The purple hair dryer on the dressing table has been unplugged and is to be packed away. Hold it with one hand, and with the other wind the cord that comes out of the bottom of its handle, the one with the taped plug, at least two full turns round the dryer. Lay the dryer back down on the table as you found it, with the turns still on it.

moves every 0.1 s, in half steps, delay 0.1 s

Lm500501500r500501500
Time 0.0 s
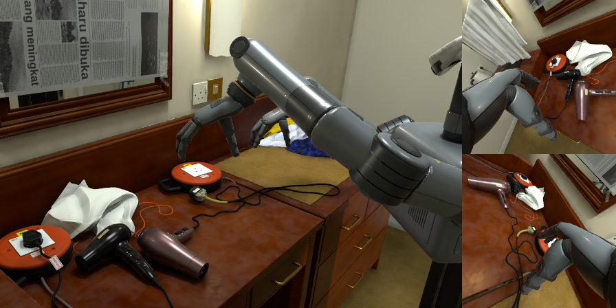C523 R542631587501600500401501487096t517487622i529606624m506607625r482607621e640626590 L494591466500600501599500512096t517513622i529394623m506393625r482393621e564565395

R496500499500498500500t500506502i499494501m500494500r501494500 Lt500495502i499506501m500506500r501506500
R488504497500494500500t500511502i499489501m500488500r501488500 L503500499500504500500t500489502i499511501m500512500r501512500
R473508494500488500500t500512501i499489501m500488500r501488500 L509502501499508502500i499511501m500512500r501512500
R455512491500482500500t500512500i499490500m500488500r501489500 L513506502496512502500t500489500i499512500m500512500r501512500
R440518488500474500500t500503500i500498500m500499500r500495500 L518510502496514502500t500490500i499512500m500512500r501512500
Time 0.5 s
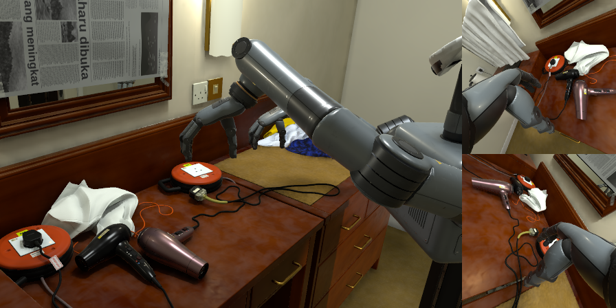C523 R538632586501600500402501481079t517499624i528594625m506595625r483595621e638626591 L495591466499600500600501508080t517502624i528406625m506405625r483406621e565566394

R430524486499468502500t500514501i499491501m500496500r500496500 L519516504496518502500t500490500i499511500m500512500r501512500
R421528485501466503500t500502500i500500499m500499500 L524520504496520502500t500489500i500504500m500505500r500505500
R419530483501466503500t500512500i500494500m500495500 L528526505496520502500t500497500i500504500m500505500r500504500
R418534482499466502500t500496499i500501499m500498500 L531532504496520502500t500498500
R418536482499466502500 L533536505496520502500t500501500i500500499m500501500
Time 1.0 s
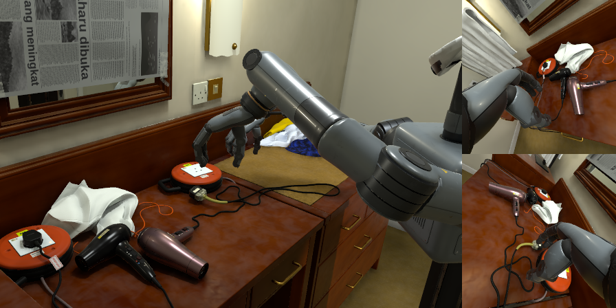C523 R518639583501600500412501453061t517510624i527587625m506589625r484589621e620622594 L501597467496600496600504491055t517490624i527418625m506418625r484418621e566568389

R416538481501468503500i500502500e409506484 L534544504495522504500t500492500i500504500m500502500r500501500
R414542480501468503500 L537554506493528503500t500499500i500501500m500501500
R414546480501470503500 L540562506493530503500t500496499i500504500m500502499
R416546481501472503500 L542570507495530504500t500501500i500499500m500499500
R425544482499474502500 L540570506495528504500m500499500
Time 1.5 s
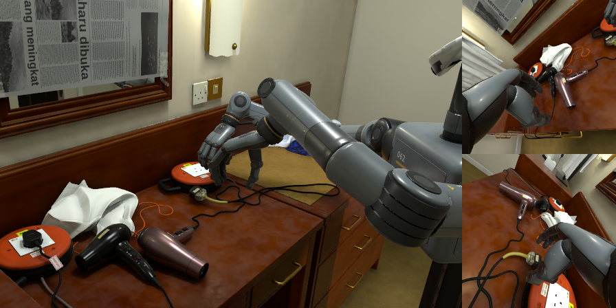C523 R496651578501600500429501429068t517505624i527589625m506589625r484589621e595622590 L511611469491599492594506467048t517486624i526422625m506421624r484419621e568574381

R436538483499478502500 L534560504495522504500
R455528488501484503500 L527544504496516502500
R471518492501490503500 L517528504497510501500
R486510495 L511516502498506499500
R494504498
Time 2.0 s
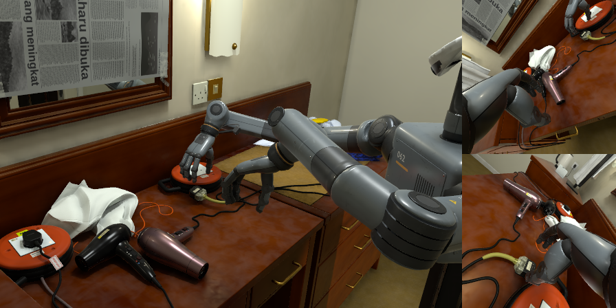C523 R483659576500600499441500419068t517505624i527589625m506589625r484589621e577622580 L518624470487599490587507452051t517487624i527420625m506420624r484419621e570580376

hold
hold
R501500498
R500512500
R499526502
R499542502
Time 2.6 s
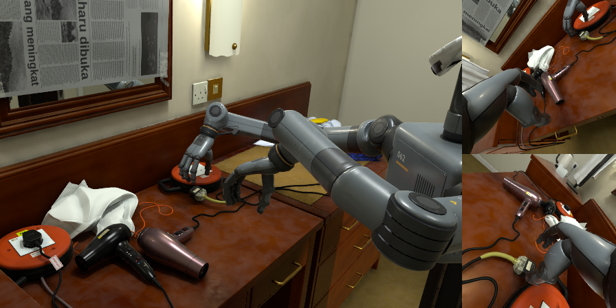C523 R482661576500600500441500419068t517505624i527589625m506589625r484589621e576622580 L518624470487599490587507451051t517487624i527420625m506420624r484419621e570580376

R500550500
R500554500
R500552500
R500542500
R500528500
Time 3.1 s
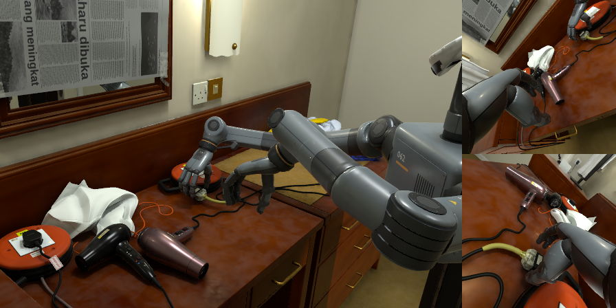C523 R482675576500600499441500419068t517505624i527589625m506589625r484589621e576626578 L518624470487599490587507451051t517487624i527420625m506420624r484419621e570580376

R500514500
R500504500
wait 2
Rt500505500i500495500m500495500r500495500
hold
Rt500505500i500495500m500495500r500495500
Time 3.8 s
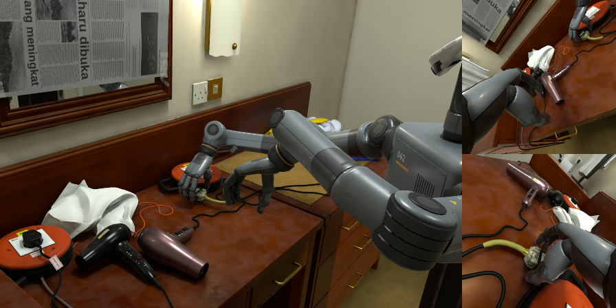C523 R482677576500600500441500419063t517507624i527586625m506587625r484587621e576627577 L518624470487599490587506451051t517487624i527420625m506420624r484419621e570580376

Rt500505500i500495500m500495500r500495500
Rt500504500i500495500m500495500r500495500
Rt500504500i500495500m500495500r500495500
Rt500504500i500495500m500495500r500495500
Rt500504500i500495500m500495500r500495500
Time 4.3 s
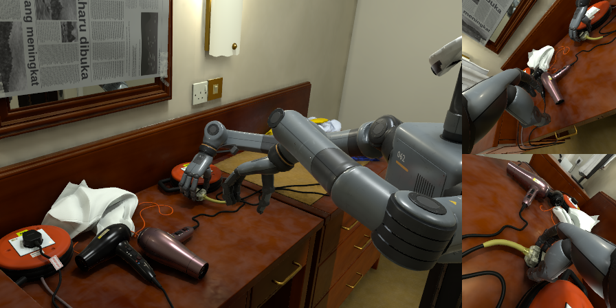C523 R482677576500600500441500419049t517513624i526579625m506579625r485579621e576627577 L518624470487599490587506451051t517487624i527420625m506420624r484419621e570580376

Rt500504500i500495500m500495500r500495500
Rt500499500i500499500m500495500r500495500
Rt500505500i500497500m500499500r500495500
Rt501518497i499492498m500497498
Rt502529494i499486497m500494498
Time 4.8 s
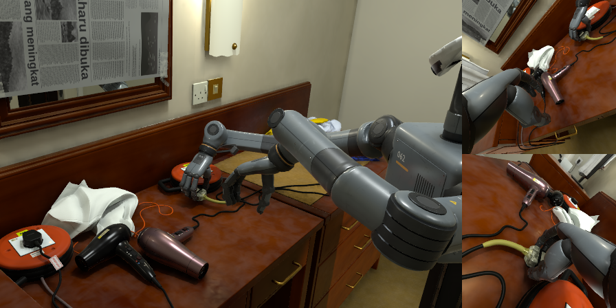C523 R482677576500600500441500419044t517514624i526575625m506575625r485572621e576627577 L518624470487599490587506451051t517487624i527420625m506420624r484419621e570580376

Rt502530492i499484496m500492497
Rt503530492i499482496m500490498r500495499
Rm500489498
Rr500494499
Rt504530492
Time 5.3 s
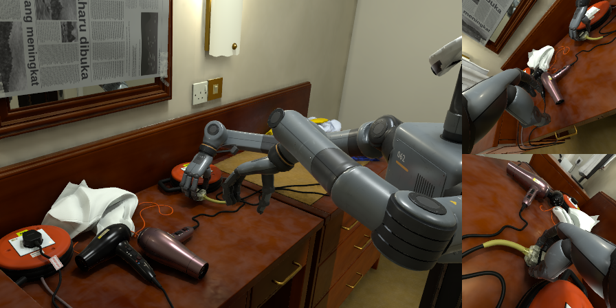C523 R482677576500600500441500419040t516517623i526574624m506574625r485570621e576627577 L518624470487599490587507451051t517487624i527420625m506420624r484419621e570580376

hold
hold
R501488498 L504500508
R502472497 L508500517
R503444492e504492508 L515500535
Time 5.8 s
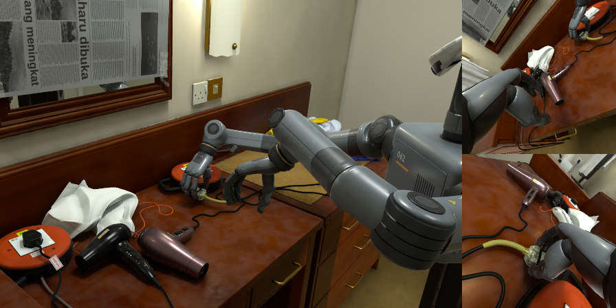C523 R482676576500600500441500419040t517517624i526573624m506573625r485569621e576627577 L519624471487599490587506452051t517487624i527420625m506420624r484419621e569580376

R506422487500498500500 L520500548
R510414475500492500500 L525500559499504502500
R513420463500486500500 L527500562499508502500
R519434448501476498500 L527500560498512503500
R524444434501470498500 L525500556496516502500
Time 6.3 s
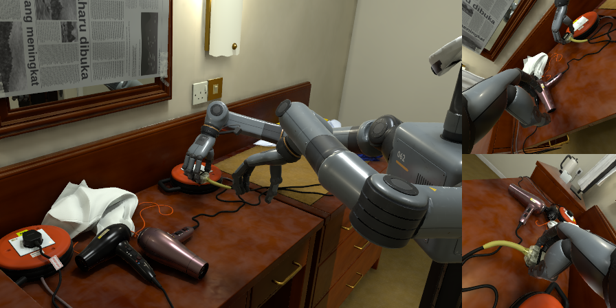C523 R485656569499600500448500415040t517517624i526573624m506573625r485569621e577623580 L525624485486599490585507448051t517487624i527420625m506420624r484419621e564578386

R529454418500466500500 L524500553496518502500
R533464406500466500500 L524502550498516503500
R537474392498466499500e490516483 L522500546498516503500
R540480382498466499500e486520478 L520500545496518502500
R543488374500468500500e483520476 L518500541496518502500
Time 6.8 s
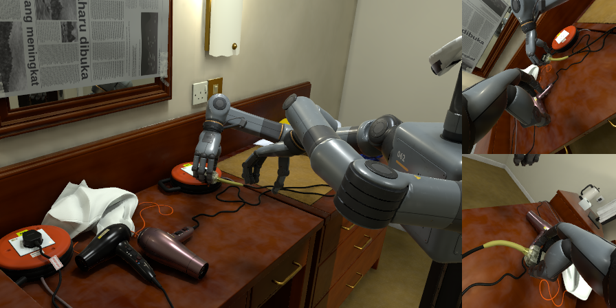C523 R493646544499600500476500403040t517517624i526573624m506573625r485569621e576623579 L531624499482598489576507435051t517487624i527420625m506420624r484419621e560577397

R544492372500470500500e480520472 L517500536498516503500
R540496385498472499500e480518469 L512500528499514502500
R534498404498478499500e480514472 L511500520499510502500
R524500434498486499500e486510478 L505500513499506502500
R514500459498492499500e490508483 L503500509499504502500
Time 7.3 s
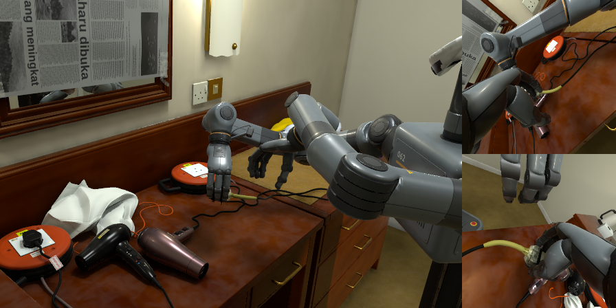C523 R503644515499600500501500400040t517517624i526573624m506573625r485569621e571628572 L534625507479597489567506426051t517487624i527420625m506420624r484419621e559577404

R505500482498496499500 L502500504500502500500
R502500494
hold
hold
L500500500t500499500
L497506508499502502500t500495500i500505500m500505500r500505500
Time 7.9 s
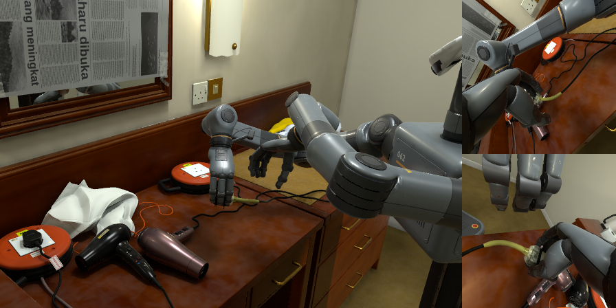C523 R504645511500600500503500400040t517517624i526573624m506573625r485569621e570629570 L535625507479597489566506425051t517487624i527420625m506420624r484419621e559577405

L493514517495506504500
L487526530490508508500t500495500i500505500m500505500r500505500
L483538539487510508500t500496500i500505500m500505500r500505500
L481544538486512510500t500497499i500501500m500501500
L480548530485512511500t501488497i500506499m500503499
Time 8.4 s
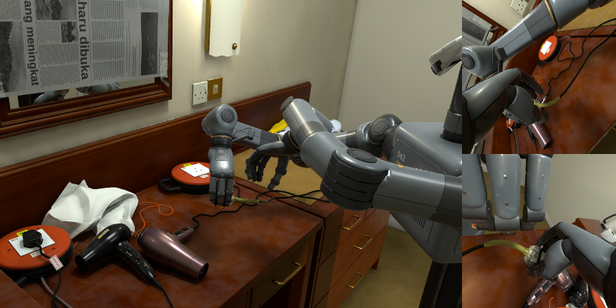C523 R504645511500600500503500400040t517517624i526573624m506573625r485569621e570629570 L531631514473595483561503421038t517481624i526427625m506427624r485426621e557578412

L481550516488512511500t500498500i500502500m500501500
L481550506492510509500t500491498i500506499m500503499
Rt502531491r500496499 L481550496t499504501i500498500m500500501
L482546490e496530495
L488534489500500500500i500497501
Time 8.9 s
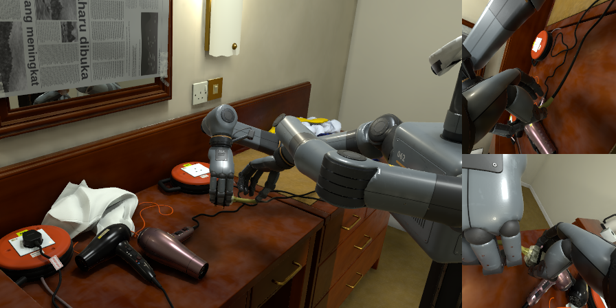C523 R504645511500600500503500400040t517517624i526573624m506573625r485569621e570629570 L526645517465591477554500416029t517474623i526430624m506428624r485428621e557582420

L492520490
L496508495
L501502498t500501500
hold
hold
Lt500497500i500503500m500503500r500503500
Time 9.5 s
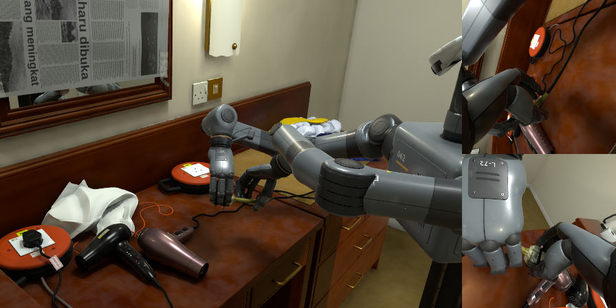C523 R504645511500600500503500400040t517517623i526573624m506573625r485569621e570629570 L524649515465591477554500416034t516478623i526428625m506428625r485428621e556585418

Lt500496500i499506500m500506500r500505500
L500500500t500496500r500505500
Lt500496501i499506500m500506500r500505500
Lt500497501i499506500m500506500r500505500
Lt500496500i499506500m500506500r500505500
Lt500494500i499506500m500506500r500505500
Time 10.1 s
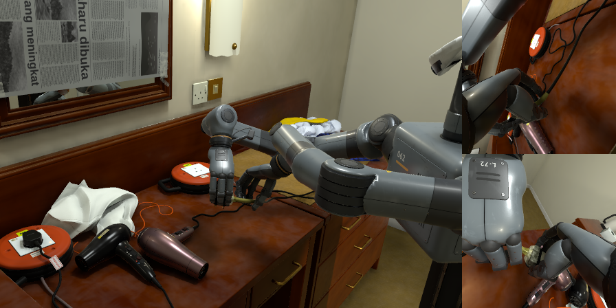C523 R504645511500600500503500400040t517517623i526573624m506573625r485569621e570629570 L524649515465591477554500416022t517473624i525435625m506435625r486434621e556585418

Lt500493500i499506500m500506500r501506500
Lt500494500i499506500m500506500r501506499
Lt500494499i499507499m500506499r501507499
Lt500493499i499507499m500506499r500505499
Li499506499m500506500r500503499
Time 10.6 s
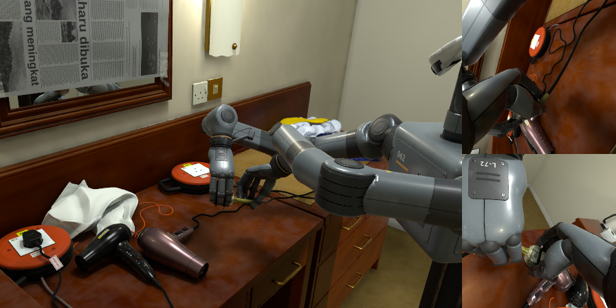C523 R504645511500600499503499400040t517517623i526574624m506573625r485569621e570629570 L524648515465591477554500416003t517465624i524446625m506445625r486439622e556585418

Lt500496500i500505499
Lt500497499i500503499m500504499r500503499
Lt501485495i499508497m500505497r500504498
Lt503473490i499514494m500509495r500506498
Lt504466485i498518492m500511494r501507497
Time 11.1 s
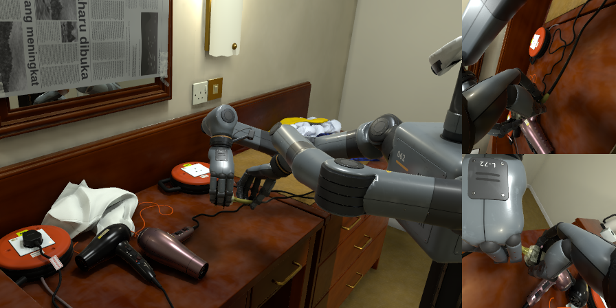C523 R504645511500600499503499400040t517517623i526574625m506573625r485569621e570629570 L524649515465591477554500416001t516465625i524449625m506448626r486439622e556585418

hold
hold
Lr500506498
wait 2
Rt500516497i500491499m500495499r500498499
Rt501500500i500499500m500499500r500499500
Rt500499500i500501500m500501500r500501500
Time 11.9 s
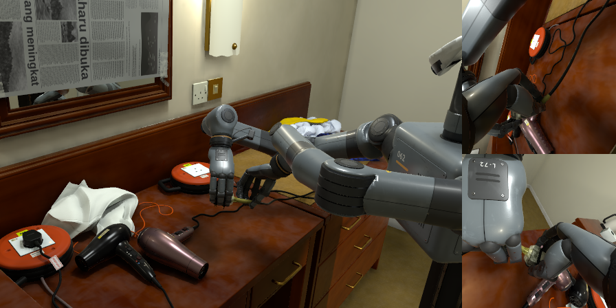C523 R504645511500600499503499400040t518517623i526574625m506573625r485569621e570629570 L524649515465591478554500416000t516463624i524451624m506448625r486440622e556585418

Rt499499500i500501500m500502500r500502500
Rt499499500i500502500m500503500r500503500
Rt500498500i500502500m500503500r500504500
Rt500493500i501508500m500507500r499512500
Rt500492500i501513500m500509500r499512500 Lr500505498
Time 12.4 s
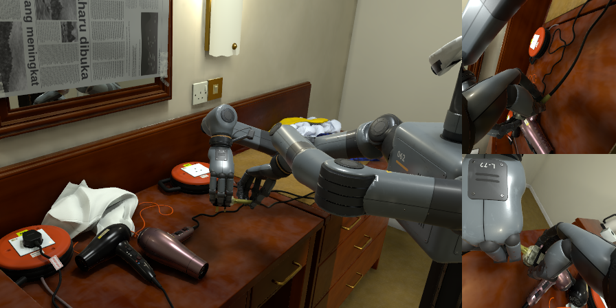C523 R504644511500600499503499400046t518514624i526577625m506577625r485572621e570629570 L524649515465591478554500416000t516462624i524451624m506448625r486441621e556585418

Rt499494500r499511500
Ri500503500m500504500
Ri500498500
Ri500497500 Lr500503499
Rt500501500
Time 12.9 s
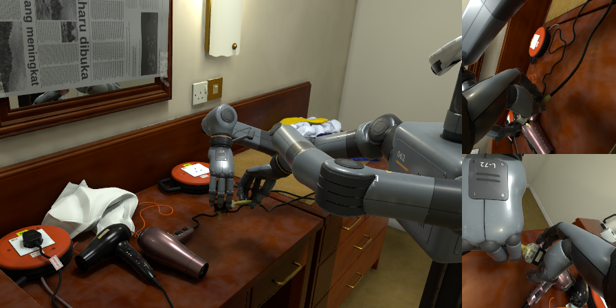C523 R504645511500600500503500400064t517507624i527588625m506586625r484586621e570629570 L524649515465591478554500416000t516462624i524451624m506448625r487444621e556585418

hold
Lr500503499
hold
hold
R502492501t500494500i501506500m500506500r499506500 L503502499r500503499
R502480501t500488500i501511500m500511500r499512500 L506506499
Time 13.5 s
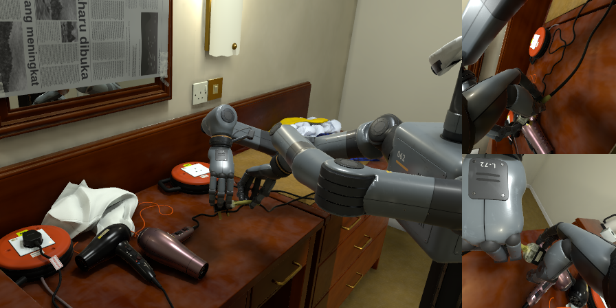C523 R504645511500600500503500400062t517507624i527586625m506587625r484586621e570629570 L524649515465591478554500416000t516462624i524451624m506449625r487444621e556585418

R503462499t500487500i501513500m500513500r499514500 L508508498r500503499
R501448498t500491500 L512510496r500503499
R493450495499506497500t500496500 L513508487
R480462491499514494500 L511500474
R451480479498522492500 L504484452
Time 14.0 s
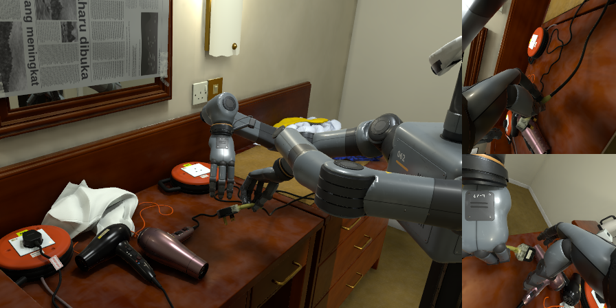C523 R503635511501600499501499400091t517493624i529601625m506600625r483601621e567625569 L527651514465591478554500416000t516462624i524451624m506449625r487446620e556586417

R422498466498528489500 L500470430
R407516456496532488500 L495462419
R404526453495532489500 L493460418501500498500
R415530461497528493500 L491462428509494497500
R431532470499520494500 L489466442519488496500
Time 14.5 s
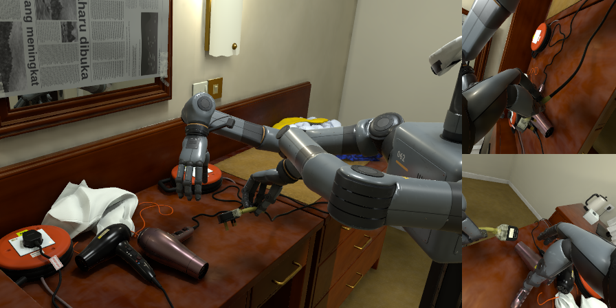C523 R484635502511599495476498403091t517493624i529601625m506601625r483601621e555618557 L526643496465591478554501416000t516462624i524451624m506449625r487447620e559580399

R444532476498516496500 L490472452525484495500
R451530479498514499500 L488476458529484496500
R461530483498514499500 L486482464529482496500
R469528486499514497500 L487484469529482496500
R474526489499514497500 L488488475529482496500r500501500
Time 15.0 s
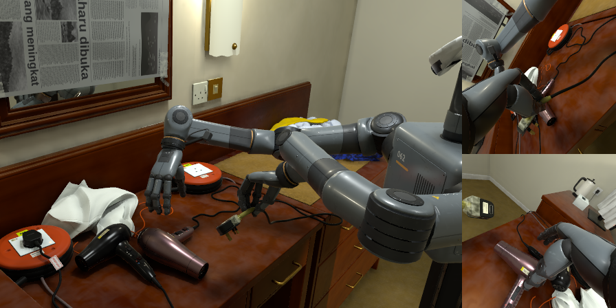C523 R469643496515599492461498408091t517493624i529601625m506601625r483601621e549614546 L523636484470595496565517426000t516462624i524451624m506449625r487447620e567582380

R477526491498512496500 L488492479531482494500e523528463
R483526493498512496500 L487494484531484494500e520532470
R489526495499512497500 L486496488531484497500r500501500
R494524498499512497500 L487498491528484498500
R497520501498512496500 L489500495527484496500r500501500
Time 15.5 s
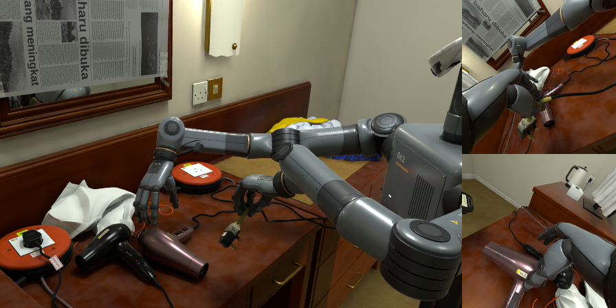C523 R463651494517598489450499413091t517493624i529601625m506601625r483601621e547614541 L520634480474595519577533445000t516462624i524451625m506449625r487449620e573589370

R501518503498510496500 L491502499524486497500r500501500
R502516501499508497500 L493502500521488498500
R502514501501508498500 L494502498516490499500r500501500
R502510501498506499500 L494502498511492498500
R502506501498504499500 L497500501508496498500
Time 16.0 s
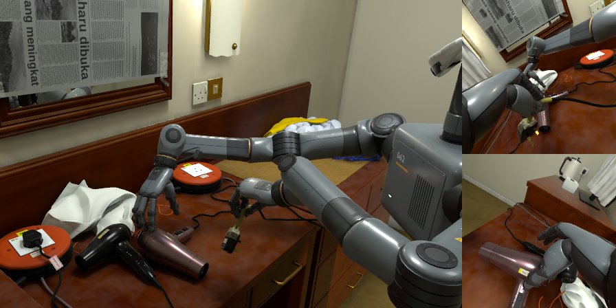C523 R463655494519597487443500418091t517493624i529601625m506601625r483601621e549617542 L517634480473590535584540462000t516462624i524451625m506449625r487450620e575596367

R502504501 L499498502504498501500r500501500
L500500500502498501500
hold
L500500500r500501500
hold
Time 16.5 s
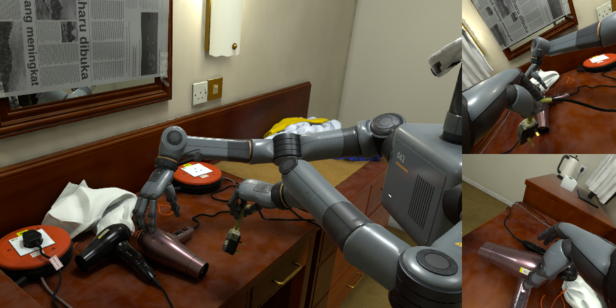C523 R464656494520597486441500419091t517493624i529601625m506601625r483601621e549618542 L517634480473588538585541466000t516461624i524451625m506450625r487451620e576597367

hold
R501506498 Lr500501500
R503516499
R504530498
R505540496 Lr500502499
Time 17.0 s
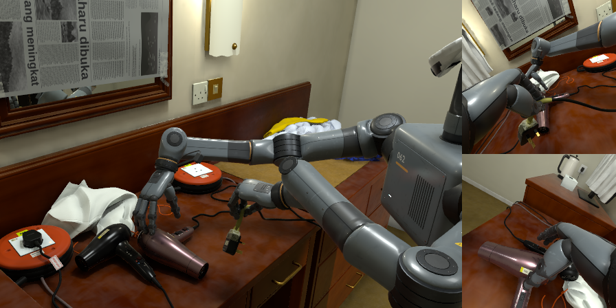C523 R464658494520597486441500419091t517493624i529601625m506601625r483601621e549619542 L517635480473588538585541466000t516461624i524451625m506450625r487451620e576597367

R506546495
R506546495
R509548494 Lr500501500
R511546495
R513540502
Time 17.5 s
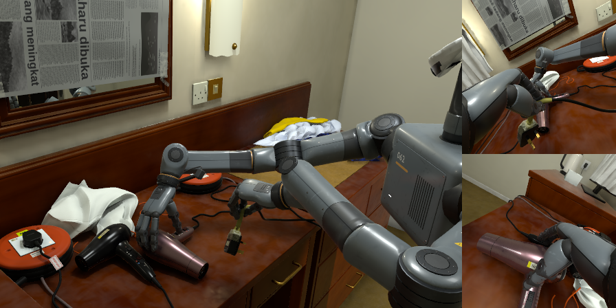C523 R466670493520597486441500419091t517493624i529601625m506601625r483601621e551624542 L516635480473588538585541466000t516461624i524451625m506450625r487452620e576597367

R516532509e518526505
R515526513r500498500e516522509
R510516510m500499500
R504508508i500499500r500498500
hold
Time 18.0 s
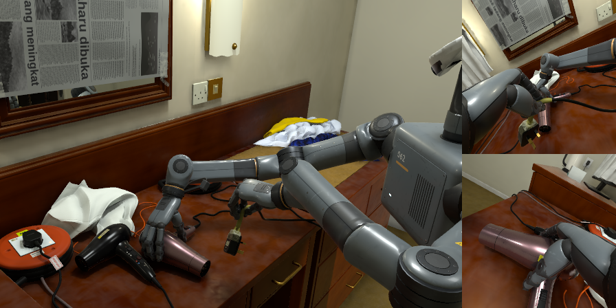C523 R469678494519597485441499419092t517493624i529602625m506601625r482602621e554629543 L517635480473588538585541466000t516461624i524451625m506450625r487452620e576597367

Ri500498500r500498501
hold
Rt500503500m500498500
Rt500505500m500496500r500499500
Rm500496500
Rt500504500m500501500
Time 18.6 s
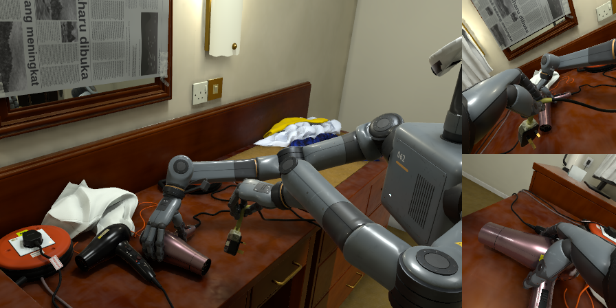C523 R469678494519597486441500419088t517495624i529601624m506600625r482602621e555629544 L517635480473588538585541466000t516461624i524451625m506450625r487452620e576597367

Rt500505500
hold
Rt499505500
Rt499506500
Rt499506500
Rt499506500
Rt499507500
Rt499508500
Rt499508500
Rt499509501
Rt499510501
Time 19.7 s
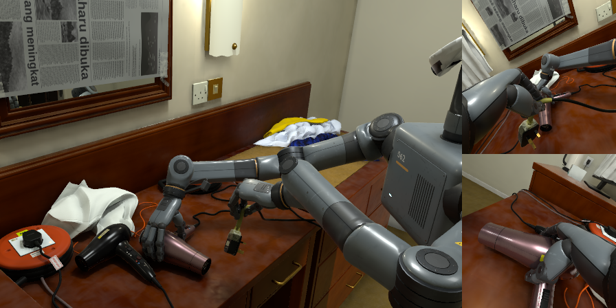C523 R469678494520597486441500419079t518506623i529601624m506601625r482603620e555629544 L517634480473588538585541466000t516461624i524451625m506450625r487452620e576597367

Rt498510500
Rt498508500
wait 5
Rt498506500
hold
Rt499512499i499492502m500497500r500496501
Rt500523497i499485503m500493501r500495501
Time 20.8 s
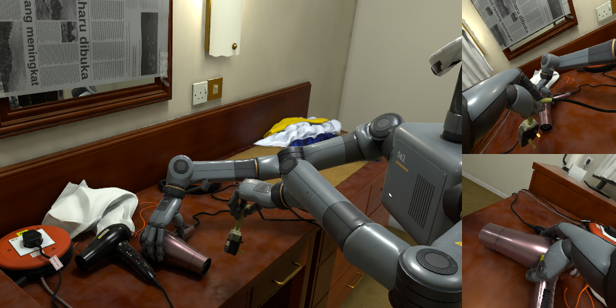C523 R469678494520597486441500419076t519508624i529601624m506601625r482603620e555629544 L517634480473588538585541466000t516461624i524451625m506450625r487452620e576597367

Rt500533493i499480502m500490500r500493502
R500502500t500530494m500492500
Rt500532493i499481501m500490500
hold
Ri499483501
Ri499483501
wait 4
R500496500498500499500 L502498501
R497486501 L502498504501498498500
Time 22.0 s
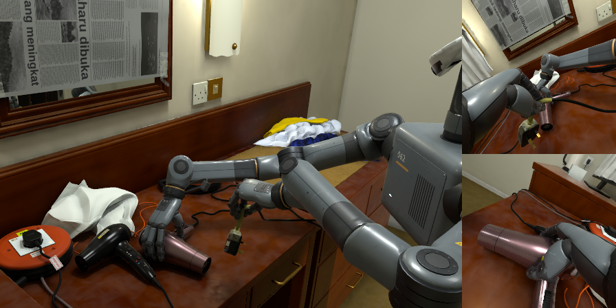C523 R469678494520597486441500419068t519512624i528595625m506598625r482602621e555629544 L517634480473588538585541466000t516461624i524451625m506450625r487452620e576597367

R496466499495502497500 L503496507
R495446497492502497500 L506492509503496499500
R495424497490502493500 L509488511503494499500
R495408497488502492500 L511488512503492499500t505470486
R495394497487504491500t503532493i499484501 L509488511504490501500
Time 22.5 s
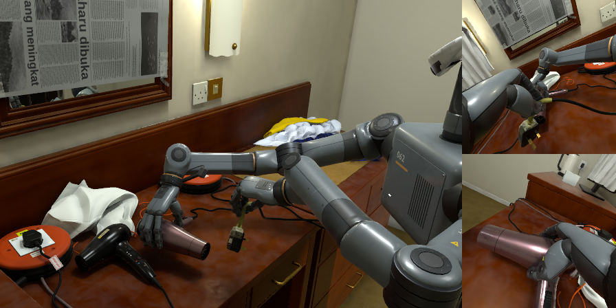C523 R468666494524595480439498421068t517512624i528595625m506598625r482602621e553626544 L518633482472588539587540470000t516461624i524451625m506450625r487452620e574598368

R497388498488504489500 L508490510504490501500
R498376499490504490500 L506492509506490499500
R503370499491504492500 L504494505506490499500
R507362500493502493500 L501496498504492501500
R512360503496502492500 L497498493506492502500
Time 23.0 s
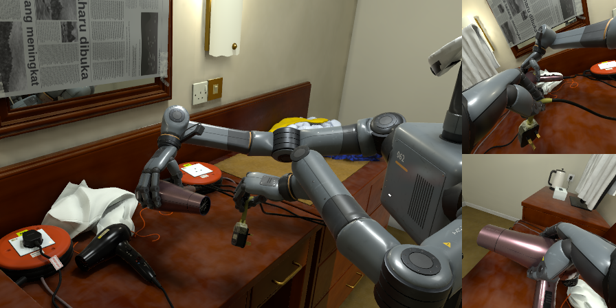C523 R467635493530590469436495423068t517512624i528595625m506598625r482602621e549614545 L519631484469586541589541480000t516461624i524451625m506450625r487452620e572600371

R517364507496502492500e489444495 L489498485506492502500
R524376511496502492500t504533493i499484501r500495501 L483500479507492500500
R530402516496502492500 L474498470507490500500
R535430524497502493500 L466494462504490501500
R546460536498500496500 L451486447502486501500
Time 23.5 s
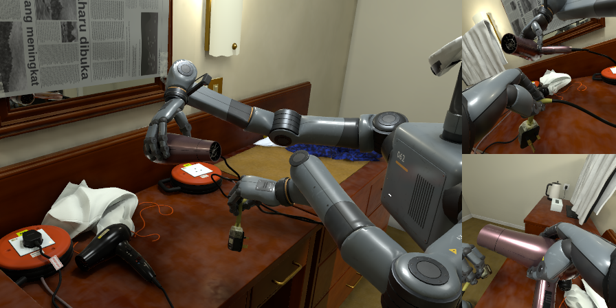C523 R473603495535586464434495425068t518512624i528595625m506598625r482602621e546601546 L513631479465583543590543490000t516461624i524451625m506450625r487452620e575601369

R558484547498498496500 L437480433502484501500
R565502557498496496500 L425470422500482500500
R567514561498496496500 L418460417500482500500r500501500
R560522553499496494500 L422448427500482500500
R551528542 L427436440501484498500
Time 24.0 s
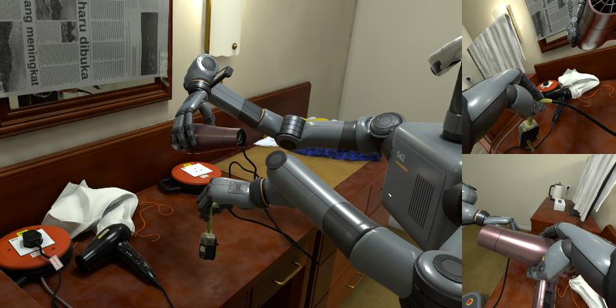C523 R489602509538584462435495424068t518512624i528595625m506598625r482602621e554610559 L494623460459583538590543504000t516461623i524451625m506450625r487452620e579597364

R541534533499498497500 L432420454501488498500
R534540525498498496500t505533493i499484501m499491500r499495501e533540523 L438406463499490497500r500501499
R528544519i499484501m499491500r499495501e529540515 L444392472501490496500
R521544515499500497500i499484501m499491500r499495501 L452386482502490497500
R513544509499500497500m499491500r499495501 L461384493501492498500
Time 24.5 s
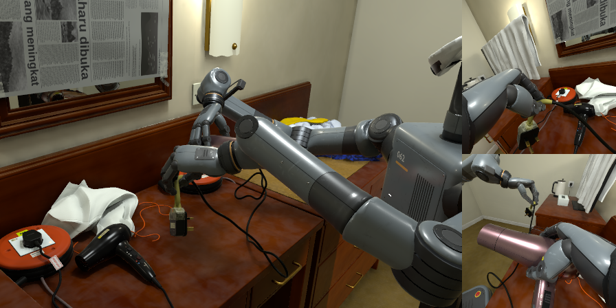C523 R499613516540583461436495423068t519512624i528595625m506598625r482602621e563621568 L476599449458584534591539514000t516461623i524451625m506450625r487452619e576587367

R506544502499500497500m499491500r499495501 L467386502501492498500
R501542496499502497500m499491500r499495501 L475392515504492498500
R494538491499504497500i499484501m499491500r499495501 L482400529506492499500
R489534485499504497500i499484501m499491500r499495501 L486406546506494499500
R483532479499506497500i499484501m499491500r499495501 L488412560507496500500
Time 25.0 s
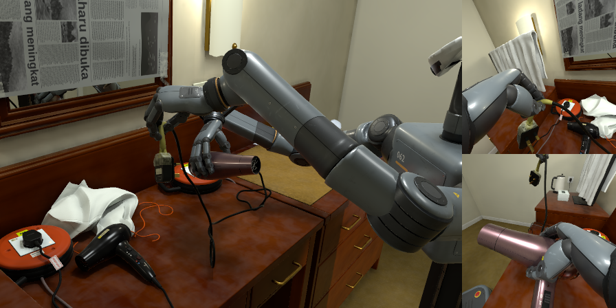C523 R499625515541582460434496425068t519512624i528595625m506598625r483601621e568627569 L468571453458584534591537521000t516461623i524451625m506450625r487452619e569575379

R478530475499506497500i499484501m499491500r499495501 L489418573507496500500
R476528474498506499500i499484501m499491500r499495501 L490426575507496500500
R478522475498504499500i499484501m499491500r499495501 L492436572506496499500
R481520478498504499500i499484501m499491500r499495501 L494446566504496501500
R483514479i499484501m499491500r499495501 L496458555504496501500
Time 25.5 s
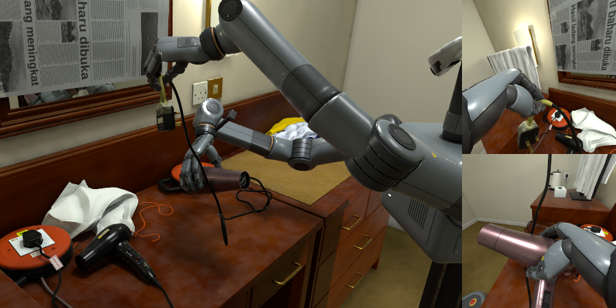C523 R493633509541580457431497428068t519512624i528595625m506598625r483601621e566630565 L465551472459583538591533526000t516461623i524451625m506450625r487452619e564563402

R487508484500502500500i499484501m499491500r499496501 L498468542
R491504489500502500500t503533493i499484501m499491500r499496501 L499476526503498502500
R496502492i499484501m499491500r499496501 L501484516
R498500496500502500500i499484501m499491500r499496501
Ri499484501m499491500r499496501 L502496501
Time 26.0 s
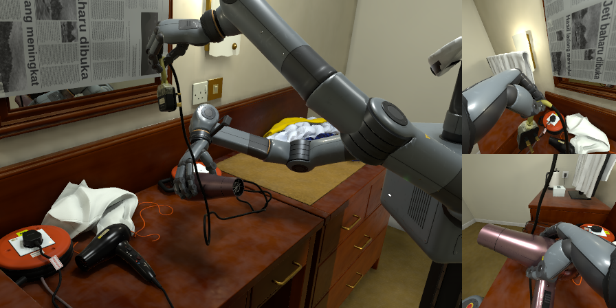C523 R490636505541580456430497429068t519512624i528595625m506598625r483601621e564630562 L464545481458582539590533528000t516461623i524451625m506450625r487452619e564557415

Ri499484501m499491500r499496501
Ri499484501m499491500r499496501
Ri499484501m499491500r499496501
Ri499484501m499491500r499496501
R503496499i499484501m499491500r499496501 L504496498501500498500
R504494498i499484501m499491500r499496501
Ri500484501m499491500r499496501
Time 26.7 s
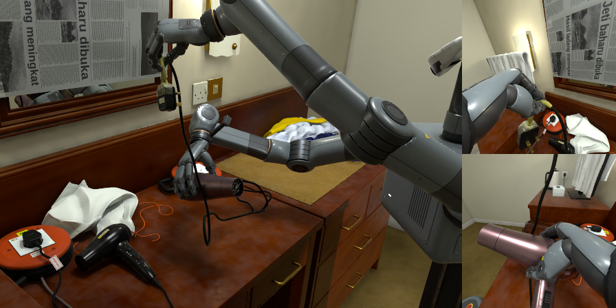C523 R490636505541580456430497429068t519512624i528595625m506598625r482602621e564630562 L464545481458582539590533528000t516461623i524451625m506450625r487452619e565557415

Ri500484501m499491500r499496501
R502498501i500484501m499491500r499496501
Ri500484501m499491500r499496501 L503498499
Ri500484501m499491500r499496501
Ri500484501m499491500r499496501
Rt503532493i500484501m499491500r499496501
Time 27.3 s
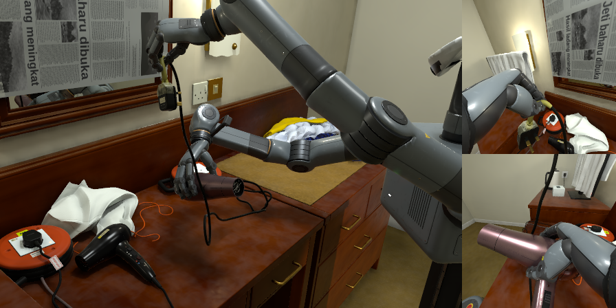C523 R490636505541580456430497429068t519512624i528595625m506598625r482602621e564630562 L464545481458582539590533528000t516461623i524451625m506450625r487452619e565557415

Ri500484501m499491500r499496501 L504498501
R499496497i500484501m499491500r499496501 L507496507
R496496495497502501500i500484501m499491500r499496501 L511496520
R491498492i500484501m499491500r499496501 L520496538501498498500
R487498487498502499500i500484501m499491500r499496501 L529496556504496498500
R481498482498504496500i500484501m499491500r499496501 L540494576505496496500
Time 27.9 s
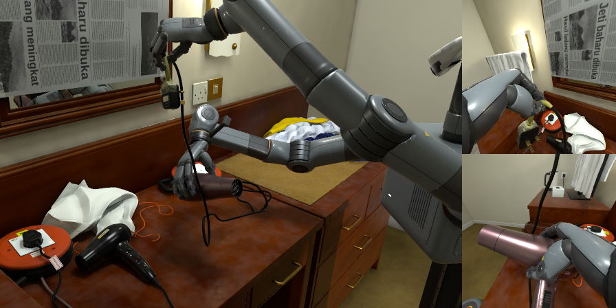C523 R489636504540580455429496430068t519512624i528595625m506598625r482602621e564630562 L466545485458582539590532529000t516461623i524451625m506450625r487452619e565556418

R476496479497504498500i500484501m499491500r499496501 L549496587503496495500
R473492476495504497500i500484501m499491500r499496501 L561498595503496495500
R471488475495504497500i500484501m499491500r498496501 L569502594506496495500
R468482476497504498500i500484501m499491500r498496501 L573508581506496495500
R468474476498506496500i500484501m499491500r498496501 L578518566506496495500
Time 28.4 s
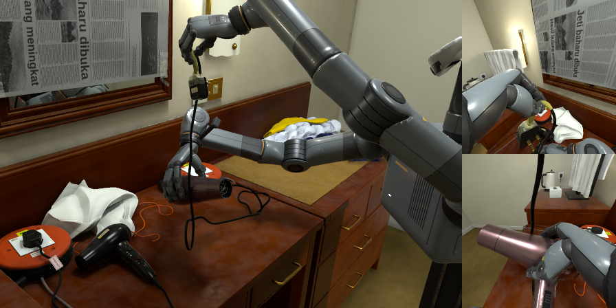C523 R482635499542577451427497432068t519512624i528595625m506598625r482602621e558627556 L480545509461582541590527533000t516461623i524451625m506450625r487452619e569552431

R466460479498506496500i500484501m499491500r498496501 L586536552502496494500e496504499
R465444481497504498500i500484501m499491500r498496501 L591552541500494493500
R464428482498504499500i500484501m499491500r498496501 L592572532500494493500
R466420486498504499500i500484501m499491500r498496501 L586588523500494493500
R472418491498504499500i500484501m499491500r498496501 L574598512500496493500
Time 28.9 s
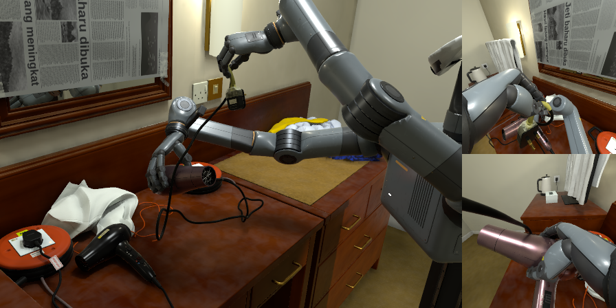C523 R472624493543574448425497434068t518512624i528595625m506598625r482602621e550615548 L503557523463583541590522538000t516461623i524451625m506450624r487452619e568553431

R477424491498504499500i500484501m499491500r498496501 L560604500502496494500
R482430495i500484501m499491500r498496501 L547610488505496496500e475542469
R486434495500502500500i500484501m499491500r498496501 L538614480507496500500e474548463
R489438498t501536492i498479500m500487500r500495501 L528618470507498500500r500501500
R494440498500502500500 L522618461507498500500
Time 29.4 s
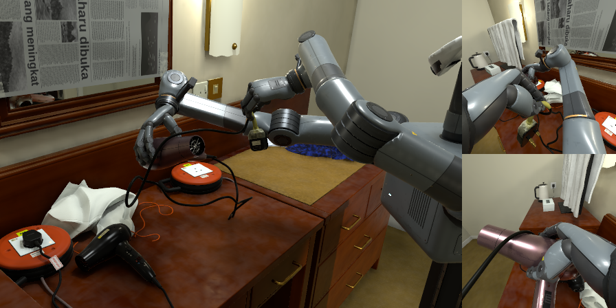C523 R465605492542573446423497436068t518512624i528595625m506598625r482602621e545598541 L518585522463582543589518542000t516461623i524450625m506450624r487452619e562562423

R497446501 L514614454509496501500
R502450504 L505608450508498503500
R509452508502500501500 L490602440507502505500
R517456514503498502500 L477596431504506505500e499552424
R525460520503494502500 L461592422504508508500
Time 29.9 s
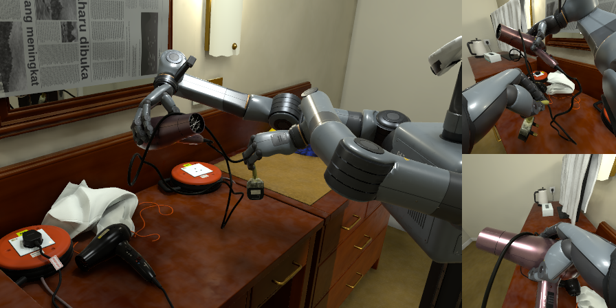C523 R465592492541573446423497437067t514511624i528593625m506597625r482603620e544587537 L520615509460577549588517544000t515461623i524450625m506450625r487451620e559574409

R532462524502494501500 L448584416504508508500r500502499
R538468529502494501500 L438570414504508508500
R545478533502494501500e508530534 L428554417503508509500
R553486536503494499500 L421536424498510511500
R556496536503492499500 L417518431492514512500
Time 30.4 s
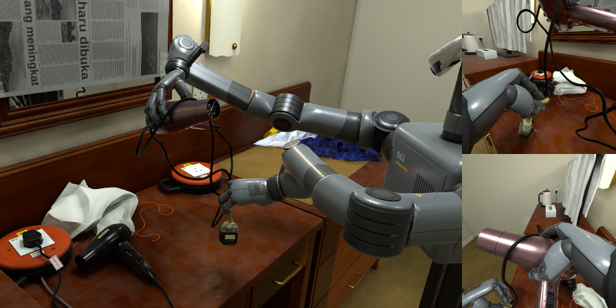C523 R473584499542576450426496433067t514511624i528593625m506597625r482603620e546590545 L505636488458572555589523539000t515461623i524450625m506450625r487451620e563586387

R559506538502488501500 L412504437487516513500e515484474
R562514537502488501500 L411496446484516513500
R560516536501490498500 L414490456484514513500
R553516532501490498500e529526546 L424490462486510510500
R545514523501490498500e529510546 L438488470490508508500
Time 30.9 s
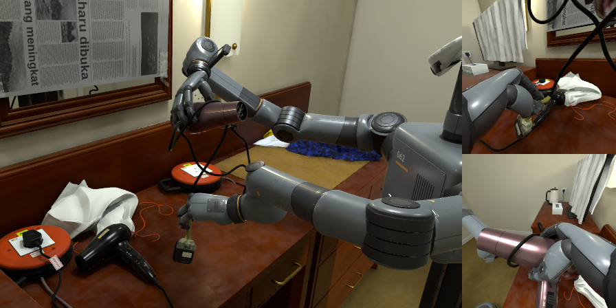C523 R489587508544578454431496427067t514511624i528593625m506597625r482603620e551603557 L481638473457573553590537522000t515461623i524450625m506449625r487451620e567584380

R535510519501492498500e524502539 L453488477491506506500
R526504515e515498525 L465494483494504505500
R516500509501496498500e510496514 L476496489
R508496506e504492508 L485500490497498501500
Re498494499
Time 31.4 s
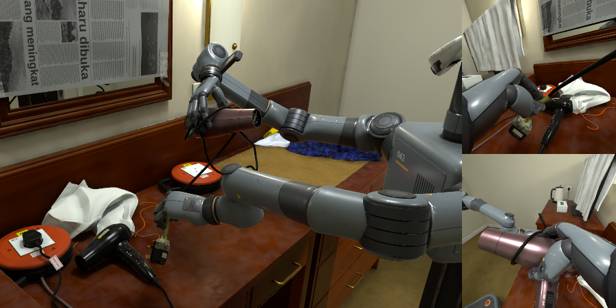C523 R497591512545578457435496424067t514512624i528594625m506598625r482603620e558606567 L470636469457574552589543514000t515461623i524450625m506449625r487450620e566582382

hold
L498498496
hold
hold
hold
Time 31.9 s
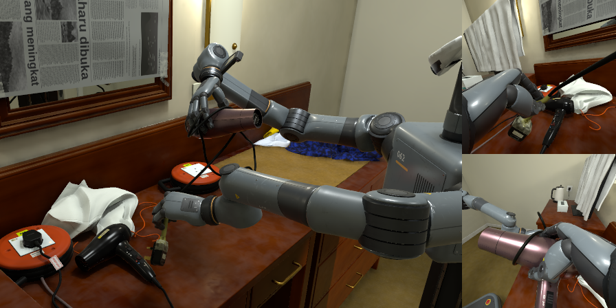C523 R497591512545578457435496424067t514512624i528594625m506598625r482603620e558606567 L470636469457574551589543514000t515461623i524450625m506449625r487451620e566581382

hold
hold
hold
hold
hold
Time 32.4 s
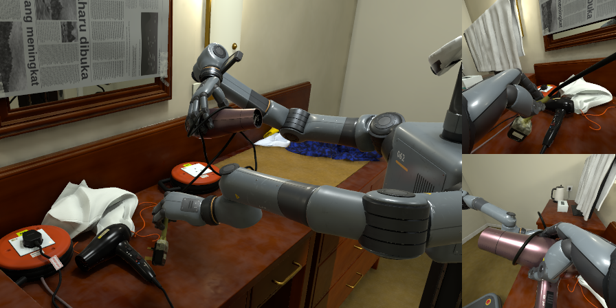C523 R497591512545578457435496424067t514512624i528594625m506598625r482603620e558606567 L470636468457574551589543514000t515461623i524450625m506449625r487451620e566581382

R512498503 L489498485497500501500
R523504509501494498500e516502519 L477496470496500502500
R539514514500492500500e530502538 L463492451492500504500
R550520520502490501500e540500547 L455490442488502504500
R548526518503490499500e543494547 L456478451485504504500
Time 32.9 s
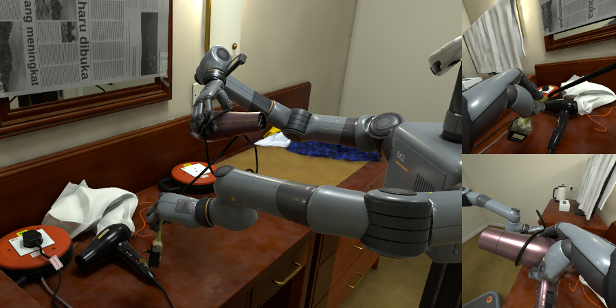C523 R501594513545579458437495423067t514512624i528594624m506598625r482603620e562607572 L466635464456575550589544511000t515461623i524450625m506449625r487451620e566580382

R538528516501492498500e537494538 L462462467488504504500
R528530512501494498500 L469444481489504502500
R520532509501494498500 L474428492487502501500
R514530507501494498500 L482414502489502502500
R510528507501494498500 L489412509492502502500
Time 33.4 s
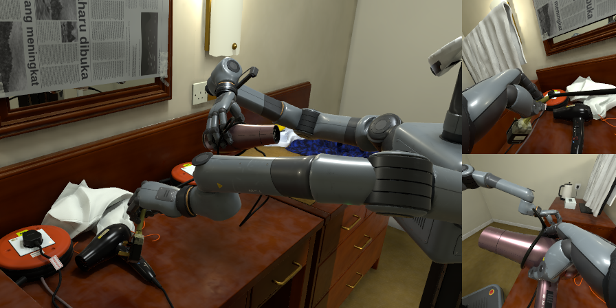C523 R510603516546580461440495420067t515513624i528595624m506599625r482604620e571609581 L458625458458579544588547501000t515461623i524450625m506449625r487451620e566566390

R507518505 L493426507492502502500
R503512502 L494442505
L497464501
R502502501503498499500 L498486496499498502500
hold
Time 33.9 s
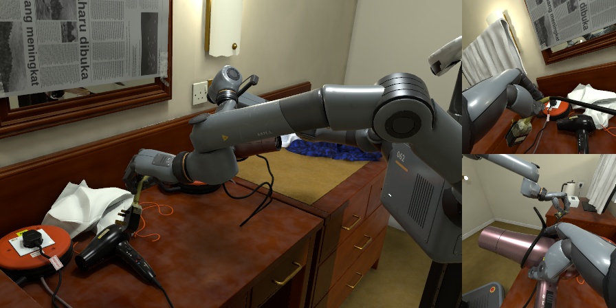C523 R511608517547580462442495419067t515513624i528595624m506598625r482603620e573611582 L457610460458581541588547496000t515461623i524450625m506449625r487451620e572546413

hold
hold
hold
R502498504
L498494496
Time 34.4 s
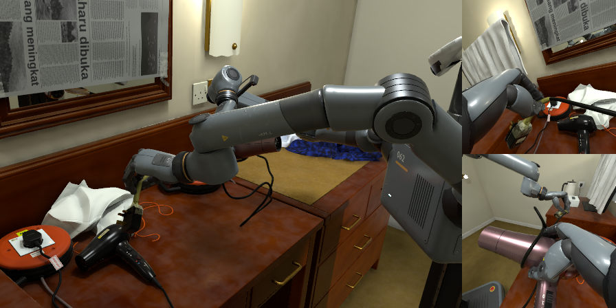C523 R511608516547580463442496418067t515513624i528595624m506598625r482603620e573611582 L456610460458581541588548496000t515461623i524450625m506449625r487451620e572546412

hold
hold
hold
L499494497
hold
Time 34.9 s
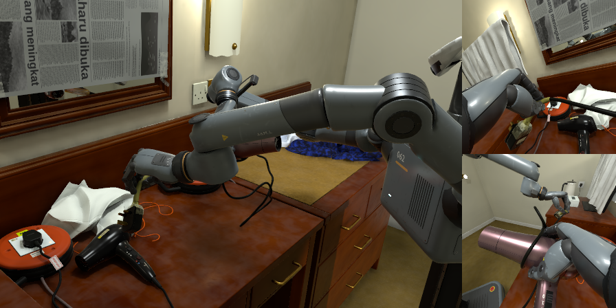C523 R511608516547580463442496418067t515513624i528595624m506598625r482603620e573611582 L456610460458581541588548496000t515461623i524450625m506449625r487452620e572546412

hold
hold
L506490492500496500500
L514486483503494499500
R502500501501500498500 L528476470506492499500
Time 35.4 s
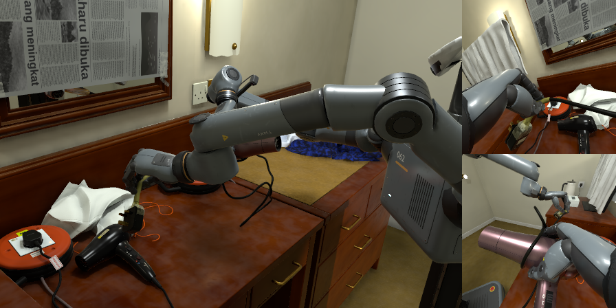C523 R511608516547580463442496418067t515513624i528595624m506598625r482603620e573611582 L457610460458581540588547497000t515461623i524450625m506449625r487452620e572545412

R500502500 L541468458507488497500
R499506502501500498500 L553454451509484497500
R499510502499502497500 L562444453513480495500
R494516501 L563432461516478494500e563472436
R491522499501502498500 L560424473517476492500e561474450
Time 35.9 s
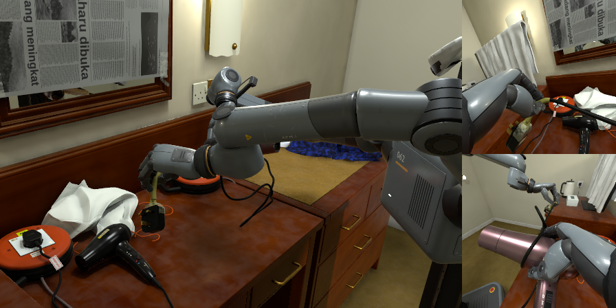C523 R510609516547579461441496419067t516513624i528595624m506598625r482603620e573611582 L468601449455579542589545511000t515461623i524450625m506449625r487452620e581542391

R483530493501504498500 L542416492516478491500e544484467
R479538488501504498500 L525408517513482492500e525488488
R474546485501504498500 L510404546510486492500e506484516
R470552480499504497500 L500402570508488491500e491480542
R467552477499506497500 L494410590508490491500e479482563
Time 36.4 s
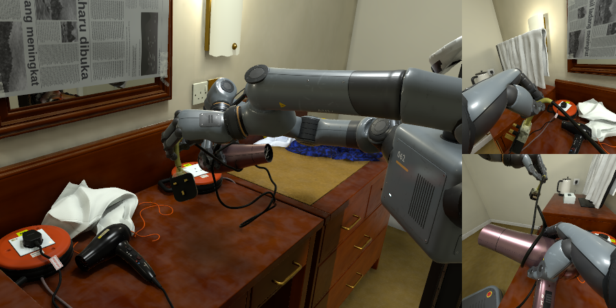C523 R506617513546578459438496422067t517513624i528595624m506598625r482603620e572615580 L477580451453576544588536532000t515461623i524450625m506449625r487451620e591537385

R466546475501506498500 L491424601507492493500e471486575
R465538476501506498500 L490442610506496495500e467492584
R465532476501506498500 L492454618503498495500
R463526477501506498500 L494464625502500497500
R461520476503508499500 L499472625502500497500
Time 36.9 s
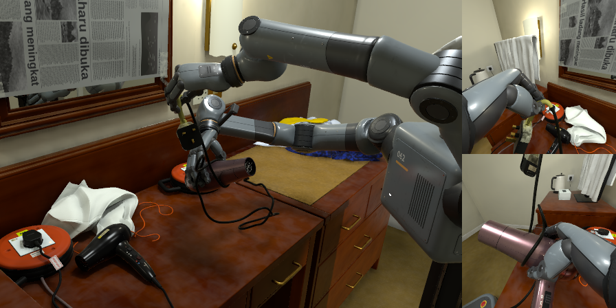C523 R497627506546576454433496426067t517513624i528594624m506598625r482602621e567619574 L474564478456578544588528539000t515461623i524450625m506449625r487451620e583535405

R459514475502508501500 L508482615
R458508473501508498500 L522488602504500498500
R453498470501508498500 L542494587503498495500
R449488465503508499500 L564502573505496493500
R446474463503506499500 L589512561505496493500
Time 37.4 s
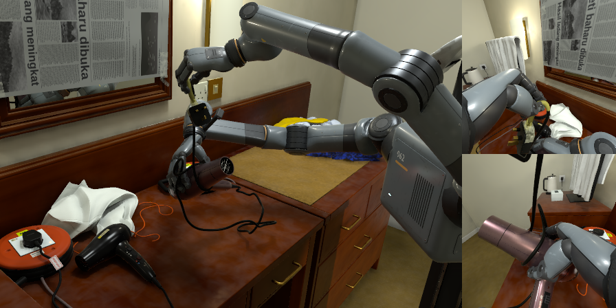C523 R485629500544574449427496431066t516513624i528594624m506598625r482602621e560617565 L478562507459580544589524539000t515461623i524450625m506449625r487451620e578538427

R446464463502508497500 L606524551505496493500e549462517
R451458466502508497500 L603538537505496493500e549462510
R457456471502508497500 L593552527506496495500
R464456475502506497500 L578574517510498500500
R470458477501506496500 L565594511512500501500i498520491
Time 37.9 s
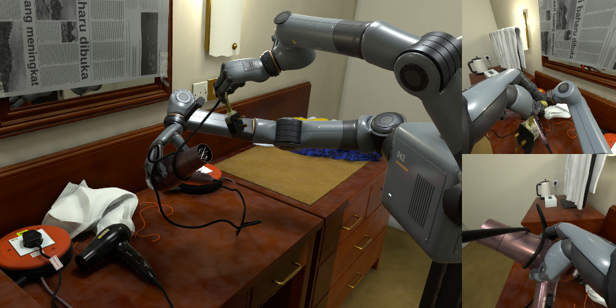C523 R471618492542572445424496436066t512510623i528590625m506596625r482602621e550608552 L501572518460580545588519544000t515460623i524448625m506449625r487451620e589530432

R476454481501506496500 L551608503512500501500
R485450487502506494500 L538614497513500502500
R492448494502504494500t511540492i499486499m500489499 L521612490513502502500e496508524
R500446500500502493500 L509602484515502503500e480518518
R505448503500502493500 L496590478514500505500e477522516
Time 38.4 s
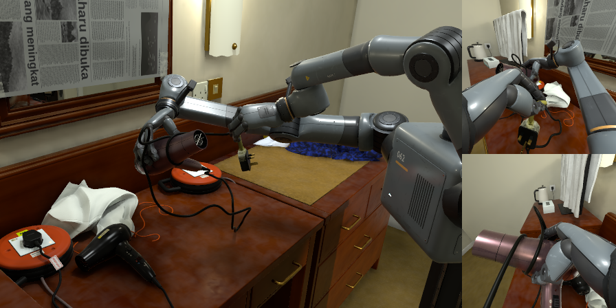C523 R466606490543569442422495437066t505507622i527586625m506594625r482602621e546599545 L510598516456573552586518549000t515461623i524446626m506449625r487451620e593529436

R508452506500502493500 L488578475512500503500e477522516
R511458505500502493500 L488566479509502501500e478522514
R508460506500502493500 L492556483507502500500
R505468503 L499546487504502498500
R503472499 L502538494
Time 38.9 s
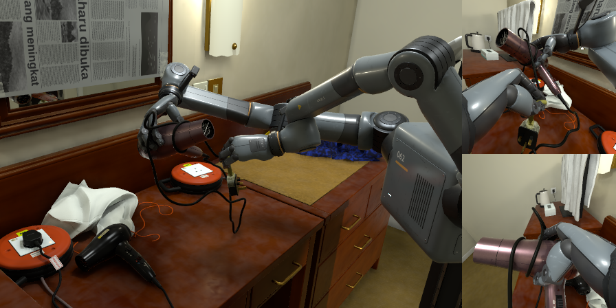C523 R468597493545567441423496437066t501507621i527585625m506593624r482603620e546596546 L504613510450564559584518552000t515461623i524446626m506449625r487451620e588533439

R502476497
hold
hold
L513524502
hold
hold
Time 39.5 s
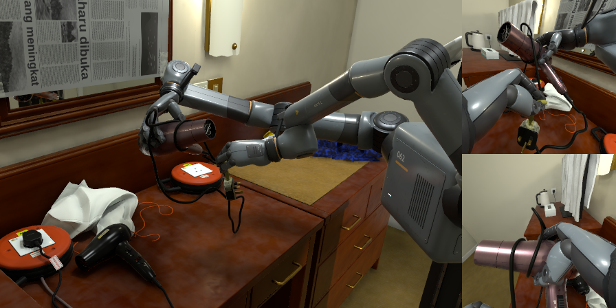C523 R469596493544567441423495437066t501507621i527585625m506593624r482604620e546596547 L502615508449563559583518552000t515461623i524446626m506450625r487452620e587534439

R501478498501504491500 L509512494502502497500
R504476501500504490500 L503500485506500499500
R508476506500504490500 L495490475509498501500
R512474508498504492500 L487484467509496504500
R515470510499506494500e511482534 L476488464513492509500
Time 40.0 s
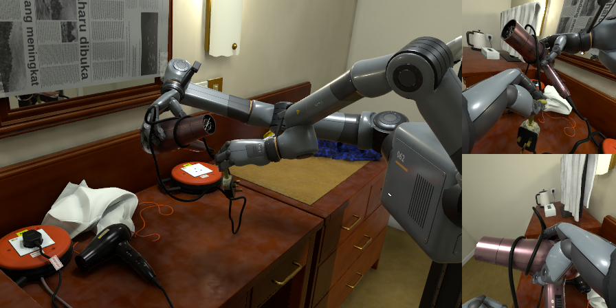C523 R470594494545565440422497438066t505508622i527587625m506594624r482603620e547595548 L501612506447559561582518554000t515460623i524447626m506450625r487452620e587533437

R514478515498506492500e520464552 L471494468515490513500
R512490518497506491500e522468546 L474500477514490512500
R509494516497506491500e512486525 L481502485509492508500
Re507494512 L490500490
hold
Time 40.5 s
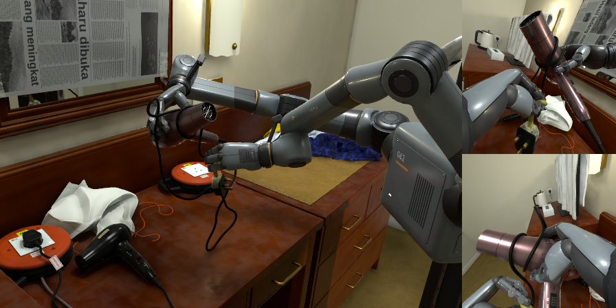C523 R473591497546561435419499442066t510510623i528590625m506595624r482602620e551591558 L494610500438546563576519562000t515460623i524448625m506450624r487453619e584535435

R503496499 L503500495502500501500
L502500497
hold
hold
hold
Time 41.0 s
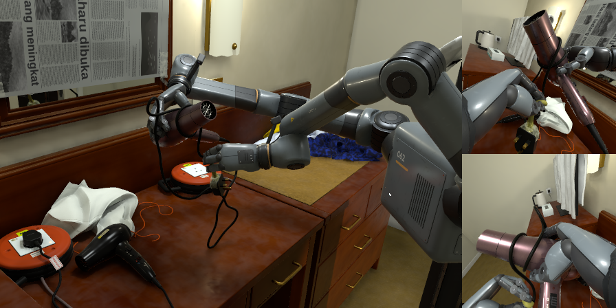C523 R473590497546561435419500442066t511510623i528590624m506596624r482602620e551590558 L493610499437545563576519562000t515460623i524448625m506450624r487453619e583536435

Lt506472487i498519491m500508496r500499500
Lt504484493i499509496m500499498r499493502
Lt503505499i501491500m500485501r498483502
Lt502519501i502482500m500482500r498480502
Lt502522501i502479499m500485500r499485500
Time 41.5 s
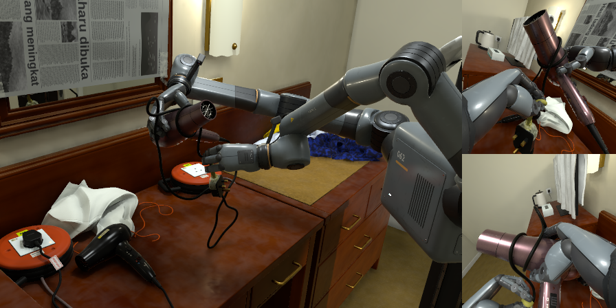C523 R473590497546561435419500442066t511510623i528590624m506596624r482602620e551590558 L493610499437545563576519562000t515459622i524447625m506446624r487446620e583536435

Lt502520501i502480499m500489500r499490500
Lt500508500i501492499r499493500
Lt500501500
Lt500497500i500500501
hold
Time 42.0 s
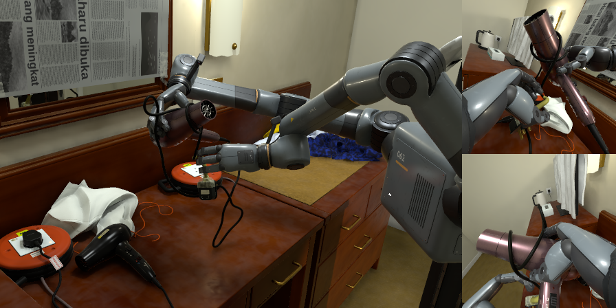C523 R473590497546561435419500442066t511510623i528590624m506596624r482602620e551590558 L493610499437545563576519562039t517482623i526425624m506427625r485427621e583536435

Li500501501
hold
hold
hold
L503500499
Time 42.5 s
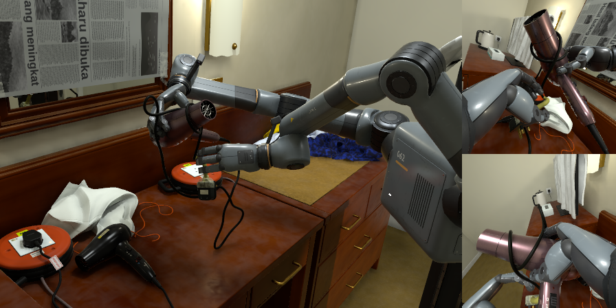C523 R473590497546561435419500442066t511510623i528590624m506596624r482602620e551590558 L493610499437545563576519562036t517480624i526427625m506427625r485426621e583536435

hold
hold
hold
hold
hold
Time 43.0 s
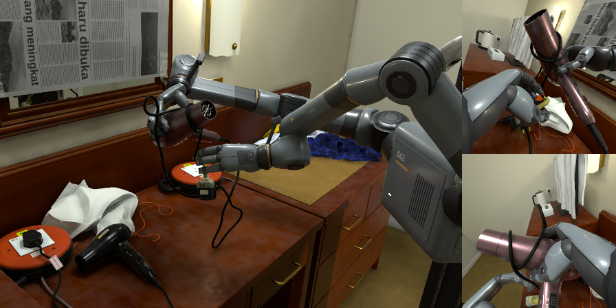C523 R473590497546561435419500442066t511510623i528590624m506596624r482602620e551590558 L493610499437545563576519562036t517480624i526427625m506427625r485426621e583536435

Li500500499
hold
hold
hold
Li500500501
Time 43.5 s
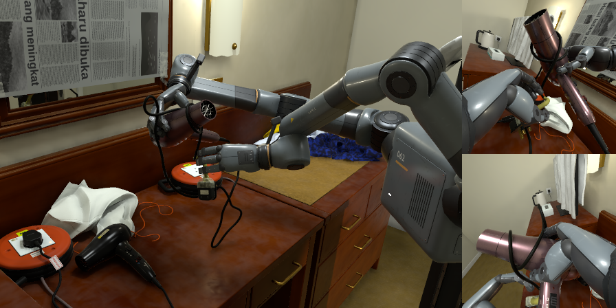C523 R473590497546561435419500442066t511510623i528590624m506596624r482602620e551590558 L493610499437545563576519562036t517480624i526427624m506427625r485426621e583536435

hold
hold
L506496495t499503500i500497500m500497500r500497500
L511492491i500496500
R503496499 L517486485
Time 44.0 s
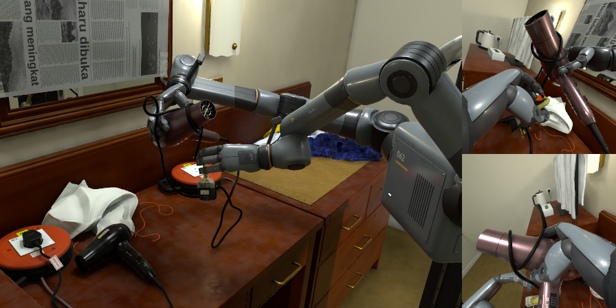C523 R473590497546560435419500442066t511510623i528590624m506596624r482602620e551590558 L494610498437545563576519562039t517481624i526426625m506426625r485425621e583535435

L521484480t500501500m500499500
L516488480502506497500
L508496481505514496500
L500502483508518496500
L494506484509520494500
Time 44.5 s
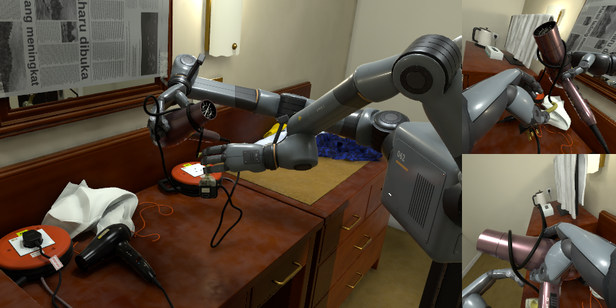C523 R473590497546561435419500442066t511510623i528590624m506596624r482602620e551590558 L497607494442545568580516558042t517482624i526424625m506424625r485424621e586532429

L490508486509518494500e488508460
L490510490506516495500
L492508494504512498500
L495504497503508499500
L498502499
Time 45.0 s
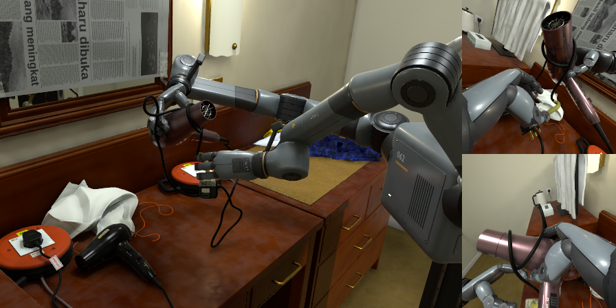C523 R473591497546561435419500442066t511510623i528590624m506596624r482602620e551590558 L495610492455543578588509546042t517482624i526424625m506424625r485424621e582534419

hold
hold
hold
hold
hold
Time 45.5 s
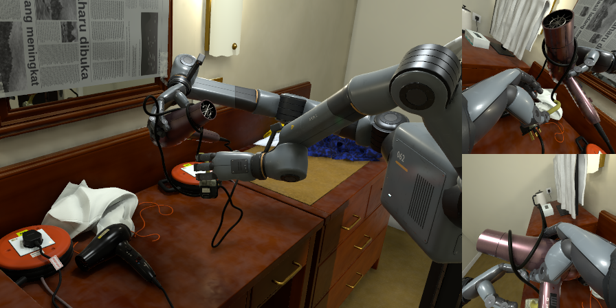C523 R473591497546561435419500442066t511510623i528590624m506596624r482602620e551590558 L495610492455542579589508546042t517482624i526424625m506424625r485424621e581535418

hold
L501506506t500502500i500499500m500498500r500499500
L501514513
L501520520r500499500
L496522527
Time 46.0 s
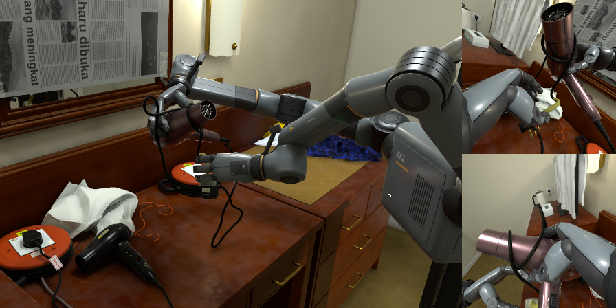C523 R473591497546561435419500442066t511510623i528590624m506596624r482602620e551590558 L494612493455542579589508546045t517484624i526423625m506422625r485423621e580536419

L492524529
L490520529
L490514522e489514524
L491508516e492510519
Le496506509
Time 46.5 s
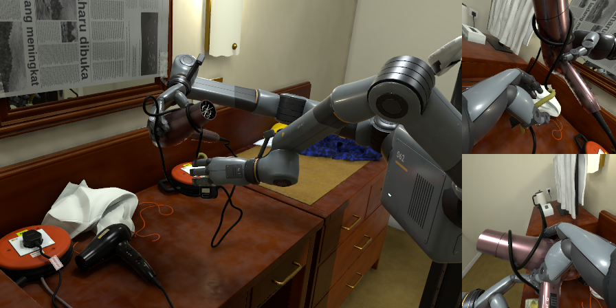C523 R473591497546561435419500442066t511510623i528590624m506596624r482602620e551590558 L492617500456542579589508545045t517484624i526423625m506422625r485423621e576541425

L502500501
hold
hold
Lt500497500i500504500m500503500r500503500
Lt500494500i499506500m500505500r500505500
Lm500505500
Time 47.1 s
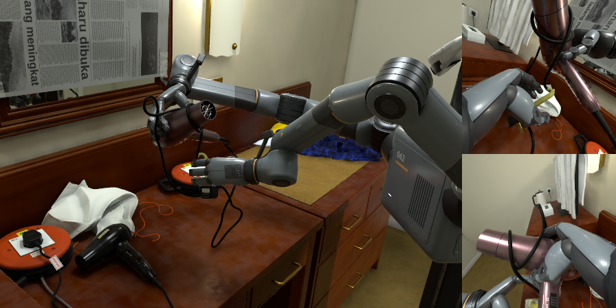C523 R473591497546561435419500442066t511510623i528590624m506596624r482602620e551590558 L491618501455542579589508546044t517484624i526424625m506423625r485423621e575542426

Lt500495500i499506500m500505500r500505500
Lt500496500i499506500m500505500r500505500
Lt500496500i499506500m500505500r500505500
Lt500496500i499506500m500505500r500505500
Lt500496500i499506500m500505500r500505500
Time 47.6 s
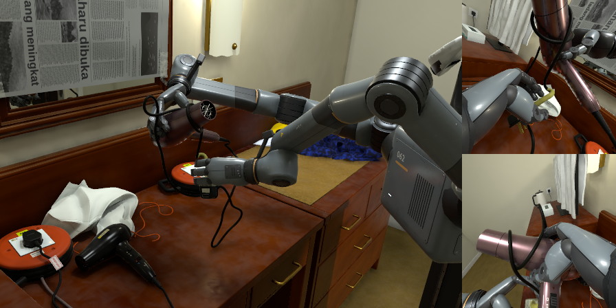C523 R473591497546561435419500442066t511510623i528590624m506596624r482602620e551590558 L491618501455542579589508546028t517476624i525433625m506431625r485431621e575542426

Lt500496500i499507500m500505500r500505500
Lt500496500i499507500m500505500r500505500
Lt500495500i499507500m500505500r500505500
Lt500495500i499507499m500505500r500505500
Lt500495500m500505500r500505500
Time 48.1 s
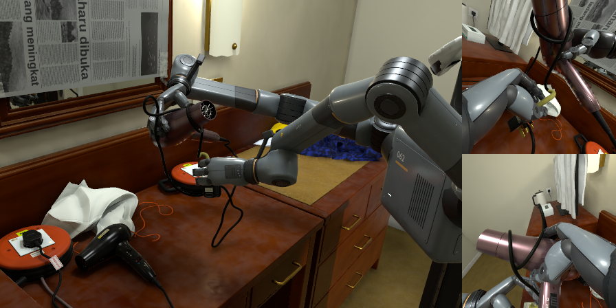C523 R473591497546561435419500442066t511510623i528590624m506595624r482602620e551590558 L491618501455542579589508546013t517470624i524443625m506439625r486439621e575542426

Lt500495500i499506499m500505500r500501500
Lt500494500m500505500
Lt500494500i500504500m500506500
Lm500506500
Lt500497499m500506500
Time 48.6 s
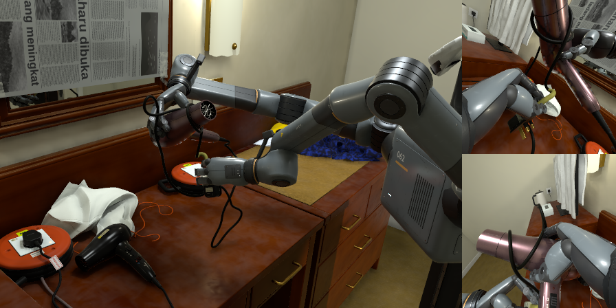C523 R473591497546561435419500442066t511510623i528590624m506596624r482602620e551590558 L491618501455542579589508546002t517466625i524449625m506447625r486439622e575542426

Lt501488497i500506498m500502499r500503499
Lt502476492i499512495m500504497r500504498
Lt504466486i499517492m500506495r500505498
Lt505466485i498519491m500507496r500505498
hold
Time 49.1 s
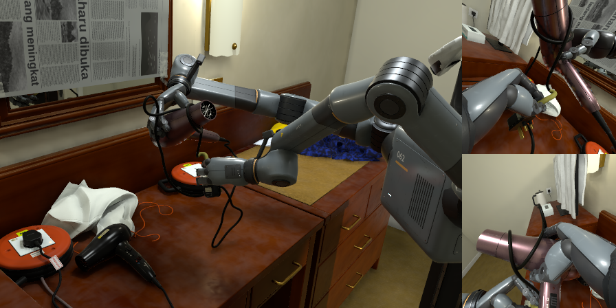C523 R473591497546561435419500442066t511510623i528590624m506596624r482602620e551590558 L491618501455542579589508546000t516463624i524451625m506451624r486440621e575542426

hold
hold
hold
hold
hold
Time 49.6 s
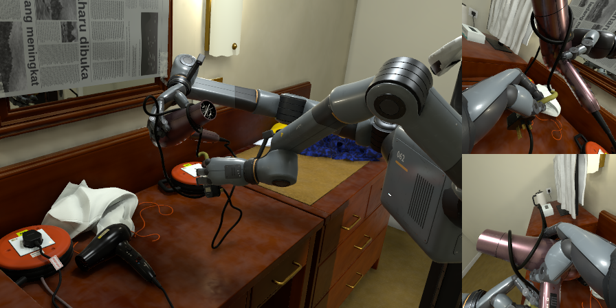C523 R473591497546561435419500442066t511510623i528590624m506596624r482602620e551590558 L491618501455542579589508546000t516462624i524451625m506452624r486441621e575542426

hold
hold
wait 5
L502500501
R503496502 L501504498
R502496504 L502508497497498501500
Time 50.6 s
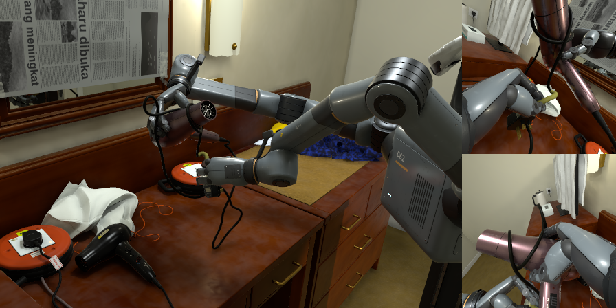C523 R473591497546561435419500442066t511510623i528590624m506596624r482602620e551590558 L491618501455542579589508546000t516462624i524451625m506452624r486441621e575542426

R502496508499498497500 L502516494492496502500
R503496509 L500522493489494502500
R504498512499500497500 L493522485488494504500
R503498514501500496500 L486520478484496506500
R503498514501498496500 L479516474481498506500
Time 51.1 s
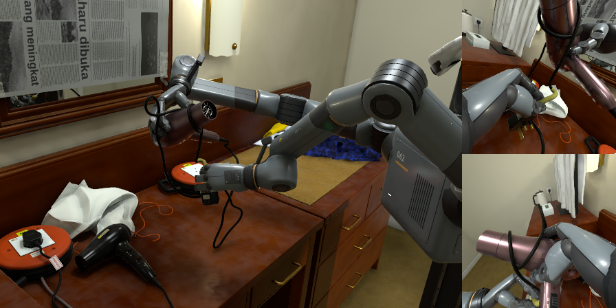C523 R473591500547559435419501441066t510510623i528590624m506596624r482602620e551591559 L490623498451547573586515548000t516462624i524451624m506452624r486441621e575543429

R504498512 L473510469481500506500e499502512
R505500511499498497500 L465504469481502506500e500502510
R504500512501498496500 L461500468481502506500e498504506
R504502512 L459494472481502506500
R503500509 L456490472481502506500e493506493
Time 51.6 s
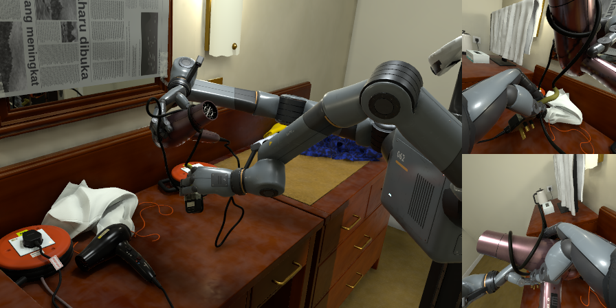C523 R474593503550558436420502440066t510510623i528590624m506596624r482603620e551591559 L481624491448556565585528544000t516462624i524451624m506451624r486440621e574544432

R504502508 L461486476482502505500e489508480
R505500506499498497500 L466486479486502503500e489510478
L476488486492500502500e491508482
R505496503 L486494493494500501500e493506485
L492496494
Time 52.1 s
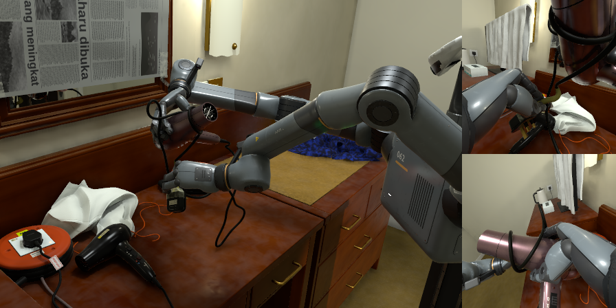C523 R474594504550558435420502440066t510511623i528591624m506596624r482603620e552592559 L472621487447561559585536538000t516463624i524452624m506451624r486440621e572546428

R503494502
hold
hold
hold
R508496503504498498500 L499502497
R509500504 L498502499497500501500
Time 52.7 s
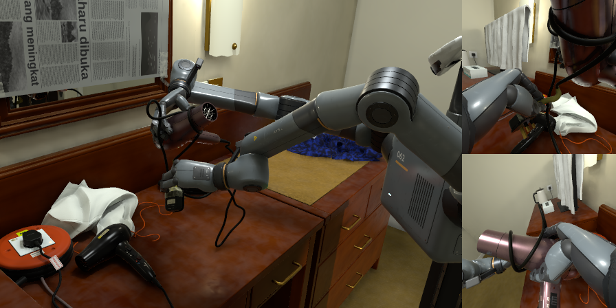C523 R474594504550558435420502440066t510511623i528591624m506596624r482603620e552592559 L471621486447562559585537537000t516463624i524452624m506451624r486440621e572546427

R513504506504498501500 L497504501493502500500
R518512510506496502500 L496508502491504499500e496506499
R524520511508496503500 L495510507489506498500e492510497
R526526511509494501500 L494514508487508498500e493510500
R531534514511494502500 L495516511482510498500m500507496e492512504
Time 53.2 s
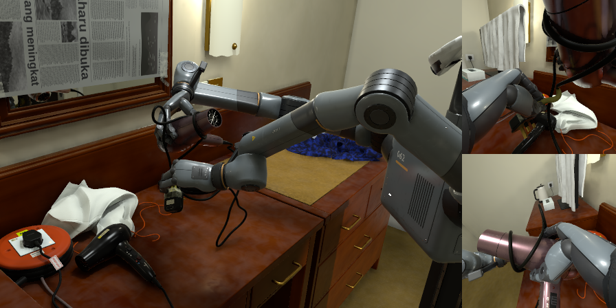C523 R477598506550561439421503439066t510511623i528591624m506596624r482603620e554593564 L471623488449565557586539532000t516463624i524452624m506451624r486440621e571547427

R534542514514492505500 L497520512479510498500e492514504
R537550513515492506500 L499524512478510497500e492514504
R536556510515492506500 L503530509478512497500e491514503
R538562509517492507500 L508532506481514499500e489516498
R540568506518490510500 L512538501484514501500e485520483
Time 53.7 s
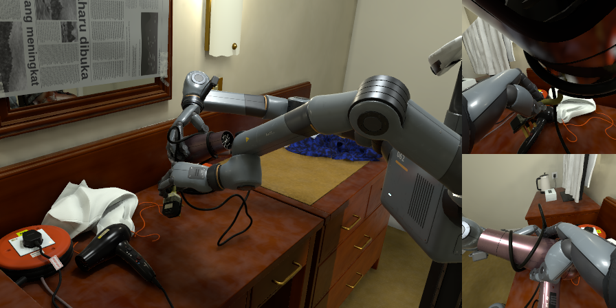C523 R485611509549570449424506435066t511511623i528592624m506597624r482603620e561596572 L471629492457576549590541516000t516463624i524453624m506451624r486440621e569551428

R539572503518490510500 L513540495487514501500e482526470
R535576502519492511500t506536491i498479500m500485500 L513542492487516501500e480530462
R526576501519492511500 L511542488487516501500e479534459
R518574498519490511500 L503542485489518502500e481538458
R506566495516492511500 L497542483491522503500e478558434
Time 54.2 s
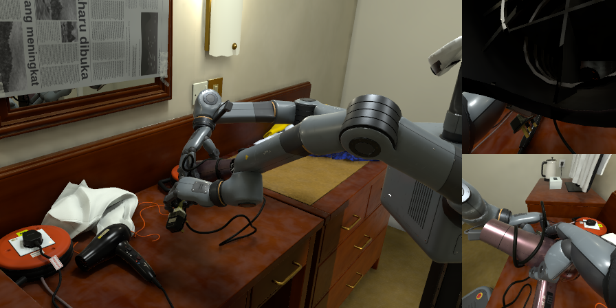C523 R492628510545581461427508432065t514514623i528594624m506598624r482603621e567599579 L475640492461580545589545498000t516463624i524453624m506451624r486440621e564558420

R498562489513494509500 L493540478491526506500e475598391
R491560482513494509500 L485536465490528510500e485620381
R483562476515494510500 L478536454489530512500e497608408
R479562471515494510500 L477538453489532512500e504586442
R476562471515494510500 L477540455491532513500
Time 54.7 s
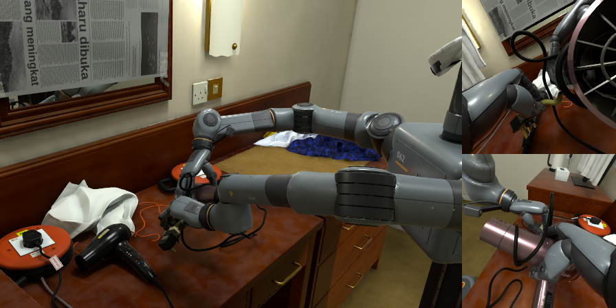C523 R490647507537589475430509429065t515514623i528594624m506598624r482603621e565603577 L474653486467583545582549470000t516463624i524452624m506451624r486440621e559582398

R474562470512496511500 L479540456493524510500
R475558469510498510500 L479540456
R477552470509498508500 L481536458501502498500
R477544470507498507500 L483532461e498520506
R480540472505500506500 L484526467
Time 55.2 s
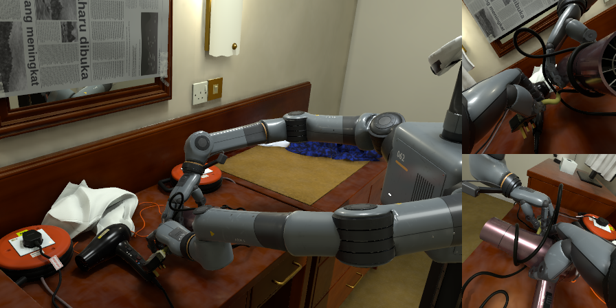C523 R483662499531594484431510428065t515514623i528593624m506598624r482602621e559608568 L468664476470583546572552454000t516463624i524452624m506451624r486440621e560595393

R483534476505500506500 L484522470503502499500
R485528480507498505500 L488518475
R489522485505498503500 L490512479501500498500e495502514
R493516488503500502500 L493508485
R496508492503500502500 L496502492
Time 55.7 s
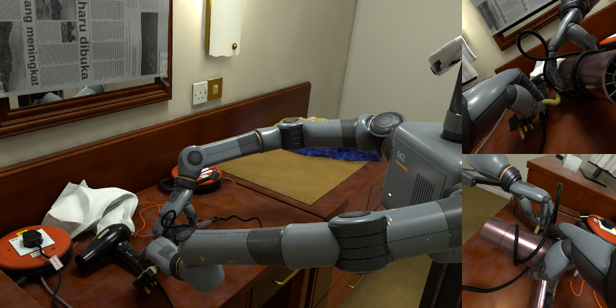C523 R478670492527595487432510428065t515514623i528593624m506598624r482602621e555611560 L465671468471583548573552455000t516463624i524452624m506451624r486440621e559599396

R497502498 L499500494
hold
L501498498
hold
hold
hold
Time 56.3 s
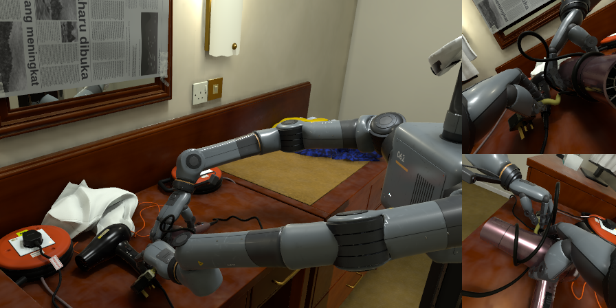C523 R477672491526596488431510428065t515514623i528593624m506598624r482602621e554612559 L464672467471583548573552455000t516463624i524452624m506451624r486440621e559599397

R498498503502498501500 L497498501
R493500507502496504500 L492498502
R488500511505492506500 L486496503e492492529
R485500514506488509500 L482494505e490496536
R483502515506488509500 L483494508
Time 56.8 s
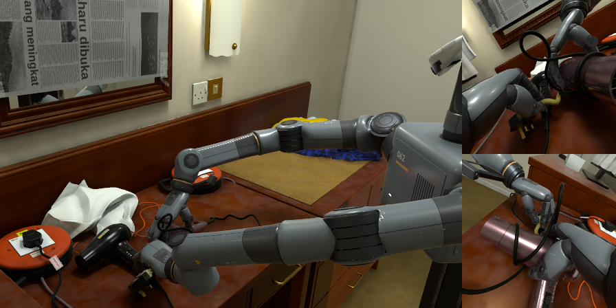C523 R475672493524597491434509425065t516514623i528594624m506598624r482602621e553612558 L461672468471583548573552455000t516463624i524452624m506451624r486440621e558599400

R483506515506488509500 L485498507
R485506511504490508500 L488496504
R492506509504492505500 L493494503
R497502505 L497494501
R501500503503498502500
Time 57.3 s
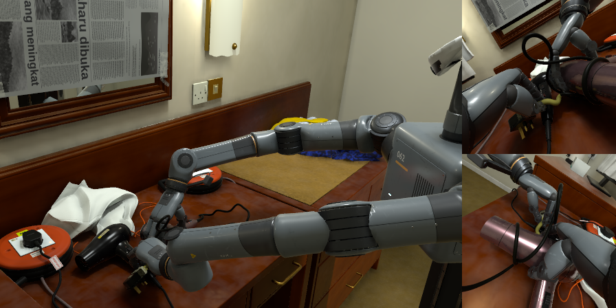C523 R471674496519598496440508420065t516514623i528594624m506598624r482602621e552612554 L459672470471583548573552455000t516463624i524452624m506451624r486440621e557600407

hold
hold
R503502502
R503504502
R503508502 L501498498
R503512502 L503498499
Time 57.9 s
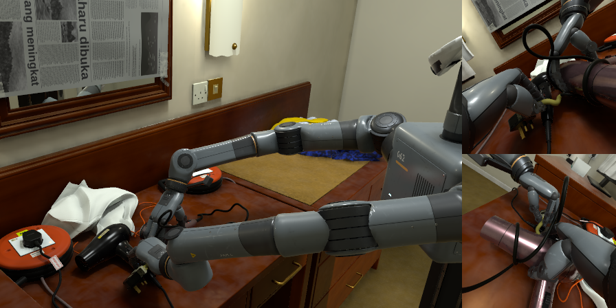C523 R470674496518598496440508420065t516514623i528594624m506598624r482602621e552612554 L458672470471583548573552455000t516463624i524452624m506451624r486440621e557600407

R503514502503500499500 L503498499
R503512502 L504498498
R503510502503498499500
R503508502 L503496499
hold
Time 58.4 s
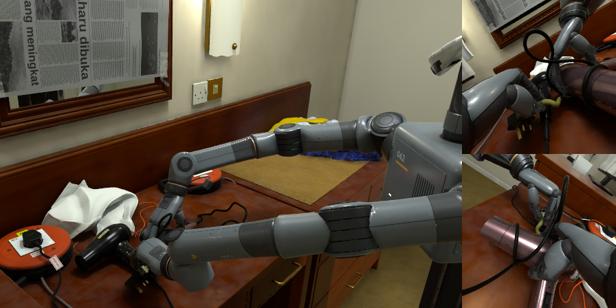C523 R470676496518598497440509420065t516514623i528594624m506598624r482602621e552613553 L459673471471583548573552455000t516463624i524452624m506452623r486441621e557600406

hold
R503504502
hold
hold
L500496500504502498500
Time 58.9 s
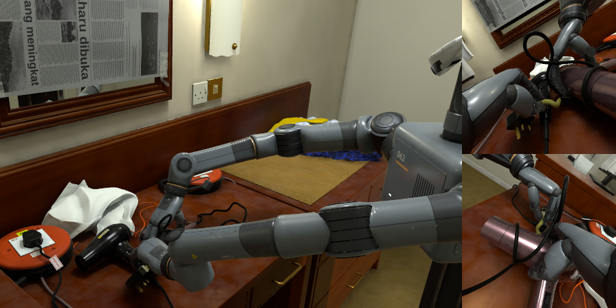C523 R470677496518598497440509420065t516514623i528594624m506598624r482602621e551614553 L459673471471583548573552455000t516463624i524452624m506453623r486441621e557600406

L500496500506506495500
L502496501510508492500e498506521
R503504502 L502496501512508493500
L503496502511506495500
R503504502 L503498499508504496500e499508519
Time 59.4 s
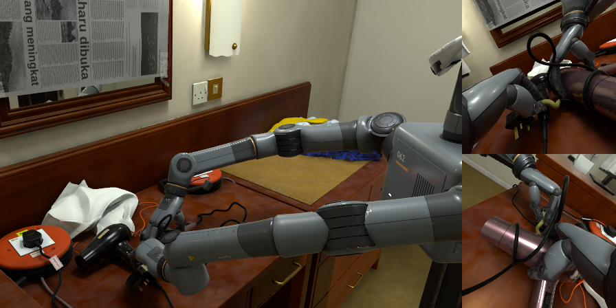C523 R470677496518598497440509420065t516514623i528594624m506598624r482602621e552614553 L459673471477581554572552454000t516462624i524452624m506453623r486442621e557602410

L502496501505502496500
hold
hold
hold
hold
hold
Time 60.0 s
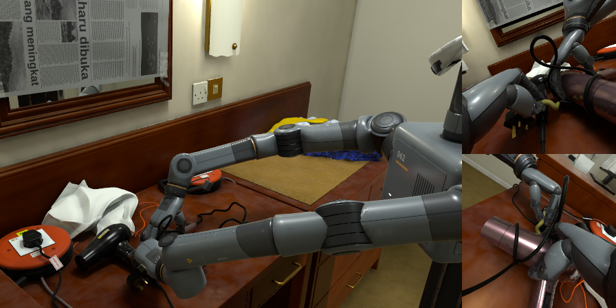C523 R471677496519598497441509420065t516514623i528594624m506598624r482602621e552614553 L460673472479579557573552455000t516462624i524452624m506454623r486442620e557603413

hold
L498496499
hold
hold
L501496498
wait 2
R502504501
R502506501
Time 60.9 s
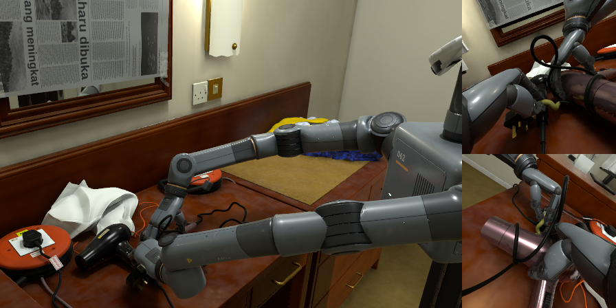C523 R470677496519598497441509420065t516514623i528594624m506598624r482602621e552614553 L460673472479579557573552455000t516462624i524452624m506454623r486442620e557603413

hold
R503506502
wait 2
R502508501502500501500
R504508501503500502500
R504508501504500505500
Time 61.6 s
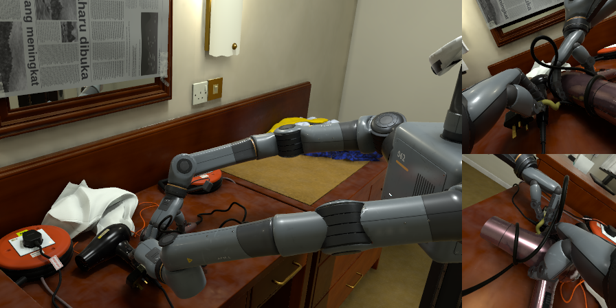C523 R470678496518598497440509420065t516514623i528593624m506598624r482602621e552614553 L460672472479579557573552455000t516462624i524452624m506454623r486442620e557603413

R504508501505500506500
R503508502505500506500
hold
R503510502503498502500
hold
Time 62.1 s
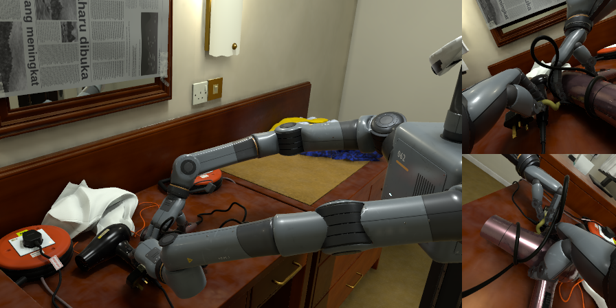C523 R471678496514599500440509421065t516514623i528594624m506598624r482602621e552613555 L460672472479579557573552455000t516462624i524452624m506454623r486442620e557603413

hold
Lt504472487i499514493m500502498r500502499
R502508501502500501500 Lt502487495i500500499m500493501r500497500
Lt501506499i501486501m500484502r499492500
Lt500514500i502482501m500481502r499494500
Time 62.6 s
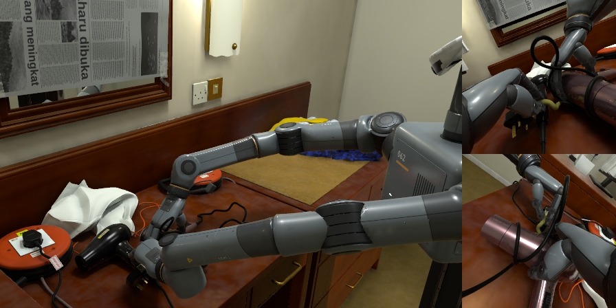C523 R471678496514599500440509420065t516514623i528594624m506598624r482602621e552613555 L460672472479579557573552455000t517461624i524452624m506452623r486441621e557603413

Lt500516500i501484501m500485501r499494500
Lt500510499i501490500r500494500
Lr500496500
Lr500499500
Lt500498500m500499500
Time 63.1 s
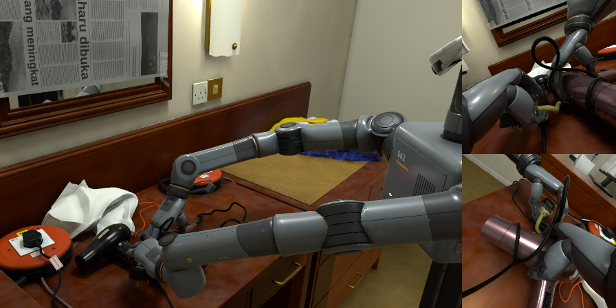C523 R471678496514599501440509420065t516514623i528594624m506598624r482602621e552613555 L460672471479579558573552455032t517480623i525432625m506432624r485430621e557603413

Lt500496500r500501500
L500498500t501495500
Lt501494500
Lt501495500
L500498500t500495500
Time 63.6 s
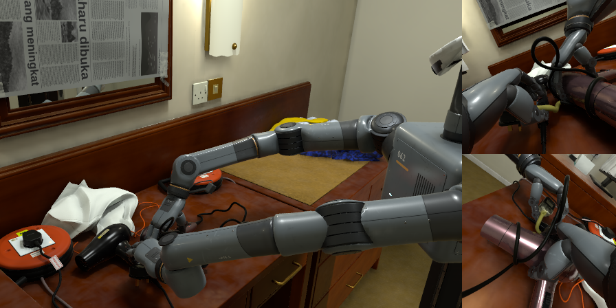C523 R471678496514599501440509420065t516514623i528594624m506598624r482602621e552613555 L460672472479579558573552455031t517478623i525432625m506431624r485431621e557603413

hold
Lt500496500
hold
hold
Lt500497499
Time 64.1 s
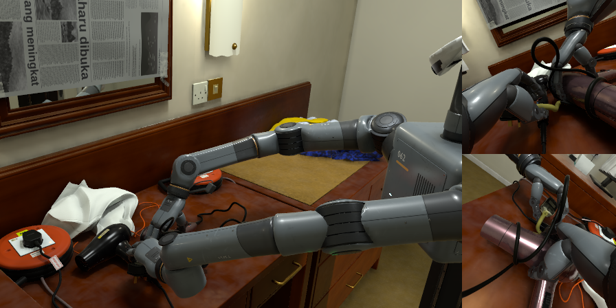C523 R471678496514599501440509420065t516514623i528594624m506598624r482602621e552613555 L460672472480579558573552455027t517475624i525432625m506431624r485431621e557603413

hold
L501496498t500501499i500496500m500497500r500497500
L502492494t500503499
L506484485
L510474478t501501500
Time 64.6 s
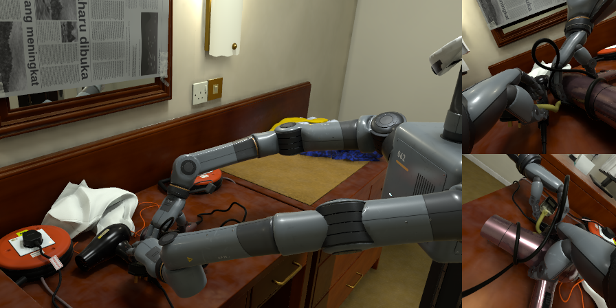C523 R471678496514599501440509420065t516514623i528594624m506598624r482602621e552613555 L460671471479579558573552455032t517477623i526429625m506429624r485429621e557602412

R503508502 L512468472
L514468469
L515468471t500499500
L513466475
L509464480
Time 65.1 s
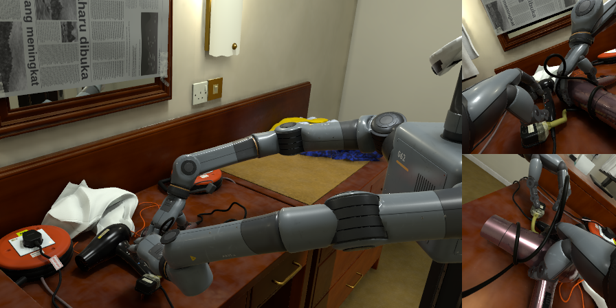C523 R471678496514599501440509420065t516514623i528594624m506598624r482602621e552613555 L463663464479579557573552455034t517478623i526428625m506428624r485428621e558592401

R502508501 L507464483
L505470486
L502480489
L501490496
hold
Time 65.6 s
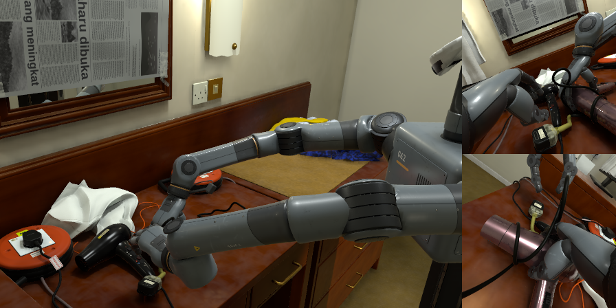C523 R471678496514599501440509420065t516514623i528594624m506598624r482602621e552613555 L465655459479579558573552455034t517478623i526428625m506428624r485428621e560584395

L500500500
hold
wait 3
L499504502
hold
R501508503 L499502502
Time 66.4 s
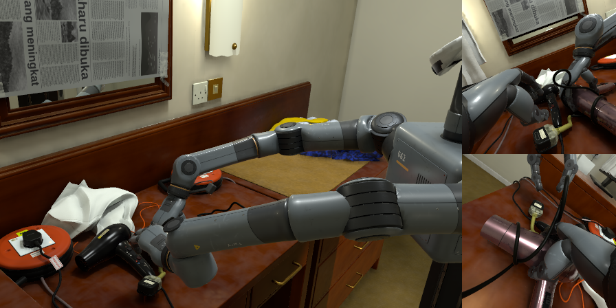C523 R471678496514599501440509420065t516514623i528594624m506598624r482602621e552613555 L465654459480579558573552455034t517478623i526428625m506428624r485428621e560584395

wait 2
R502512501t503532494i498481501m500487500
Rt501514501i499490503m500493501r500497501
R501510503t501491503i500502502m500500501r500498500
Rt501482500i501507500m500503500r500499500
Rt500480498i501507499m500504500
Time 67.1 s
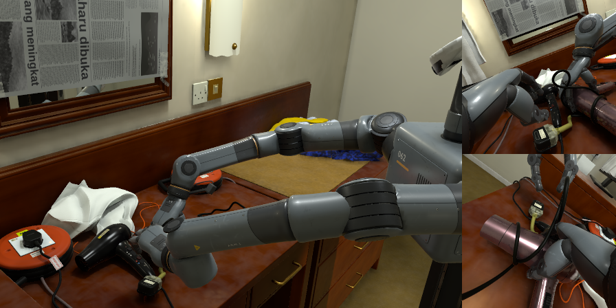C523 R471678496514599501440509420068t517511626i528594625m506598625r483602621e552613554 L465655459480579558573552455034t517478623i526428625m506428624r485428621e560584396

Rt500484497i501507499
Rt500493499m500501500
Rt500499500i500504499
hold
R500502500i500499500
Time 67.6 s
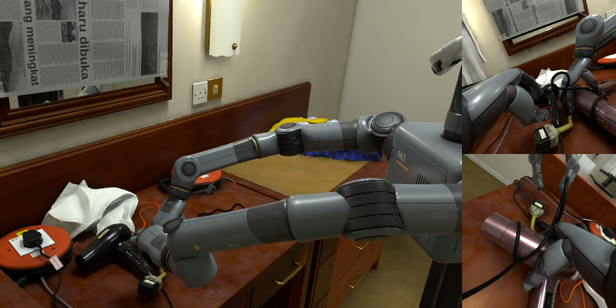C523 R471679496514599501440509420094t517491623i529604624m506601625r483601621e552613555 L465655459480579558573552455034t517478623i526428625m506428624r485428621e560584396

R500498500i500498500
R499498497
R498496496i500497501
R496496495
R496496495i500497501
R496496495
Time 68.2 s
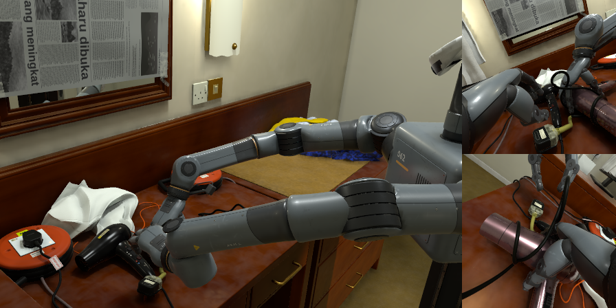C523 R471679496514599501440509420092t517492624i529601625m506600625r483601621e552613554 L465655460480579557573552455034t517478623i526428625m506428624r485428621e560584396

Rm500501499
hold
R500498500i500501500
Rm500502500
hold
Ri500502500
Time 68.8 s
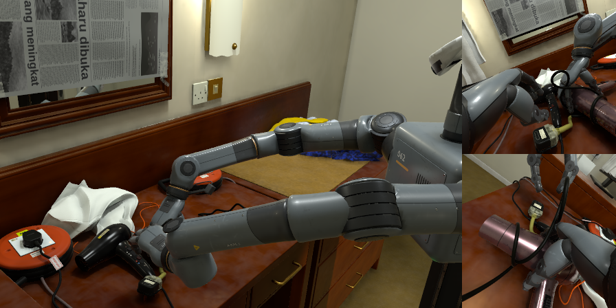C523 R470678495514599501440509420091t517492624i528599625m506601624r483601621e552613554 L465655459480579557573552455034t517478623i526428625m506428624r485428621e560584396

R498496499
R498490499i500502499
R498482499
R498474499
R498470499i500503498
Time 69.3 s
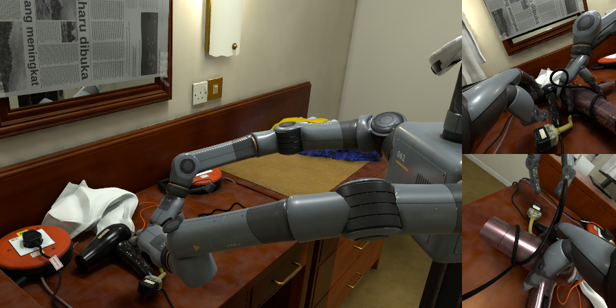C523 R470676495514599501440509420091t517492624i528598626m506601624r483601621e552612554 L465655459480579557573552455034t517478623i526428625m506428624r485428621e560584396

R499468497i501505497
R499470497i501507496m500499500
R498476499
R500484500
hold
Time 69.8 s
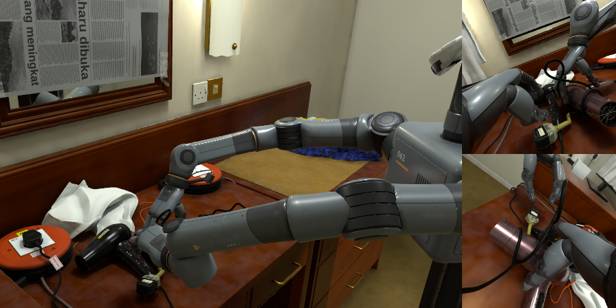C523 R469669495513599501440509420093t517492624i529603623m506601624r483601621e551609555 L465655459480579557573552455034t517478623i526428625m506428624r485428621e560584396

hold
Ri500499501
hold
R500500500t500497499i500498502m500503501r500503500 L501498498
R500502500502500501500t500495498i500501501m500506500r500505500 L502496494
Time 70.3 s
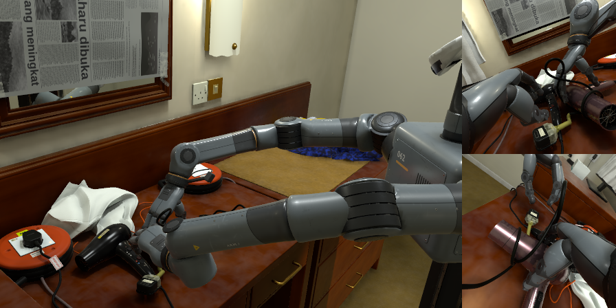C523 R469669495513599501440509420093t517492624i529603623m506601624r483601621e551608555 L465655459480579557573552455034t517478623i526428625m506428624r485428621e560584396

R503506499504500505500i500503500m500505500r500505500 L503492488
R504512501506500509500t500497499i500503499 L504488483
R505514503507500512500 L506486480
R505514503507500512500 L506484480
R504516501506500509500 L506484480
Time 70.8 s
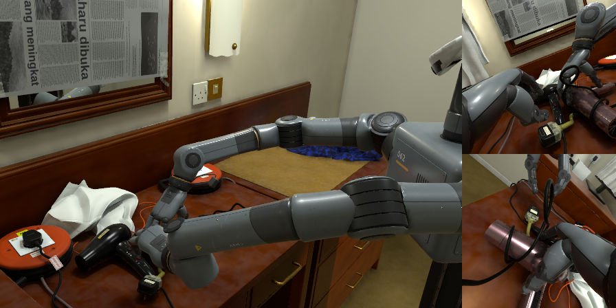C523 R470671495507600506440508421096t517487622i529603625m506607625r482607621e552608557 L466652455479579557573552455034t517478623i526428625m506428624r485428621e561582393

R504516501506500509500 L505484479
R503512502506500509500 L504486481
R503510502505500506500i500504498 L503490488
R502508504i500505498 L502494494
R501506503502500501500
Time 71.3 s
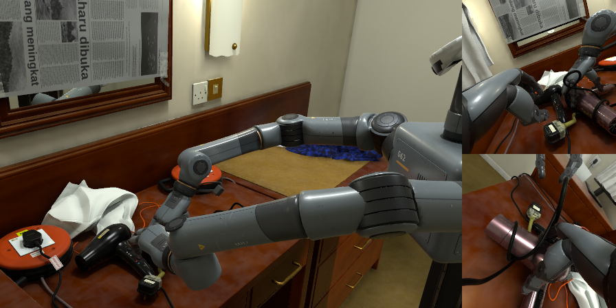C523 R470674495499599510439507421096t517487622i529604624m506607625r482607621e553608559 L467649451479579558573552455034t517478623i526428625m506428624r485428621e563578390

R501506503 L500500500
Ri500504498
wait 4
Rr500499501
hold
Ri500504498r500498501
hold
hold
hold
Rr500498500
hold
hold
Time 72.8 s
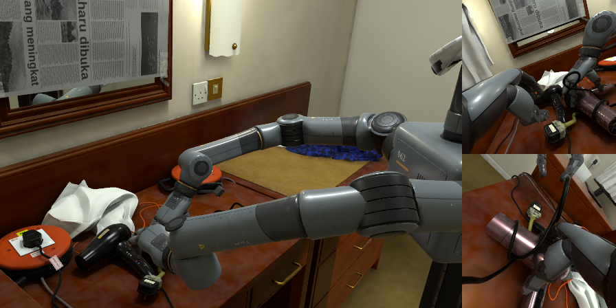C523 R471674495498599510439507421096t517487622i529606624m506607625r482607621e553608560 L467648451480579558573552455034t517478623i526428625m506428624r485428621e563578390

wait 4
Rr500498501
hold
Ri500504498
Ri501505497
hold
hold
Rr500497500
Ri501505497
hold
hold
Ri501505497 L500500500
Rr500497501
hold
Ri501505497r500497502
hold
hold
hold
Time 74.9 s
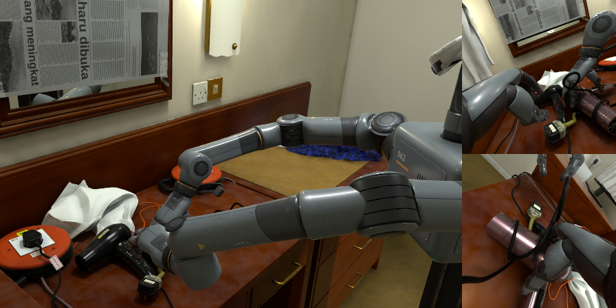C523 R471674495499599511439508421096t517487622i529608623m506607624r482607621e553608560 L467649451480579557573552455034t517478623i526428625m506428624r485428621e563578390

Ri501506497
hold
hold
hold
hold
Rr500497500
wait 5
Ri501505497r500497501
Ri501505497
Ri500504497
hold
hold
hold
Rr500497502
hold
hold
hold
hold
Rr500497500
hold
hold
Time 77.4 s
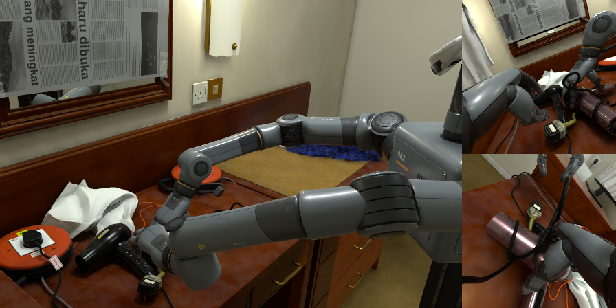C523 R470674495499599511439508421096t517487622i529608623m506607624r482607622e553608560 L467649451480579557573552455034t517478623i526428625m506428624r485428621e563578390

hold
hold
hold
hold
hold
hold
hold
hold
hold
Rr500498501
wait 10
Rr500497500
hold
hold
hold
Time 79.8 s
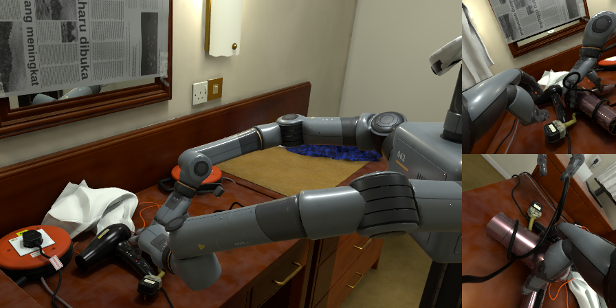C523 R470674495499599511439508421096t517487622i529608623m506607624r482607621e553608560 L467649451480579557573552455034t517478623i526428625m506428624r485428621e563578390

Ri500504498
hold
Rr500498501
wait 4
Rr500498501
hold
hold
R502496501
R500490500
R499482502
R498474503
R495472507
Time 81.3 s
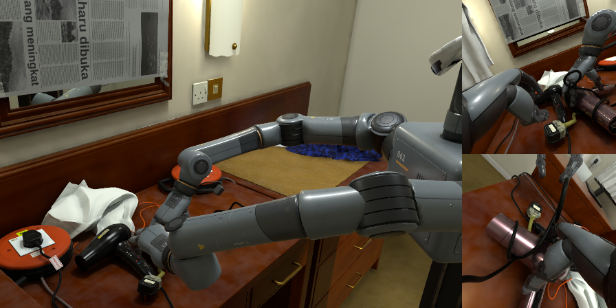C523 R470673496499599511439508421096t517487622i529607623m506607624r482607621e553607560 L467649451480579557573552455034t517478623i526428625m506428624r485428621e563578390

R492474512i501506497
R494478515i500501500r500501500
R496478517i500499500r500502499
R499478516i500498501
R500480514
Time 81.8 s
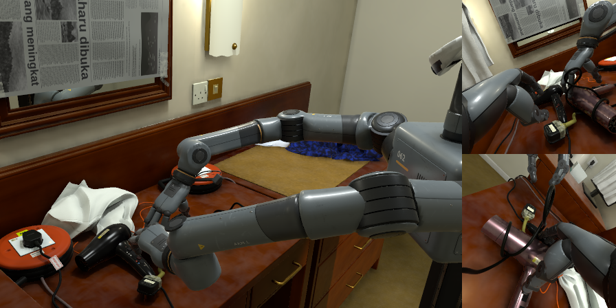C523 R469666499499599511439508421096t517487622i529608623m506607624r482606622e554604562 L467649451480579557573552455034t517478623i526428625m506428624r485428621e563578390

R500484510
R501490506
hold
hold
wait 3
R497500501
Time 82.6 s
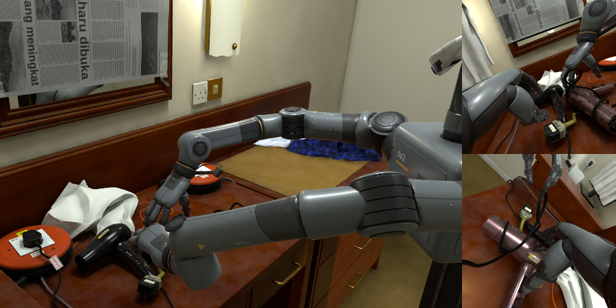C523 R469663501499599511439508421096t517487622i529606623m506607624r482607621e554603563 L467649451480579557573552455034t517478623i526428625m506428624r485428621e563578390

hold
R500500500
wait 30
R500498500 L501498498
R501488506 L503492492
R502474511 L506486485
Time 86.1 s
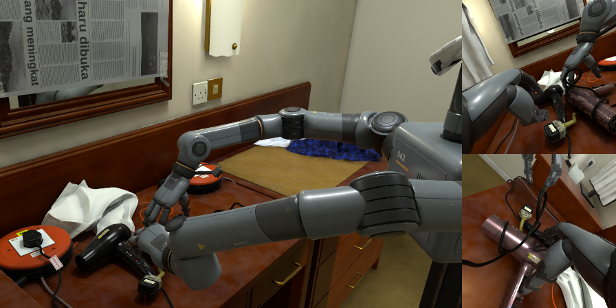C523 R469663501499599511439508421096t517487622i529606623m506607624r482607621e554603563 L467648451480579557573552455034t517478623i526428625m506428624r485428621e563578389

R504454522 L512474472
R508438530 L519466462
R513430538 L519462458
R516430540 L519466458
R521432544 L518468456
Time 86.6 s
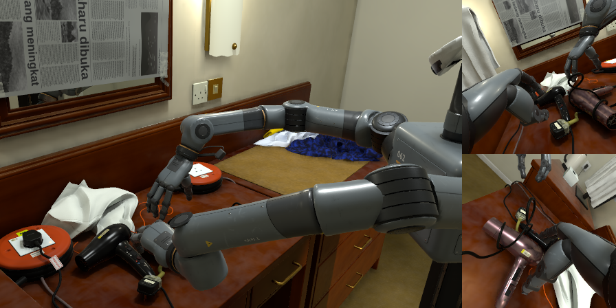C523 R470650508499599511439508421096t517487622i529606623m506607624r482607621e557597568 L470642443479579557573552455034t517478623i526428625m506428624r485428621e567572384

R525436544 L517474458
R528440544 L517476461
R528448541 L515480467
R520462531 L510486475
R514480519 L506494485
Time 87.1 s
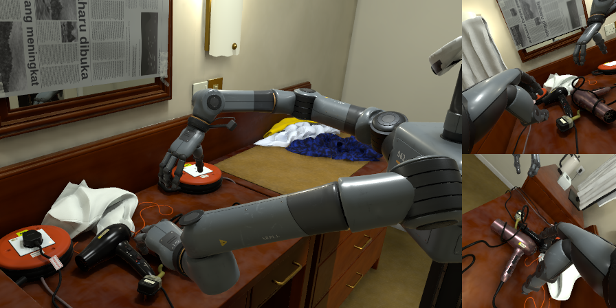C523 R477633519498599510439507421096t517487622i529606623m506607624r482607621e565590577 L474634432479579557573552455034t517478623i526428625m506428624r485428621e573566378

R506492509 L502498494
L501500498
hold
hold
hold
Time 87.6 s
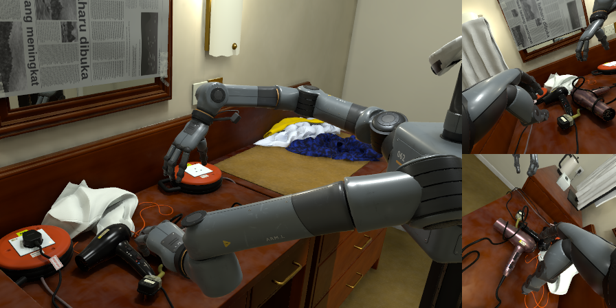C523 R478630522499599511439508421096t517487622i529606623m506607624r482607621e567589579 L475634430480579557573552455034t517478623i526428625m506428624r485428621e574565377

hold
hold
hold
hold
hold
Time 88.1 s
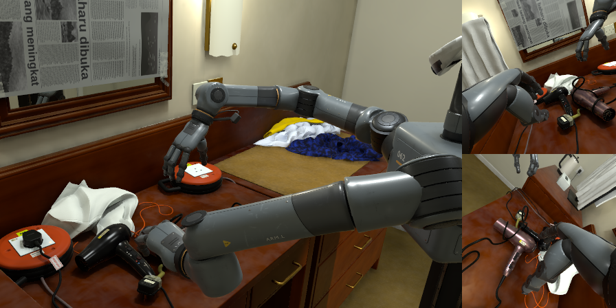C523 R478630522499599511439508421096t517487622i529606623m506607624r482607621e567589579 L475634430480579557573552455034t517478623i526428625m506428624r485428621e574565377

hold
hold
hold
hold
hold
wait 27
done
